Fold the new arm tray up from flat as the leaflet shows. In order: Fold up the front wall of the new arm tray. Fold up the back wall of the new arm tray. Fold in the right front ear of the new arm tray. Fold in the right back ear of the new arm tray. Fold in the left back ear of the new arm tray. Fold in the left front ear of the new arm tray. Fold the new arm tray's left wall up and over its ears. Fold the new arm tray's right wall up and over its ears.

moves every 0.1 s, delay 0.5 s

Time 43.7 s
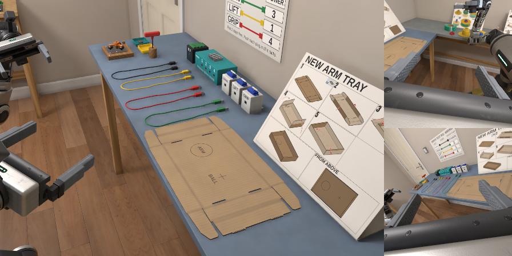C533 R448587372544507590586525456110e430654315 L390600481556519419417513446110e332656519

hold
R500498500 L500498500
R500493500e500493500 L500493500e500493500
R500486500e500486501 L500485500e500485500
R500479500e500479500 L500479500e500479500
R500474500e501474497 L500475500e501475501
R500474500e501474497 L500475500e501475502
R500478500e500478499 L500478500e501478501
R500480500e500480500 L500480500e500480500
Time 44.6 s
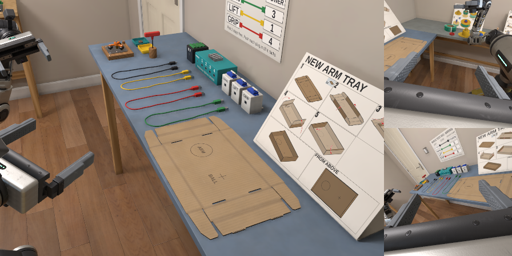C533 R448584372543507590586525456110e430653315 L390598481556519419417513446110e332655520

R500480500e500480500 L500480500e500480500
R500480500e500480500 L500480500e500480500
R500481500e500481501 L500480500e500480500
R500481500e500481501 L500480500e500480500
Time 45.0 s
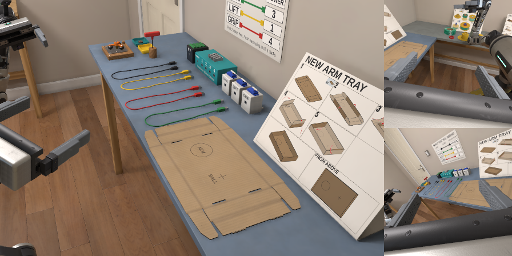C533 R448574372543507590586525456110e430643314 L390587481556519419417513446110e333645520

R500481500e500481501 L500481500e500481499
R500480500e500480500 L500481500e500481499
R500482500e499482501 L500482500e499482499
R500486500e499487504 L500486500e498485497
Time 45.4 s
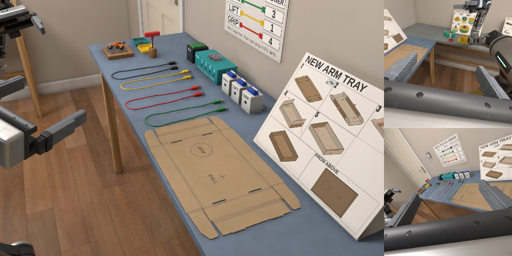C533 R448565372543507590586525456110e430634314 L390578481556519419417513446110e333636520

R500493500 L500493500e498492498
hold
hold
hold
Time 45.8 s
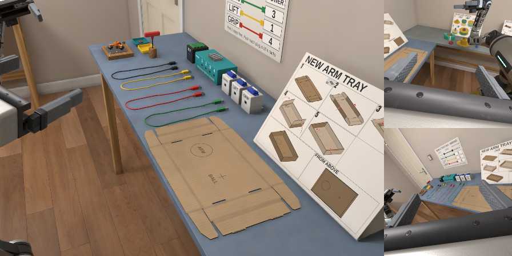C533 R448557372544507590586525456110e430625314 L390570481556519419417513446110e333628520

hold
hold
B505500497
B516500490
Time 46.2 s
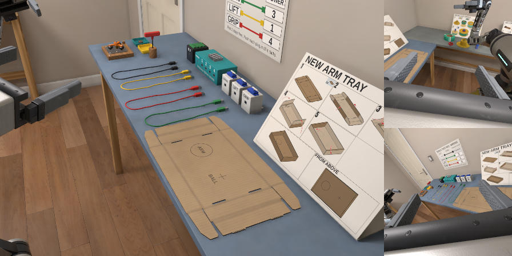C533 R448554372544507590586525456110e430622315 L390568481556519419417513446110e332624519

B529500482
B541499474
R501501500 B551498468
B558498464
B563498461
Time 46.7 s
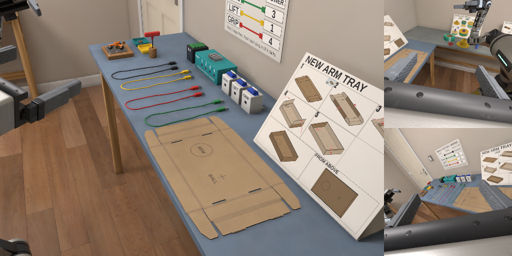C533 R448554372544507590586525456110e430622315 L390567481556519419417513446110e333624520

L501500500 B564498460
B562498461
B556498464
B549498469
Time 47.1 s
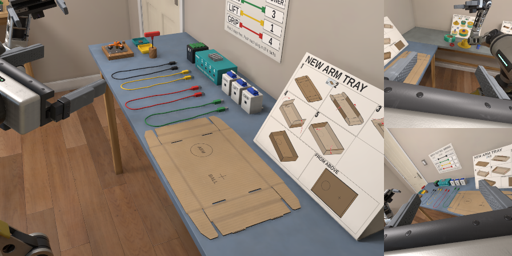C533 R460554373550507586583525450110e437622317 L410567485550519415413513452110e355624528

B539499475
B528499482
R499499500 B515500490
L498499500
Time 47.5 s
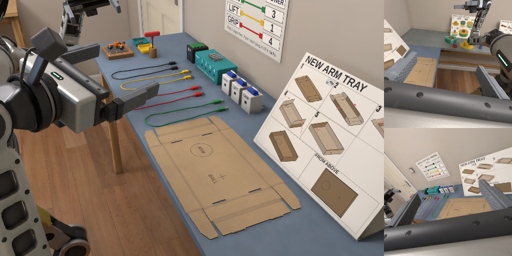C533 R479554373560507580576525440110e450622321 L443567490539519410408513463110e394624540

R498499500
hold
hold
hold
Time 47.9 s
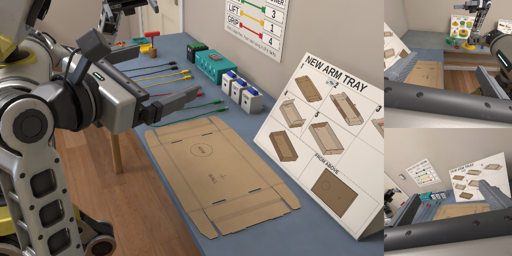C533 R492555371566507575571525435110e459622321 L465568491532519407406513470110e420624544

hold
R506511523492494497480 L514521493507496505470
R513523546483487494500 L528542486514491511500
R517529556480484493500 L534552484517489514500
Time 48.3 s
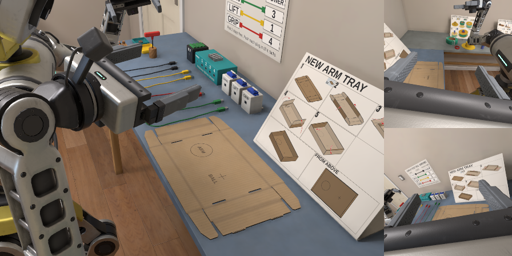C533 R492554371566507575571525434110e459622321 L466567491532519407405513470110e421624544

R515528556480484493500 L533551484517489513500
R513528553480485493500 L532549484517489512500
R512529549481486494500 L531547486516490512500e517496494
R509524536486489495500 L524536489512492509500
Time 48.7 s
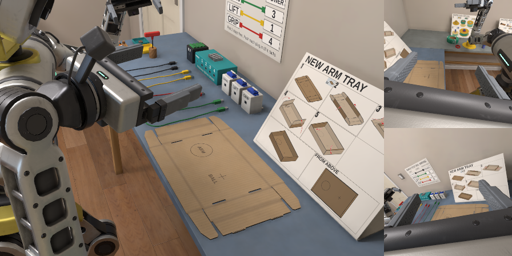C533 R493556375564509576574521436102e459622321 L468570490533523409406512469108e421624545

R506517521492493497500 L515522493508495506500
R503512513495495498500e494478492 L509514495505496504500
R502511511495496498500e492472492 L509513496505497503500
R503511511495496498500e494473493 L509514496505497503500
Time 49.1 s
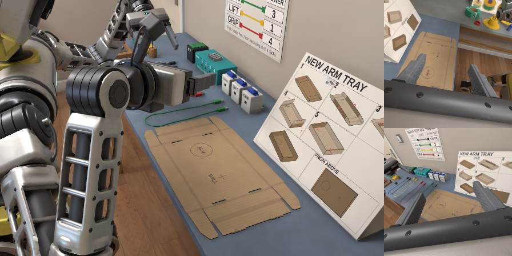C533 R500568398547528584588496452090e460614318 L482592483539551424410503456080e422621545

R503511511495496498500e501480498 L509513496504497503500
R503511510495497498500e510496504 L508513496504497503500
R503515513494495498500e523514513 L511516495506496504500
R503533520488490496500e535525525 L521530490510494508500
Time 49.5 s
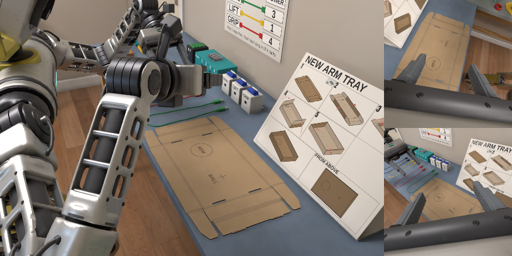C533 R503576410538539584592485465090e459601313 L490604479539565435414500449080e427621543

R504549525482487494500e537528529 L530544486514491512500
R502558522480485493500 L533551484517489513500
R499561515480485493500 L530546485516490511500
R496563509480485493500 L518527491510494507500
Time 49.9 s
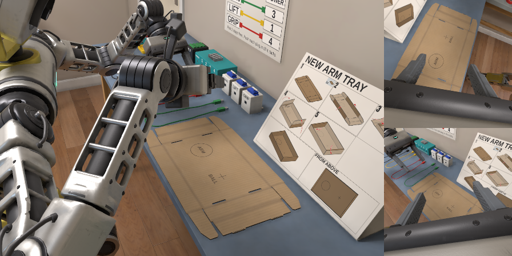C533 R504581414535544582594480471090e459593312 L494609478539571441416500445080e430620541

R495563507479485494500
R495563507479485494500
R496556506482486494500 L500500500
R497534502489491496500
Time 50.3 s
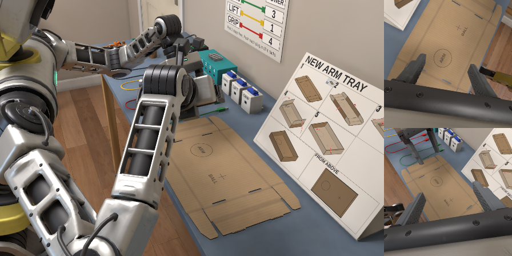C533 R505600423525560576595468494090e473604323 L505626472532586460424499435080e441619533

hold
hold
R500499500
hold
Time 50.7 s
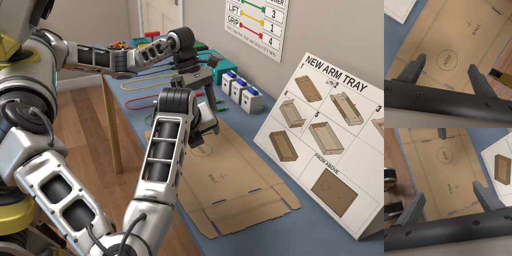C533 R504627427516579559589463526090e478612331 L509633470529591470427500431080e446618528

Le499492507
Le499483512
Le498478515
Le498478513
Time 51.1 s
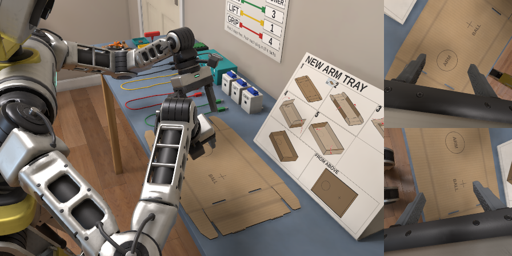C533 R503636428514584552585463537090e479614333 L509633470529591469427500431080e446618528

hold
hold
Le500497502
hold
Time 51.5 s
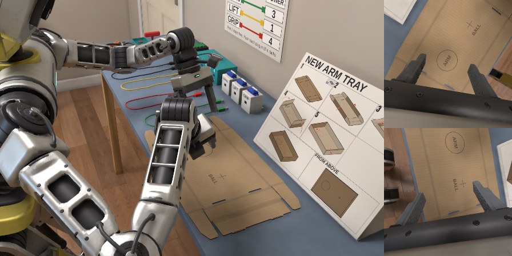C533 R503636428514584552585463537090e479615333 L509633470529591469427500431080e446615531

hold
hold
Re501492497
Re502485495
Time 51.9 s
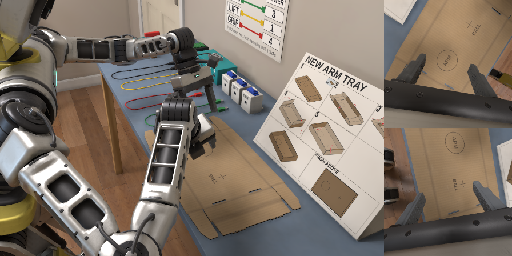C533 R503636428514584552585463537090e479614333 L509633470529591469427500432080e445609534

Re502481494
Re502481494
Re501483494
hold
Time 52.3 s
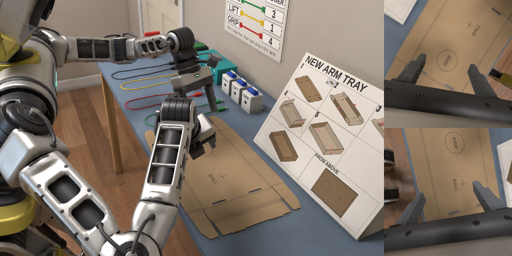C533 R503636428514584552585463537090e479615333 L509633470529591469427500431080e445608534

hold
hold
hold
R495506499 L505522489
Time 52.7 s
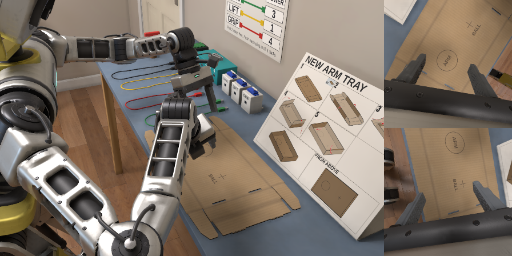C533 R503636428515584552585463537090e480607331 L509633470529591469427500431080e445608534

R489513498501500499500 L509545478
R487516498 L511555473
R487515498501500499500 L511552476
R487515498500500498500 L507545485
R487515497 L502534493
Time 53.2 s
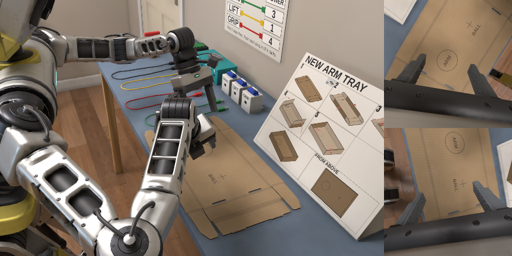C533 R503636428514584552585463537090e480605330 L509633470529591469427500432080e445608534

R487515498501500499500 L498518491
R488516498501500499500 L494515484
R488516497 L492515478
R489516497500500499500 L491515477
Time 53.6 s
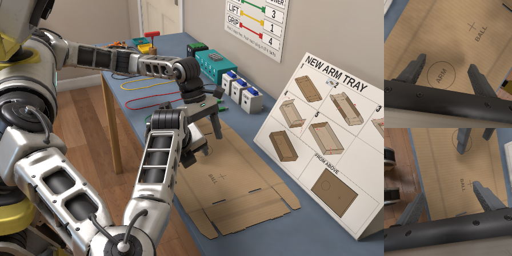C533 R498641427516583553585461536090e477607328 L514654460528591469427500432080e448617527

R494524498 L490515477
R498530499 L490514478
R500521500 L493514485
hold
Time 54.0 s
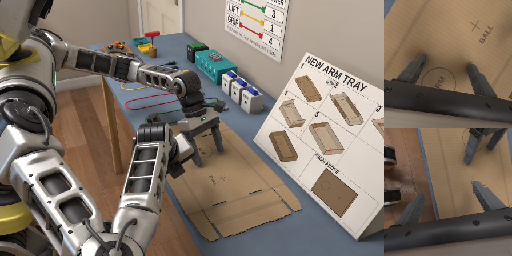C533 R492648426518582554584459536090e474608325 L514659456530590469427500431079e448620524

hold
hold
hold
hold
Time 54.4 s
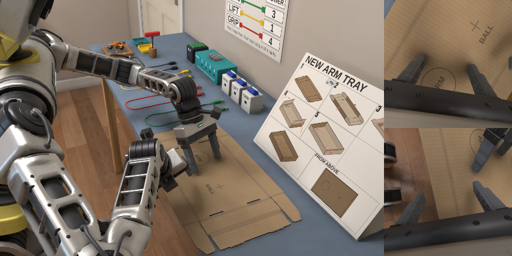C533 R489658425519582554583458536090e471612324 L512659448530590469427500431079e450621520

R502500499
hold
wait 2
R511505501 L498514498
R519507503 L499515498
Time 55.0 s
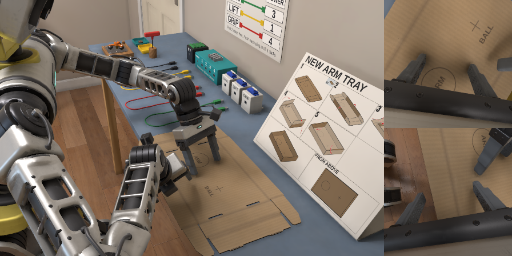C533 R489660425518582554583458536090e470613324 L511659447530590469427500431079e450622519

R515500503
R507491502
R504484500
R506479501
R508478503e508489502
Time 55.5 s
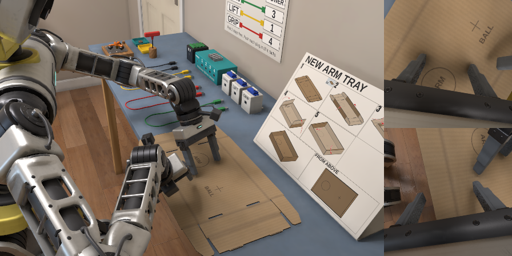C533 R490660425519582554583458536090e471613324 L511659447530590469427500431079e450622519

R510478505500500501500e510491505
R513480506500500503500
R516482507499500505500
R520488508499500506500
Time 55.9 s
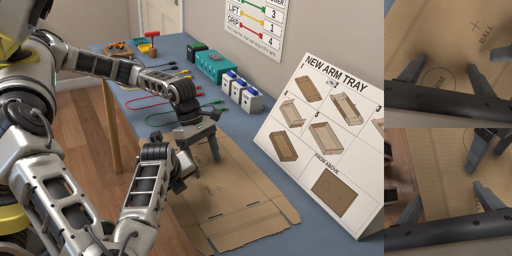C533 R494658426518583553583458536091e472612325 L511659447530590469428500431079e450622519

R522495510499501506500
R524502511498501505500
R524509511498501505500
R521515509499501505500
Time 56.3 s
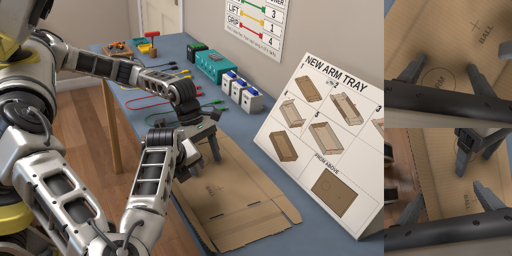C533 R497651427516584552584460537091e476609327 L512659447530590469428500431079e450622519

R516519507499501503500
R510515505500501501500
R506510503 L497514499
R505502502500501499500 L501514501
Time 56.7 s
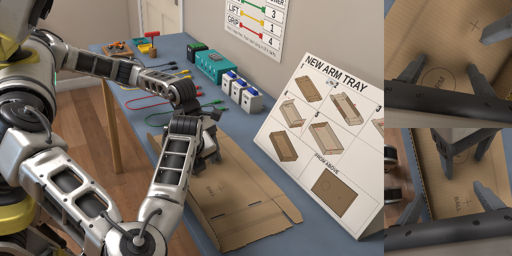C533 R504649430508587549587470539091e482610334 L512659447531590469428500431079e450622519

R502494501500501500500 L505513503
R499491500499501502500 L510512505
R495493498499500504500 L511511506
R490500496498500505500 L511510506
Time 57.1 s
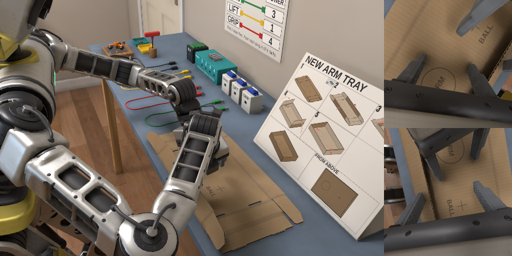C533 R509652432501588547589478539091e485612339 L512659447531590468428500431079e450622519

R488503493498501505500 L509506506
R491495490498500504500 L506488504
R497484489 L503470503
R499485493500500500500 L501470500
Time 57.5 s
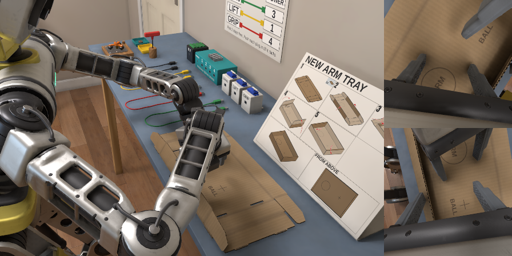C533 R508650432498589545590482539090e486611340 L514659447530590469428500431079e451621519

hold
hold
hold
L500500500
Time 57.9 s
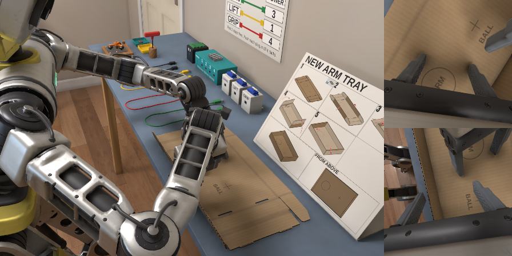C533 R504649429492590542591490540090e485610338 L517658449529591469427500431080e453619518

hold
hold
R499501500
hold
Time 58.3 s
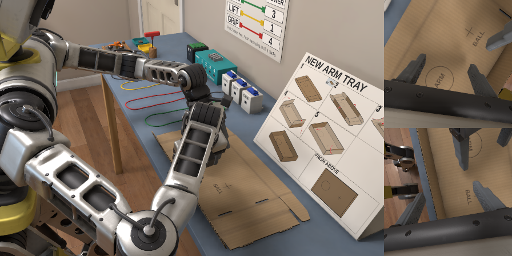C533 R504645427492590542591489540090e485608337 L517650449529591469427500431080e454616518

R500501500
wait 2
R495501498500500500460 L503480503499504501480
R490502496500500500460 L507459506498509502500
R489503495500500500460 L509450507498512503500
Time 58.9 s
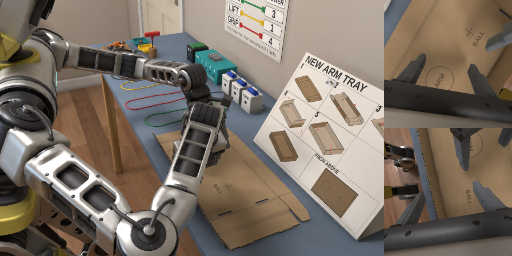C533 R503645427492590542591490540090e485608337 L517650449529591469427500431080e454616518

R489503494500500500460 L508452507498512503500
R489503494500500500461 L508451507498511503500
R489503495 L508451508498511503500
R493508497 L508451507498512503500
R496514498 L508455507498511503500
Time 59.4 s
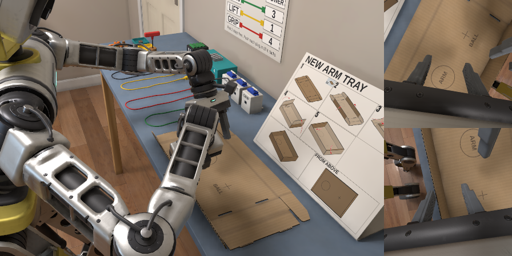C533 R501646426492590542591489540039e484608336 L519639451524591465422497438060e456611518

R493515496 L505472504
R488513494 L501491501500502500500
R488517494
R490519495
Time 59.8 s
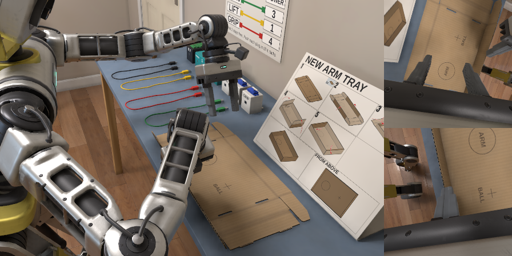C533 R496647424492590543591489540000e481608332 L523618454513590459412492453060e461598515

R493519497
R495516498
R498509499
R499503499
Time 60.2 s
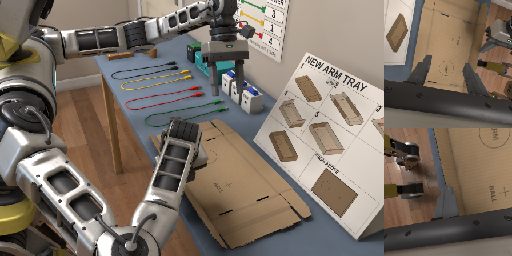C533 R492653422492590543591489540000e478609330 L524608455508590457409490460060e463589511

hold
L501500500
hold
hold
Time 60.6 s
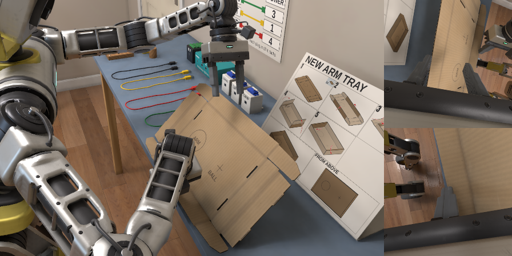C533 R490659421492590543591489540000e476611328 L524608455509590457409490460060e463589511

L500515501
L501530502e497522504
L501538503
L499532502500500501500
L490513497499500503500
L482493492498499505500
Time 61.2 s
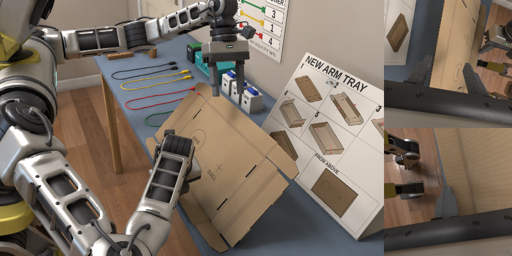C533 R490660421493590543591489540000e475611328 L525608455509590457409490460060e463589511

L478483490497498506500
L478484490497499506500
L486490493498500504500
hold
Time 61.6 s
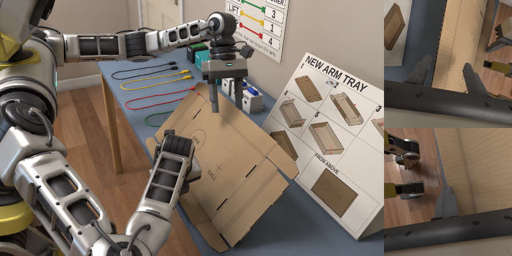C533 R490660421492590543591489540000e475611328 L524622456508590457409489460060e462598513

hold
hold
L500500500500500500460
L500500500500500500460
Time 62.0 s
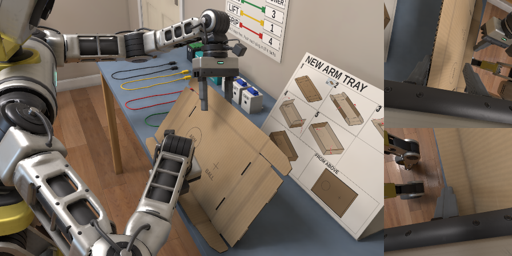C533 R490660421492590543591489540000e475611328 L516617453502589454411481459060e461598515

L500500500500500500460
L500500500500500500480
hold
hold
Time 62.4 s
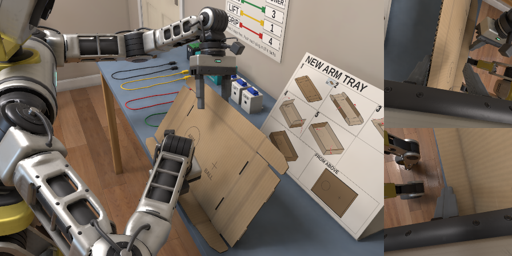C533 R490660421492590543591489540000e475611328 L515616452501589454411479459059e461598515

hold
hold
R499489491 L512507505504500492500
R499478481 L522515510507500485500
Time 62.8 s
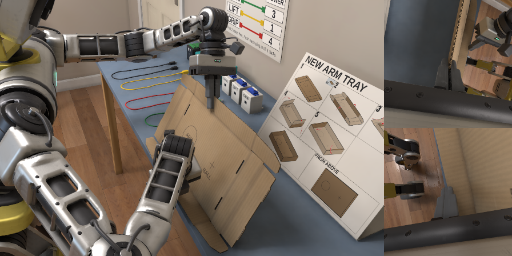C533 R490660421493590543591489540000e475611328 L514616452500588453411478459002e461598515

R506479472 L526523512509500481500
R512489467 L526529512509500481500
R516496464 L524534511509500481500
R517499464 L521537510509500482500
R517499464 L516539508508500482500
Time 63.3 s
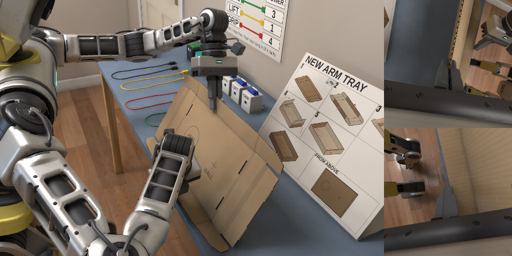C533 R489657418492590542591489540000e475610327 L518618453505590456410485459002e461598515

R517499464 L512539506509500482500
R517499464 L508538503509500482500
R516501465 L505536502509500482500
R516511473 L502531501508500482500
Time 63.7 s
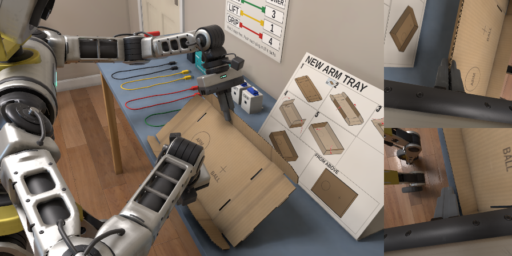C533 R494652404492590543591489540000e467601318 L528630458530590467410514458002e459602518

R518520485 L500526500508500482500
R529517502 L499521499509500482500
R539508516e532524521 L498517499507500484500
R537500529 L499510500502500496500
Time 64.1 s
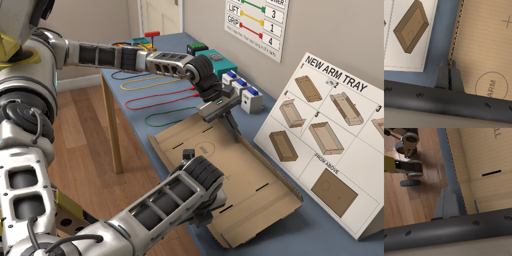C533 R502652389492590543591489540000e459594312 L533646461552582478418542461002e454611522

R526497537 L501503499496501509500
R513495542 L503500500493501515500
R503493542 L502500501493501516500
R491496540 L502499501493500516500
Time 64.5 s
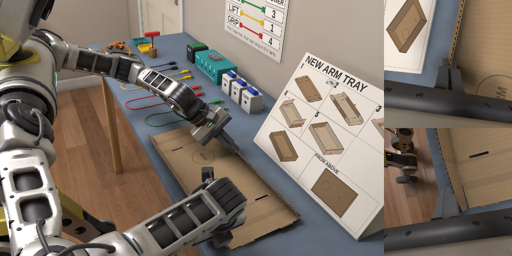C533 R512658385492590543591489540000e461597313 L533656460572569487431565468002e449620524

R480501537 L502499501493500516500
R472505529 L502500501493500516500
R468504521 L502500501493499516500
R480483510500500498500 L502500501493499516500
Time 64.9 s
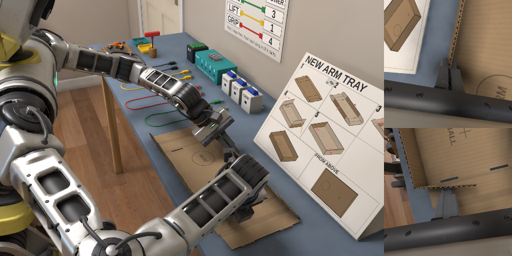C533 R521656400492590542591490540000e474605324 L533658461562577482424553464002e449619523

R498461503500501496500 L502499501493499516500
R522462498499501495500 L503499502493500516500
R541478496499501496500 L502500501494500515500
R552491495500501496500 L501501500496500509500
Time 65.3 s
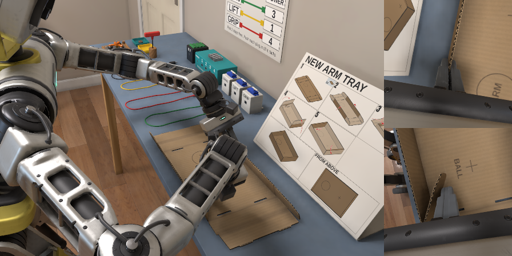C533 R512657415492590542591490540000e479608330 L534658461541587472413529460002e453615520

R555497495499501495500
R556499495499501494500 L500500501
R557500495499501494500
R557501494499501494500
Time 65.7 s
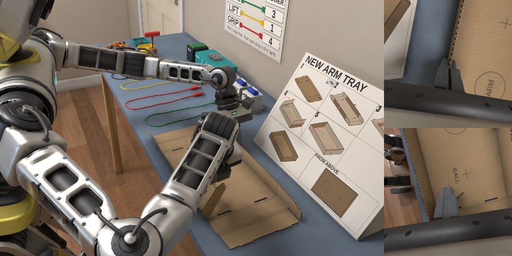C533 R515644416498591541591484539000e480605330 L535658461520590462409502458002e458612513

R557502495499501495500
R555506495499502494500
R550513496499502494500
R533531496499501494500
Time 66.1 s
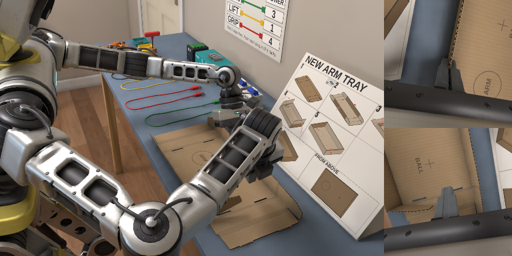C533 R539642414505591541590479538000e487605338 L535658461515590460409496458002e460611510

R512544497499501494500
R486535488
R466514481
R457502486
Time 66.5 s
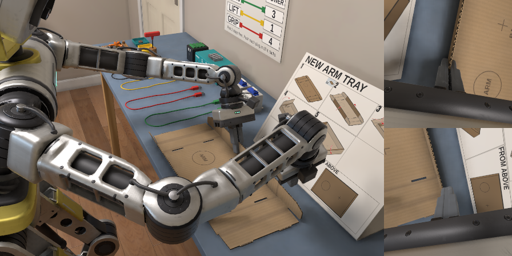C533 R562644411512591540589473536000e494604351 L535658461515590460409497458002e460611510

R456502499
R460503513
R464502523e495499492
R473501532
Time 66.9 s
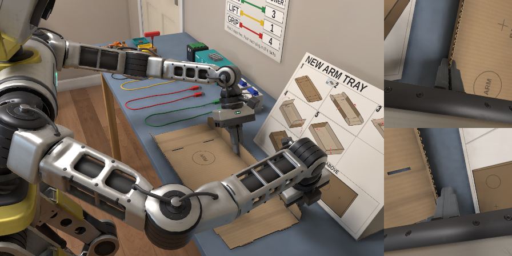C533 R563657408518591538588468535000e493609352 L535658461515590460409496458002e460611510

R484499538
R497500542
R506496539
R506477524
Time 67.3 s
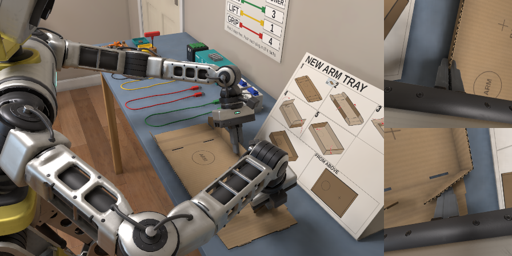C533 R546658409518591538588467535000e485610338 L535658461515590460409497459002e460611510

R503459508
R501467501
R500488500
hold
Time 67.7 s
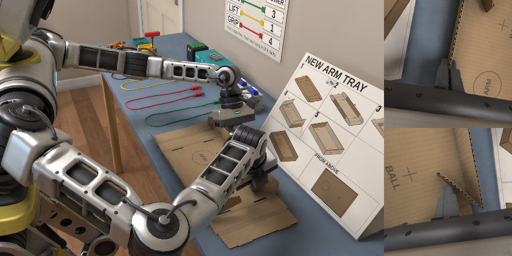C533 R541658426518591538588468535000e488611344 L535658462515590460409497458002e460611510

hold
hold
R505500509499499506540 L500500500500500500540
R509499519499498513540 L500497501501499500540
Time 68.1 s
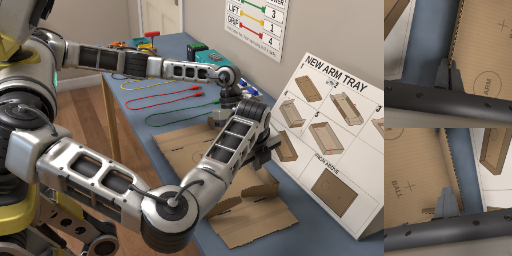C533 R542646430518591538588468535000e492607350 L535658461515590460409497458002e460611510

R510500525499497516540 L501480508503499497540
R509504522499497516528 L500462518505499494500
R505513515499497516500 L496467534508498491500
R501521507499498515500 L493485547510497490500
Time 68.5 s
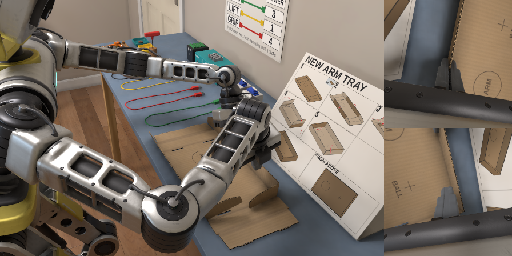C533 R542646430517591538588469536000e492607350 L535658461515590460409497458002e460611510

R499526502500499512500 L492496554511497489500e474503539
R498525500500499507500 L491499550510497489500
R498516499500499503500 L494500531506498493500
R500505499500500501500 L498501511
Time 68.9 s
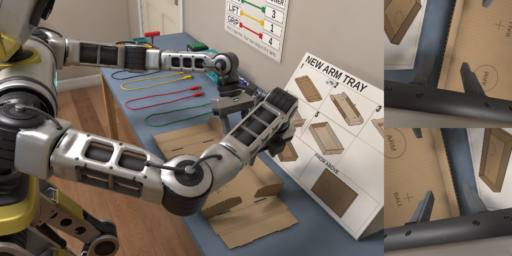C533 R546647439493593537591490540055e498605367 L535647467521591465410504457050e459607514

hold
hold
hold
R500500500
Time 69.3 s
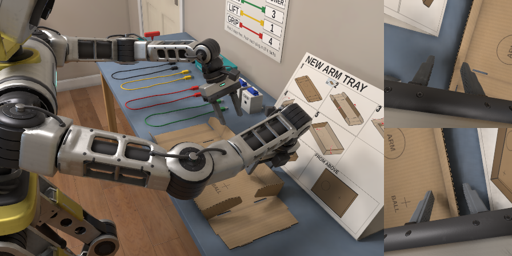C533 R545657440478591536591505542055e499607378 L531645488537591480414525455050e449607531

hold
R500499500
hold
hold
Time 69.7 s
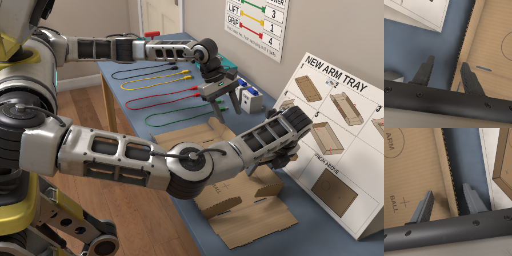C533 R546657440478590537591505542055e499607379 L531645489538591481415526455050e447607533

hold
R500500500500500500460 L496500515502500499460
R500500500500500500460 L492501529503500499460
R500500501500500500465 L490507532504500499460
L492515525504499499500
L496526515504499498500
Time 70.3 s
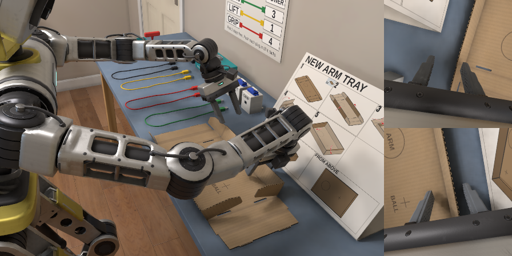C533 R546657440478590537591505542055e499607379 L531645489538591481415526455050e447607533

R500503499499500500500 L495532504503499499500
R499505498499500501500 L477530497504499501480
R498506498498500502500 L462513484
R497507498 L461502473
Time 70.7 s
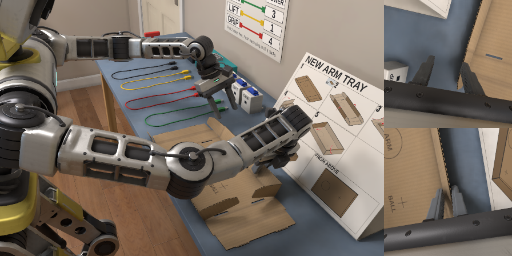C533 R545657440478590537591505542012e499607379 L528646498539591484415529456050e443607537

L470503467
L484503461
L496502458
L508501458
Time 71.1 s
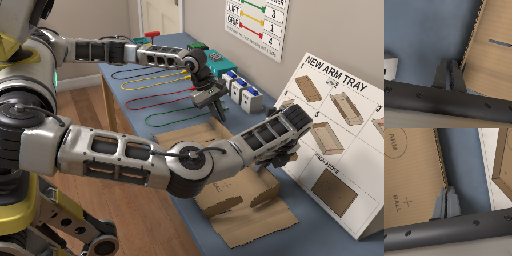C533 R545656440477590536591506542002e499607379 L524657501540591488416532456000e438612540

L519499462
L530499470
L533496480499500500500
L520478490496497502500
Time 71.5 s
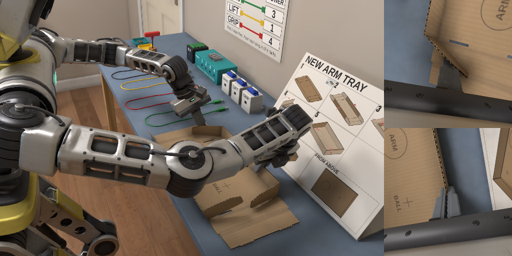C533 R545656440477590536591507542002e499607379 L511657488541591489416533456000e435614541

L502460497494494505500
L478465501492493506500
L459482503492493507500
L448494504492493507500
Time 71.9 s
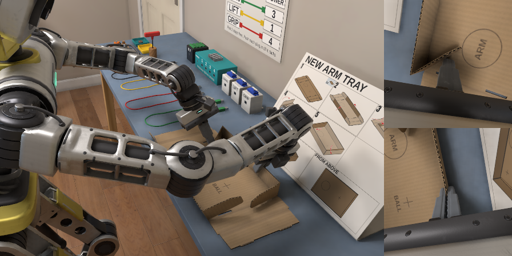C533 R545656440476590536591507542002e499607379 L518658472540591489416532456000e447615530

L446499503492493507500
L445502503492493507500
L445502504492493508500
L445501504492492508500
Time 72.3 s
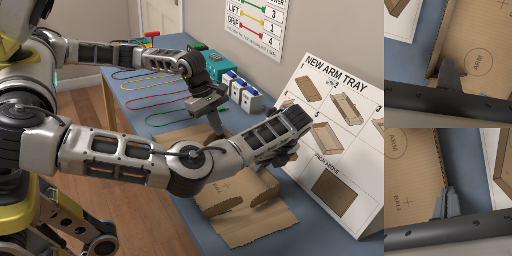C533 R545656440476590536591507542002e499607380 L519645469536592485418524448000e450610528

L446502503492492508500
L446505503492493507500
L450511503492493507500
L466528502492493508500
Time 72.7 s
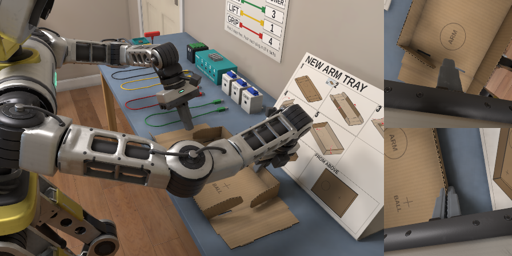C533 R545656440476590536591507542002e499607379 L497644471529593477422509438000e439613538

L487541502492492508500
L515532510494489508500
L537513517495485507500
L544502510496483507500
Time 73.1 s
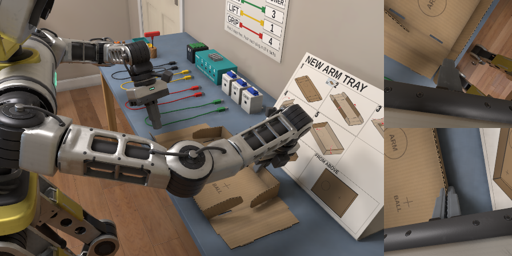C533 R545656440476590536591507542002e499607379 L474644472523592469430494429000e424616547

L541500499497482508500
L536498488497482508500
L532496481497483507500
L526496475497483507500
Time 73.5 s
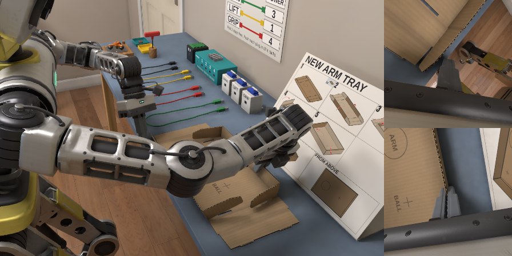C533 R545656440476590536591507542002e499607379 L468657474518591462441479422000e413620550

L521497475496482507500
L517496501494483506500
L514494532490485505500
L507495550488486504500
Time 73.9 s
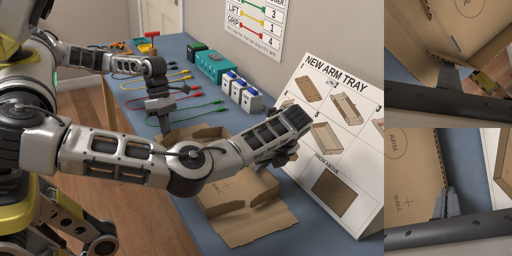C533 R545656440476590536591507542002e499607379 L485657475517591461466469411000e424622544

L501497552488486504500
L497498552489486504500
L495501551489486505500
L495510544489486505500
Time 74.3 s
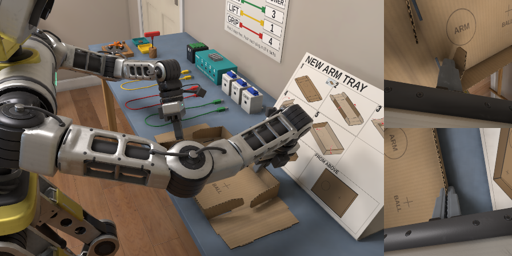C533 R545656440476590536591507542002e499607380 L494655468518590460493461408000e433624537

L496518534489487504500
L498514520493491503500
hold
hold
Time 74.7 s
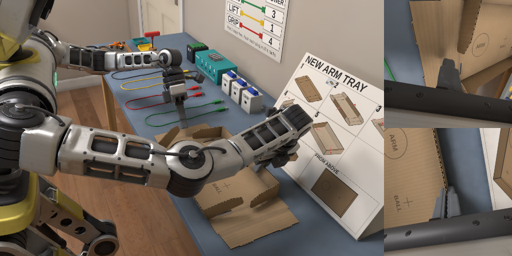C533 R545656440476590536591507542002e499607379 L496653490522583449514445417000e419622546

hold
L500501500
R499505499500500501500
R500497498504500503500
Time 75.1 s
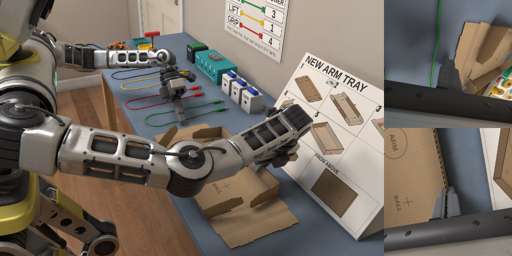C533 R545656440476590536591507542002e499607379 L494658505527577441532436430000e408622550

R500489497508500504500 L501500498
R500489498507501503500 L504500491
L508500483
L510500480
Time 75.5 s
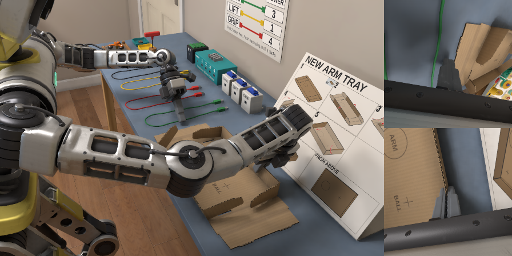C533 R545656440476590536591507542002e499607379 L494658505527577442532436431000e408622550

R500502501500500500500 L510499481
R500510501496500498500 L506494486501500500500
R500519502493500496500 L504488491502500501500
R499515503495500497500 L504482491506500502500
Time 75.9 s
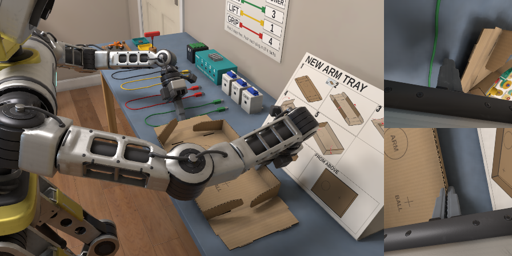C533 R545653439473586542591508542002e499607378 L495659502527577442532436430000e409622549

R499510502498500499500 L506479490509500504500
L507480488509500504500
L507483488509500504500
L506485488509500504500
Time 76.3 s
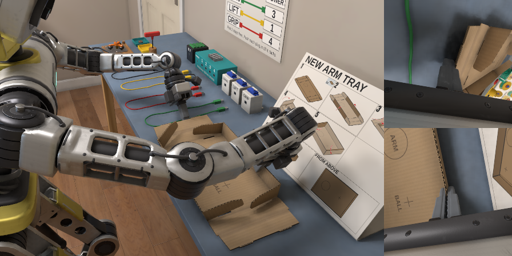C533 R545656439474589539591508542002e499607378 L498657496526577443533437430000e414624547

L506486488508500504500
L505491492
hold
L501499500
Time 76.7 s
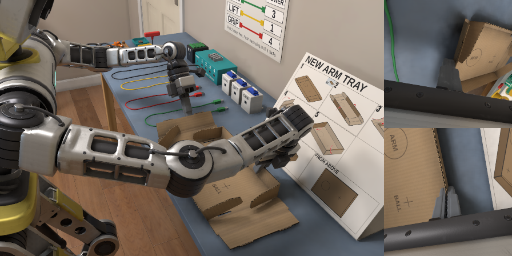C533 R545656440476590536591508541002e499607379 L500649491522585452535447423000e423620546

L501500500500500500500
hold
L501500500500500500540
L501501499500500500540
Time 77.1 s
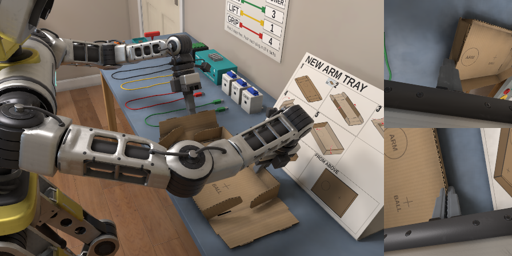C533 R545656440476590536591508541002e499607380 L502644487518590460538456418000e432617542

L502502497501500501540
L506502488502500501516
L511503479503500501500
L511506479505500502500
L509509483507500504500
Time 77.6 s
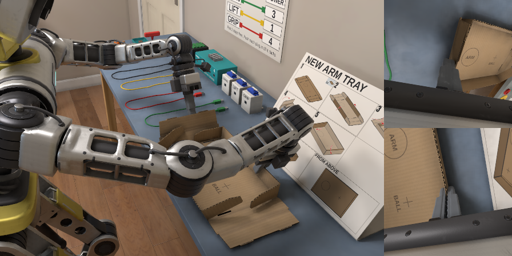C533 R545656440476590536591508541002e499607379 L502644487518590461538457418008e432616542

L508511486509500505500
L507513487511500505500
L505513492512500505500
L503512496511500505500
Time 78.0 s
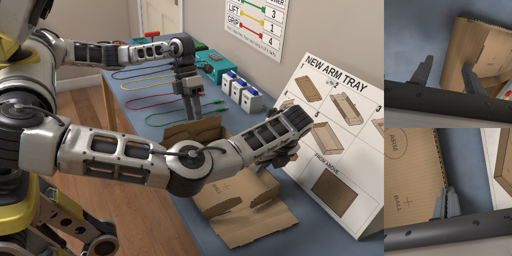C533 R545656440476590536591508541002e499607379 L504645482517592464538460417054e436616539

L501511499510500505500
L500511501509499505500
L499512502509499505500
L499514503508500505500
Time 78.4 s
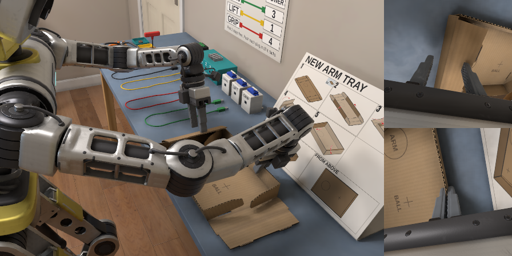C533 R545656440476590536591508541002e499607380 L507648477511597476540474412054e445614531

L499514503506500504500
hold
hold
L500510501496500499500
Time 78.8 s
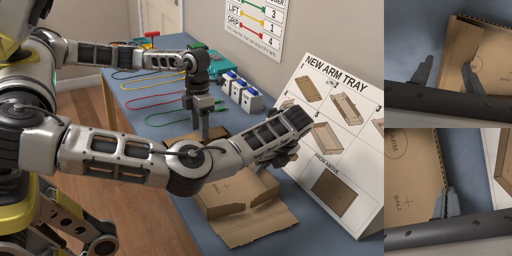C533 R545656440476590536591507541002e499607380 L507651476505599490541489410054e451612526

L501506499492500497500
L501507499496500499500
L500509500503500502500
L499511502507499504500
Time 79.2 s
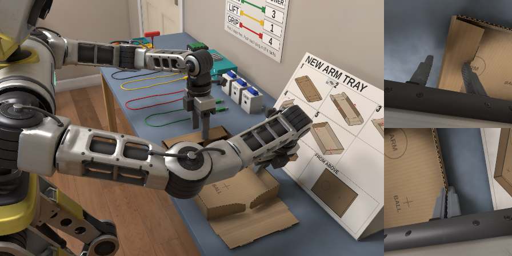C533 R545656440477590536591506541002e499607379 L507651476503600497542496409055e453610524

L499513503508499505500
L499514503506500504500
L499514503504500503500
hold
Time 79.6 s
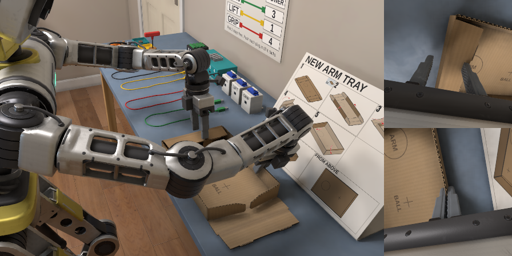C533 R545656440476590536591507541002e499607379 L507651476506599489541488410054e450612526

hold
L500509501496500500500
L500505499491500497500
L500506499496500499500
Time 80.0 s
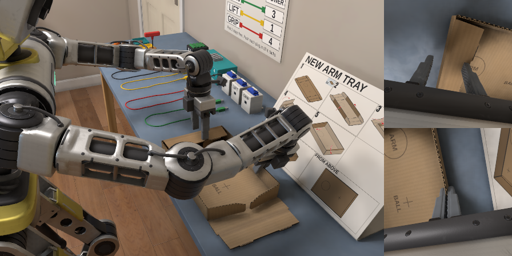C533 R545656440477590537591506541002e499607379 L507651476503600496542495409055e453611524

L500509500503500502500
L499511502507500504500
L499513503508500505500
L499513503507500504500
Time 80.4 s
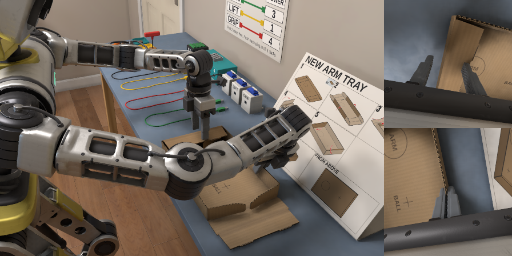C533 R545656440477590537591506541002e499607378 L507651476504600494542493409054e452611525

L499514503504500503500
hold
hold
L499508502496500500500
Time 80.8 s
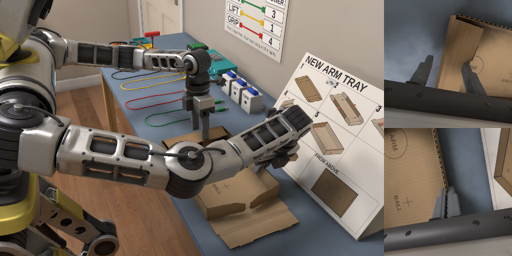C533 R545656440477590536591507541002e499607379 L507651476505600493542491409055e451611525

L500503501490500497500
L498497505487500495500
L496492510487500494500
L496495509492500496500
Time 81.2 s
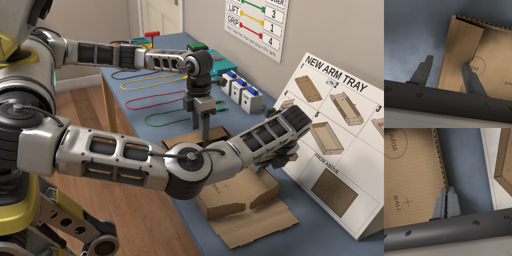C533 R545656440477590537591506541002e499607378 L507651476503600497542496409055e453610524

L498500504497500499500
hold
hold
L502504496502500502500
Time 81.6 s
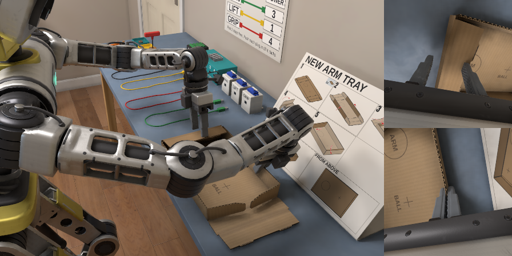C533 R545657440476590536591508541002e499607379 L507649477509598481541479411055e448613529

L505507492504500502500
L504509492506500503500
L502509497508500504500
L501510500509500505500
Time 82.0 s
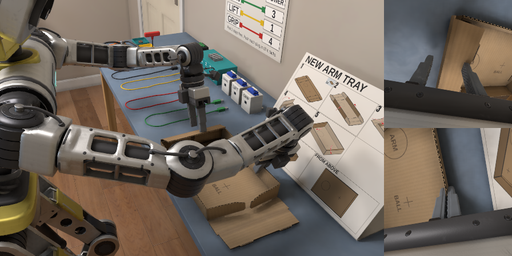C533 R545657440476590536591508541002e499607379 L506648478511596476540474412055e444614533

L501509501509500504500
L500509502509500504500
L499508503508500504500
L500507503505500503500
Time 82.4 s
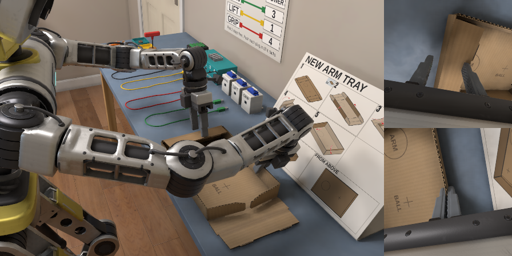C533 R545657440476590536591508541002e499607379 L507650476508598483541481411055e447614530

L500505502
L500504501501500501500
hold
L500505502501500501500
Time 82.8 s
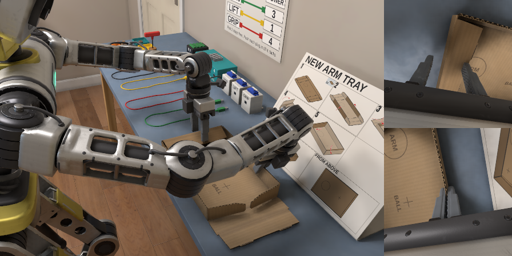C533 R545657440476590536591507541002e499607379 L507653476503600495542495409055e451612525

L499507504504500502500
L498510507507500504500
L497512508507500504500
L497513508506500503500
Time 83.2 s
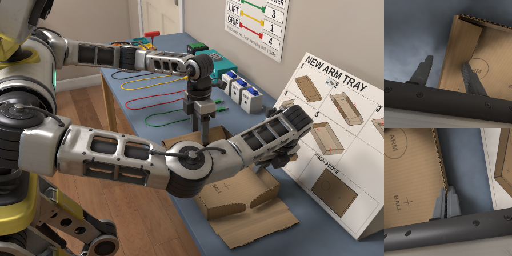C533 R545657440476590536591507541002e499607379 L507653476501600498542498409055e453611524

L498514506
L499512504
hold
hold
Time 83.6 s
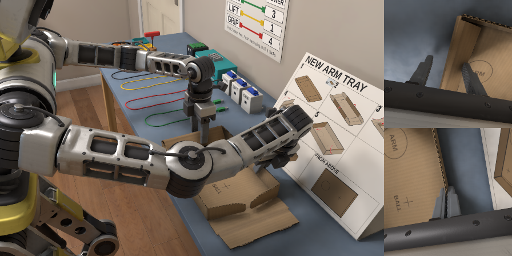C533 R545656440476590536591507541002e499607379 L506655477499600504542504409055e454611523

hold
L501504500501500501460
L502503498501500501460
L501502499502500502460
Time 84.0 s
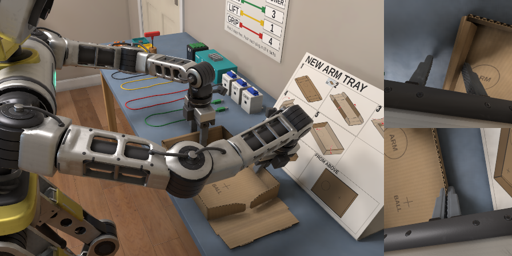C533 R545656440476590536591507541002e499607379 L506658478498600507542507409055e454611522

L499501503502499502490
L500502502502500502490
L500502502502500502490
L500502501502500501491
L500503500503500502492
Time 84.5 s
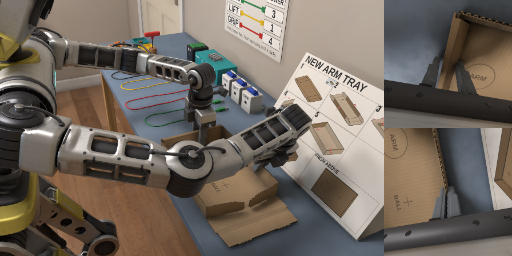C533 R544657441476590536591507542002e499607380 L507658477498600506541507409025e454612521

L501503500503500502493
L501503500503500502493
L501503499502500501495
L501503499502500501495
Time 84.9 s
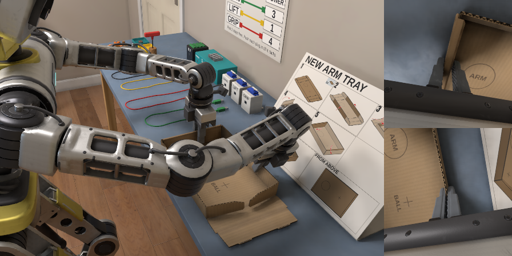C533 R544657441476590536591508542002e499607380 L506658478498600506542506409015e454612521

L501503499502500501495
L501503499502500501508
L501504499
L501505499
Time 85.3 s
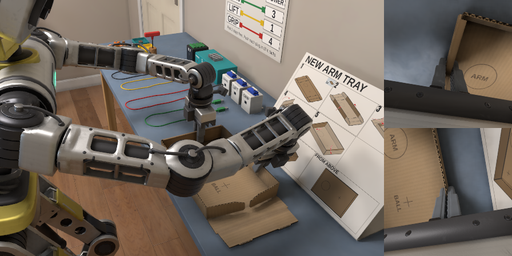C533 R545657441476590536591507541002e499607380 L506658478497600507542507409010e454611521

L501506499501500501508
L501507499
L501508499
hold
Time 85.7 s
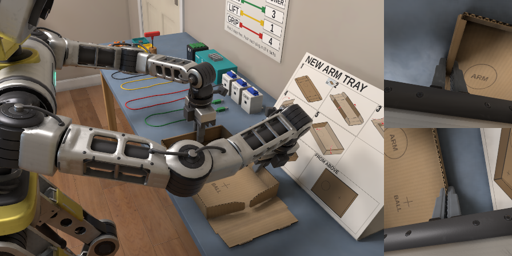C533 R545657441476590536591507541002e499607380 L506658478497600506542507409010e454612521

L501508499
hold
hold
R500509498499500500528 L501505499500500500515
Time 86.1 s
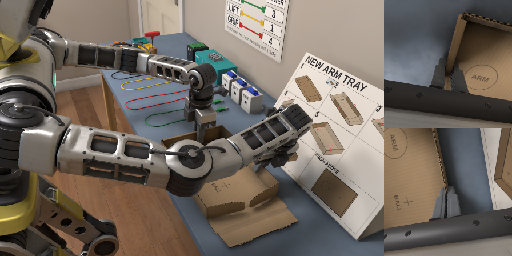C533 R545657441476590536591507541002e499607380 L506658478497600508542509410011e454611521

L501499498
L497478496496500499500e499487509
R500497500 L493457493493500496500e498473517
R500485500500500500500 L494466486494500497500e502474509
R500474499500502501500 L498489479
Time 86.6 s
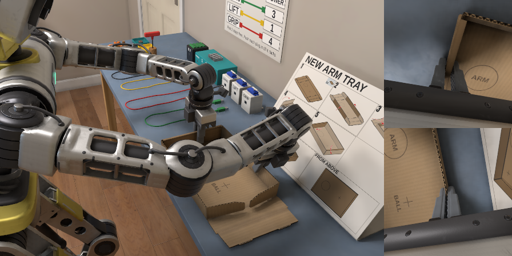C533 R545657440476590536591507541003e499607380 L506659478497600508542509410011e454612521

R499468496499507504500 L500509483
R497470491498513508500 L500519493
R494478483498516509500 L500519500
R492488474498516510500 L500517501
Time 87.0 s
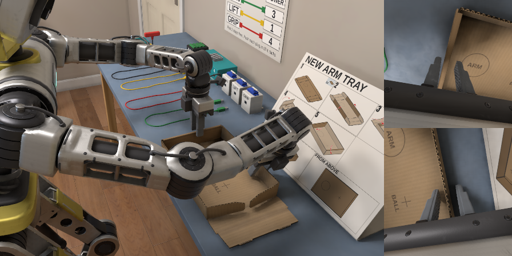C533 R544658440476590535591508541030e499608379 L505648476500600501542501409026e454606524

R491496470498516510500 L499517501
R491498470498516510500 L499512502
R489499468498515510500 L501483501
R489499467498515510500 L499464498499502498500
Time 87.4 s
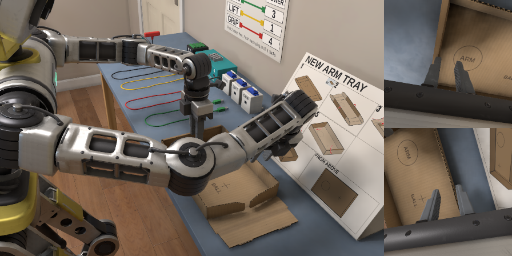C533 R544645437474589537595515529030e500603376 L505650470500600500542500409026e456605522

R490499468498516510500 L496472491499514495500
R490499471497515509500 L492491485498525493500
R493500481498509505500 L494500488499520494500
hold
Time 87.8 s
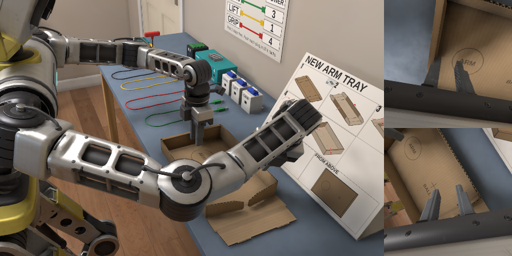C533 R540642425471587541595529505030e497604363 L504653470499600500542501409026e455607522

R500501500500500501500
hold
hold
R494500491499507504470 L494501495499514496509
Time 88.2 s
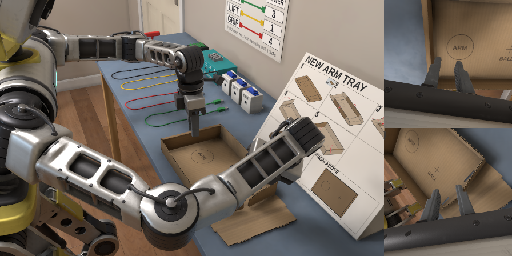C533 R535642411470584545590541483030e493606349 L502644466507600498520496402026e456602523

R489500480498513507500 L488501489497529492500
R492502471498516509500 L486501483497535490500
R498505469498516509500 L489501480497535489500
R505508469498516510500 L490502478497535489500
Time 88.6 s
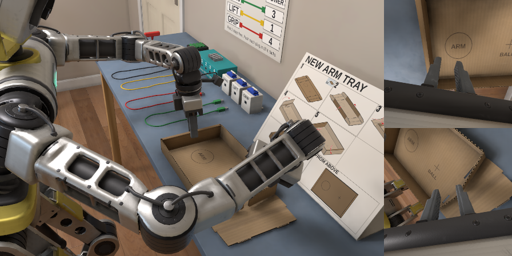C533 R535642411469584545589542482030e492606348 L502644466508600498517496402026e455602524

R510510470498516510500 L489501478498534489500
R512511471498516509500 L489501479498534490500
R513513471497516509500 L490501479497535490500
R513515472497516509500 L490501479497535490500
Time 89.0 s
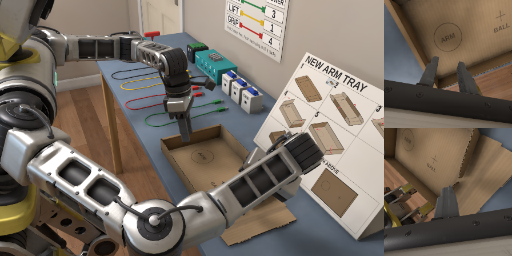C533 R532643402469582548579550465000e488606341 L498644460517598489476493403035e453604527

R511518476498516509500 L490503480497532490500
R506523487498516509500 L493512487498520494500
R501526497498515509500 L498521495
R500519501498509506500 L500526500500501500500
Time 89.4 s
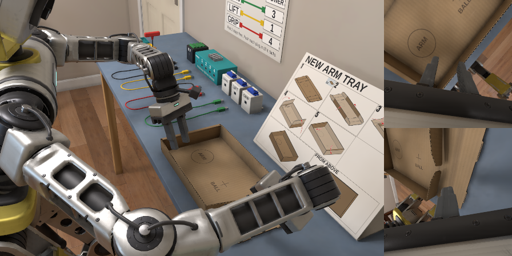C533 R536647389470579553561559447000e485606336 L493645451523594475431498428035e451606529

R500507501 L500525501
L500516501
hold
hold
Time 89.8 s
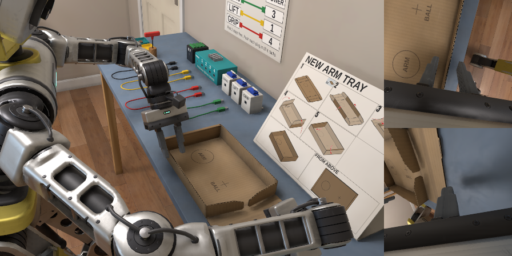C533 R540655381473577558538564433000e484608336 L490648444522590464409505458035e449608530

hold
L500500500500500500465
hold
hold
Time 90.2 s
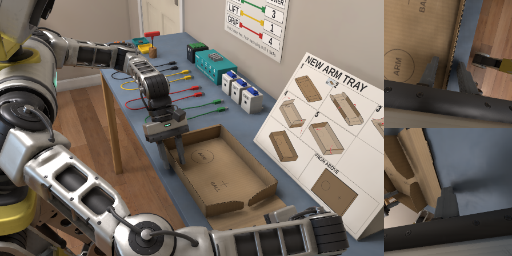C533 R540659382473577558532564430000e484610337 L490657444522590463409505458035e447613530

hold
hold
hold
L500495501496500498500
R499500501 L499491501492500496500
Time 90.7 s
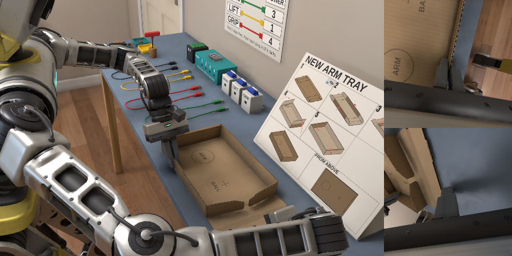C533 R540659381473577558532564430000e484610337 L490657444522590463409505458002e447613530

R496500509 L499493501493500496500
R493500517
R491500520 L501499500
R491499519 L501501500501500500500
R493494514499500499500 L500508499505500502500
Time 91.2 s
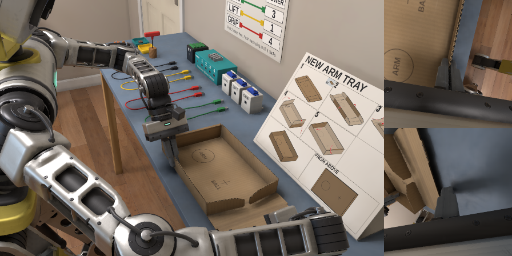C533 R540659381473577558532564430000e484610337 L490655445524589460409505458002e446614531

R495488509498500499500 L500515499508500504500
R496482510495500497500 L501513498
R496479511492500496500 L501509499501500501500
R495480512491500496500
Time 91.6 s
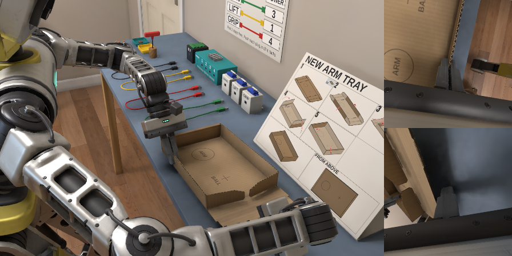C533 R536659388473577558532564430000e483610336 L490654445526586456409506458002e444614533

R495483511491500496500
R495484512492500496500
R495485513493500497500
R497491509495500498500
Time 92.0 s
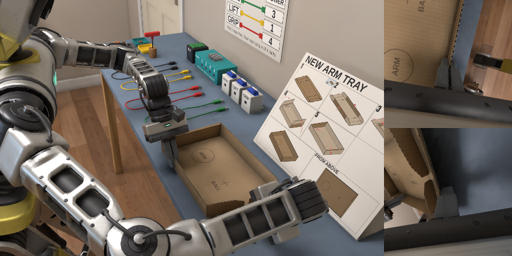C533 R534653393476581554534559427000e482609334 L490657445523590464409506458002e447613530

hold
hold
hold
R500501501500500500540
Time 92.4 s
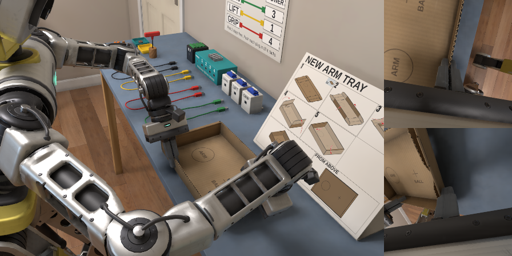C533 R532646398481589542537546420000e483605334 L490657445523590464409506458002e447614530

R499502503499500500540
R495502511498500500540
R492502520497500499519
R492505520495500498500
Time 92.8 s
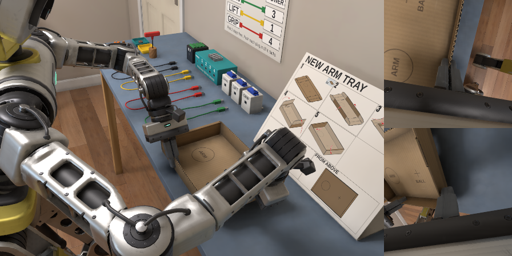C533 R531644399482590539538543418000e484604335 L490657445523590464409506458002e447614530

R493507517493500497500
R493509516491499496500 L499508499
R493511515489499495500
R495512510488500495500
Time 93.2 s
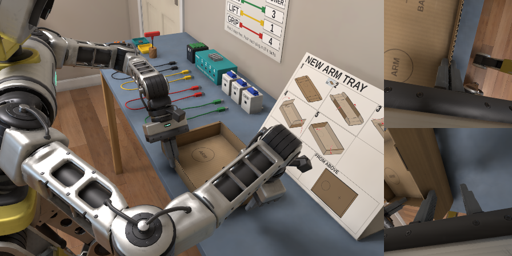C533 R530645402483591537538541417055e485604335 L490657445523590464409506458002e447614530

R497513506489500495500
R498513502490499496500
R499511499491499497500
R500510497491500497500
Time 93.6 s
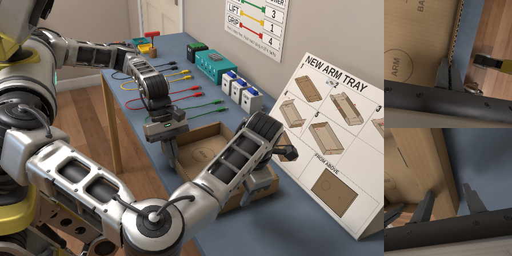C533 R527648409488596526540529413054e487605339 L490657445523590464410506458002e447614530

R501509497491500496500
R501506497
hold
hold
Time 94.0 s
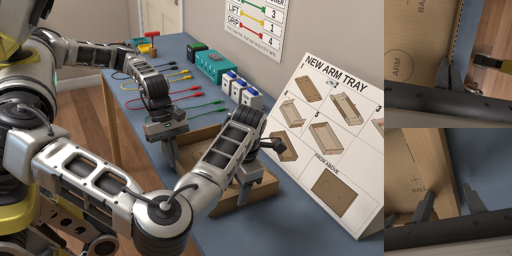C533 R526652411495599511541512410055e490605344 L490657445523590464410506458002e447614530

R501507495495500499500
R503511492492500497500
R503513491492500497500
R503513492493501498500
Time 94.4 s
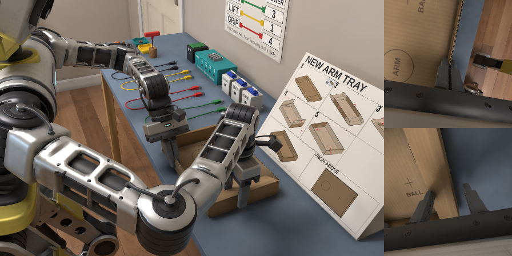C533 R526653410500600503542503409055e491605346 L490657445523590464410506458002e447614530

R502513494
R502511495
R502508496
hold
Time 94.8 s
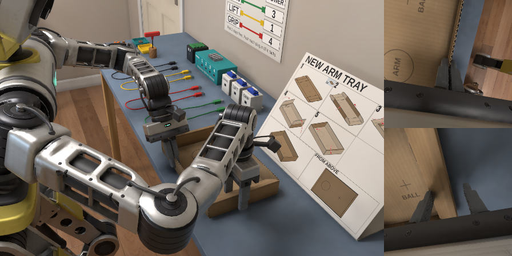C533 R527655409503600497542496409055e492605347 L490657445523590464410506458002e447614530

hold
hold
R499502500499500500460
R498501503499500500460
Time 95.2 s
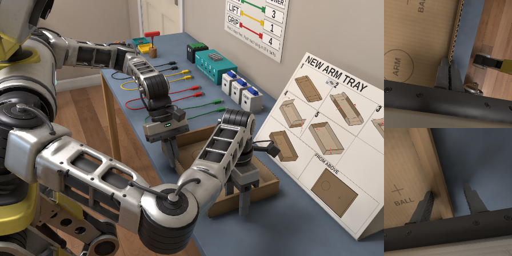C533 R528658408504600493541492409055e492606348 L490657445523590464410506458002e447614530

R499501502499500500460
R503501497498501500473
hold
hold
hold
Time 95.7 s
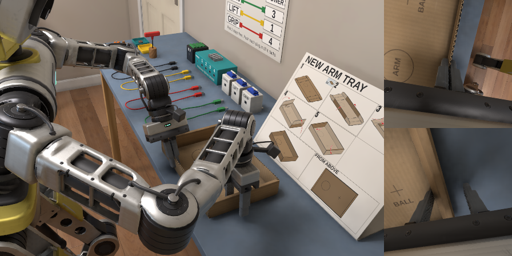C533 R527659408504600493541492409051e492606348 L490657445523590464410506458002e447614530

hold
R499503501498500499497
R499504502
R499505502
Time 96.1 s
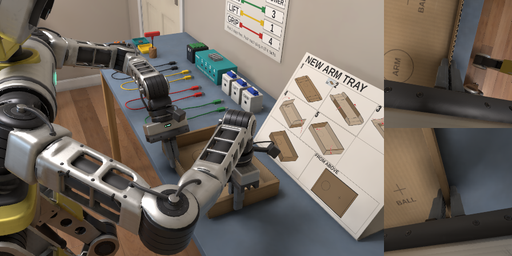C533 R527658408502600494541494409010e492606348 L490657444523590463409506458002e447614530

R499506502497500499508
R499507502
R499508502499500499508
hold
R499507502500500500508
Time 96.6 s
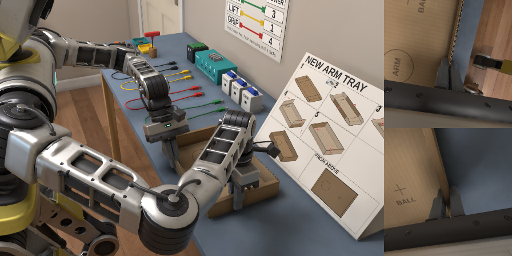C533 R527658408502600494542494409010e492606348 L490657444523590463409506458002e447614530

hold
hold
hold
R499504502499500501514 L498508500501500501540
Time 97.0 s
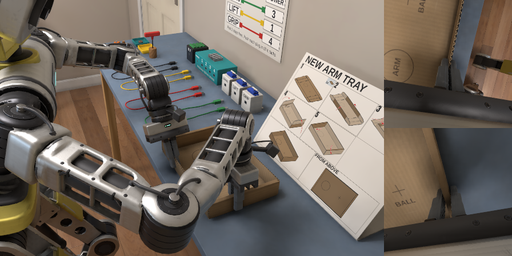C533 R527659408504600492541491409012e492606349 L490657444523590463409506458002e447614530

R499498502500500501500 L498508500501500501540
R504474502504500502500 L500506500500500501540
R508457503508500503500
R513467499506500503500
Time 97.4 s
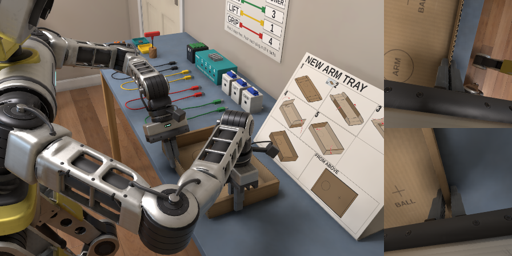C533 R527659408504600492541491409012e492606349 L490657444523590463409506458002e447614530

R515490494 L500498500
R510509495 L500489500
R504519498 L500478500
R500519500 L500472501499497501500
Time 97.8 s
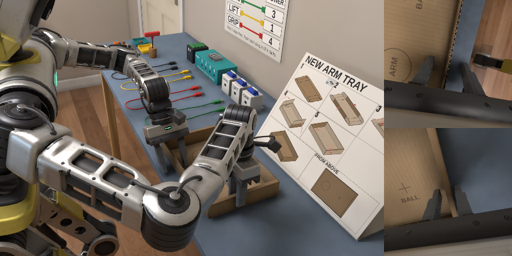C533 R528653410502600496541496409026e493605349 L490659444522591464409505458050e447615529

R500518499 L501472501499493502500
R501518498 L503474504498489504500
R501515498 L504475506497486505500
R501498498 L506476510497485505500
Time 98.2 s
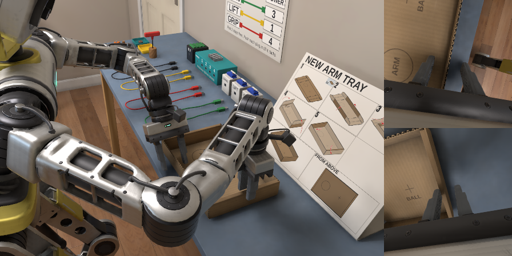C533 R533649408500600500542500409026e493602349 L490655444522590464409505458050e447614530

R501481498 L507477513497484505500
R500478500 L507476515497484505500
L505478515497485504500
L504487509498491503500
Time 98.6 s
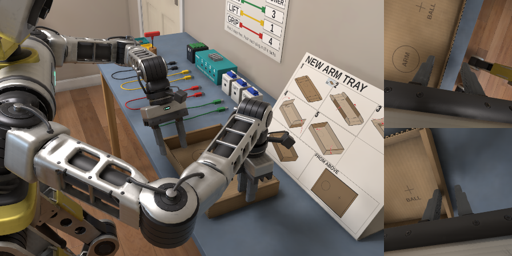C533 R533650408500600501542501409026e493603348 L490643446523590464415501447050e449608530

hold
R500500500
L500501500
hold
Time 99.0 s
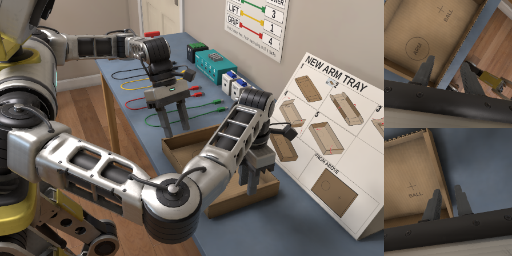C533 R533644408500600500541500409026e494601349 L493633451525590466430492429050e449604532

hold
hold
L500501500
hold
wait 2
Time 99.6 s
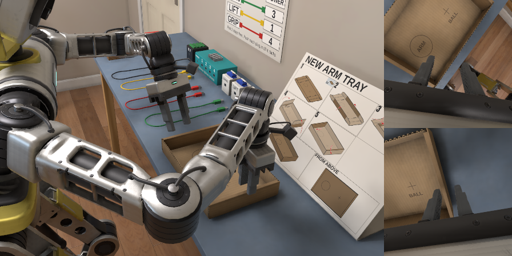C533 R533644408500600500541500409026e494601349 L493631453525591466434490426050e448602533

R490480505512497497540 L504494509498484502530
R479460511524494494540 L509488519495469504500
R474451512528493493534 L510484522494463505500
R475456513527493494500 L511484522494463505500
R485472508517496497500 L512484522494463505500e498488505
R494489503 L510486521494465505500
L507492514497478504500
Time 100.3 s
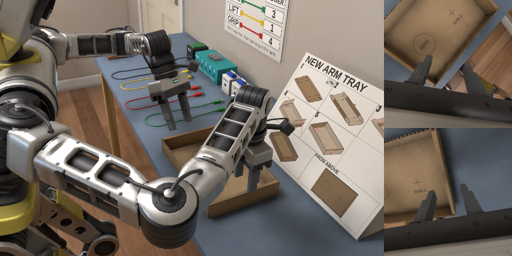C533 R530639410503599511544509411061e492600346 L495629456528590468447487416073e448602534

L503498505499492501500
hold
hold
L500500500
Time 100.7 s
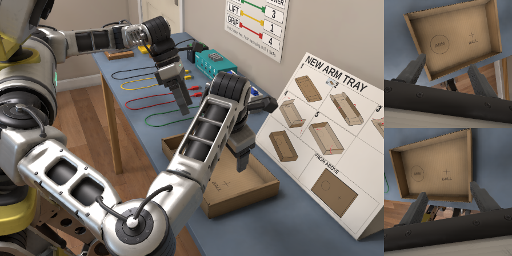C533 R522624414508591541552531420080e484598333 L499622465537590478499476403080e446598536

hold
hold
hold
hold
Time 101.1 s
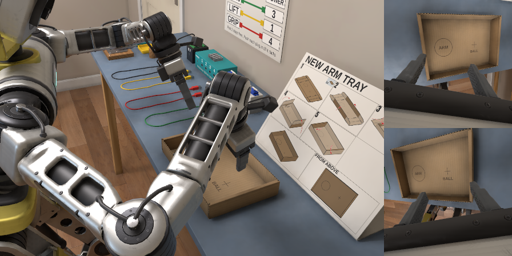C533 R522623414508591541552531420080e484598333 L500621467538590481512475404080e446597537

hold
hold
hold
hold
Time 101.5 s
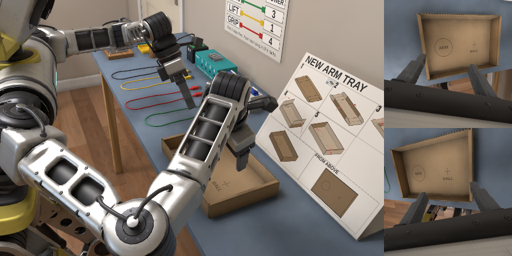C533 R522624414508591541552531420080e484598333 L500621467538591481512475404080e446597537

hold
hold
hold
hold
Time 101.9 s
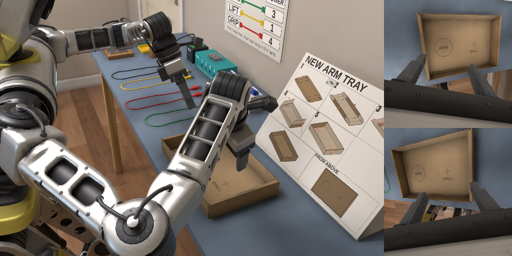C533 R522624414508591541552531420080e484598333 L500621467538590481512475404080e446597537

done
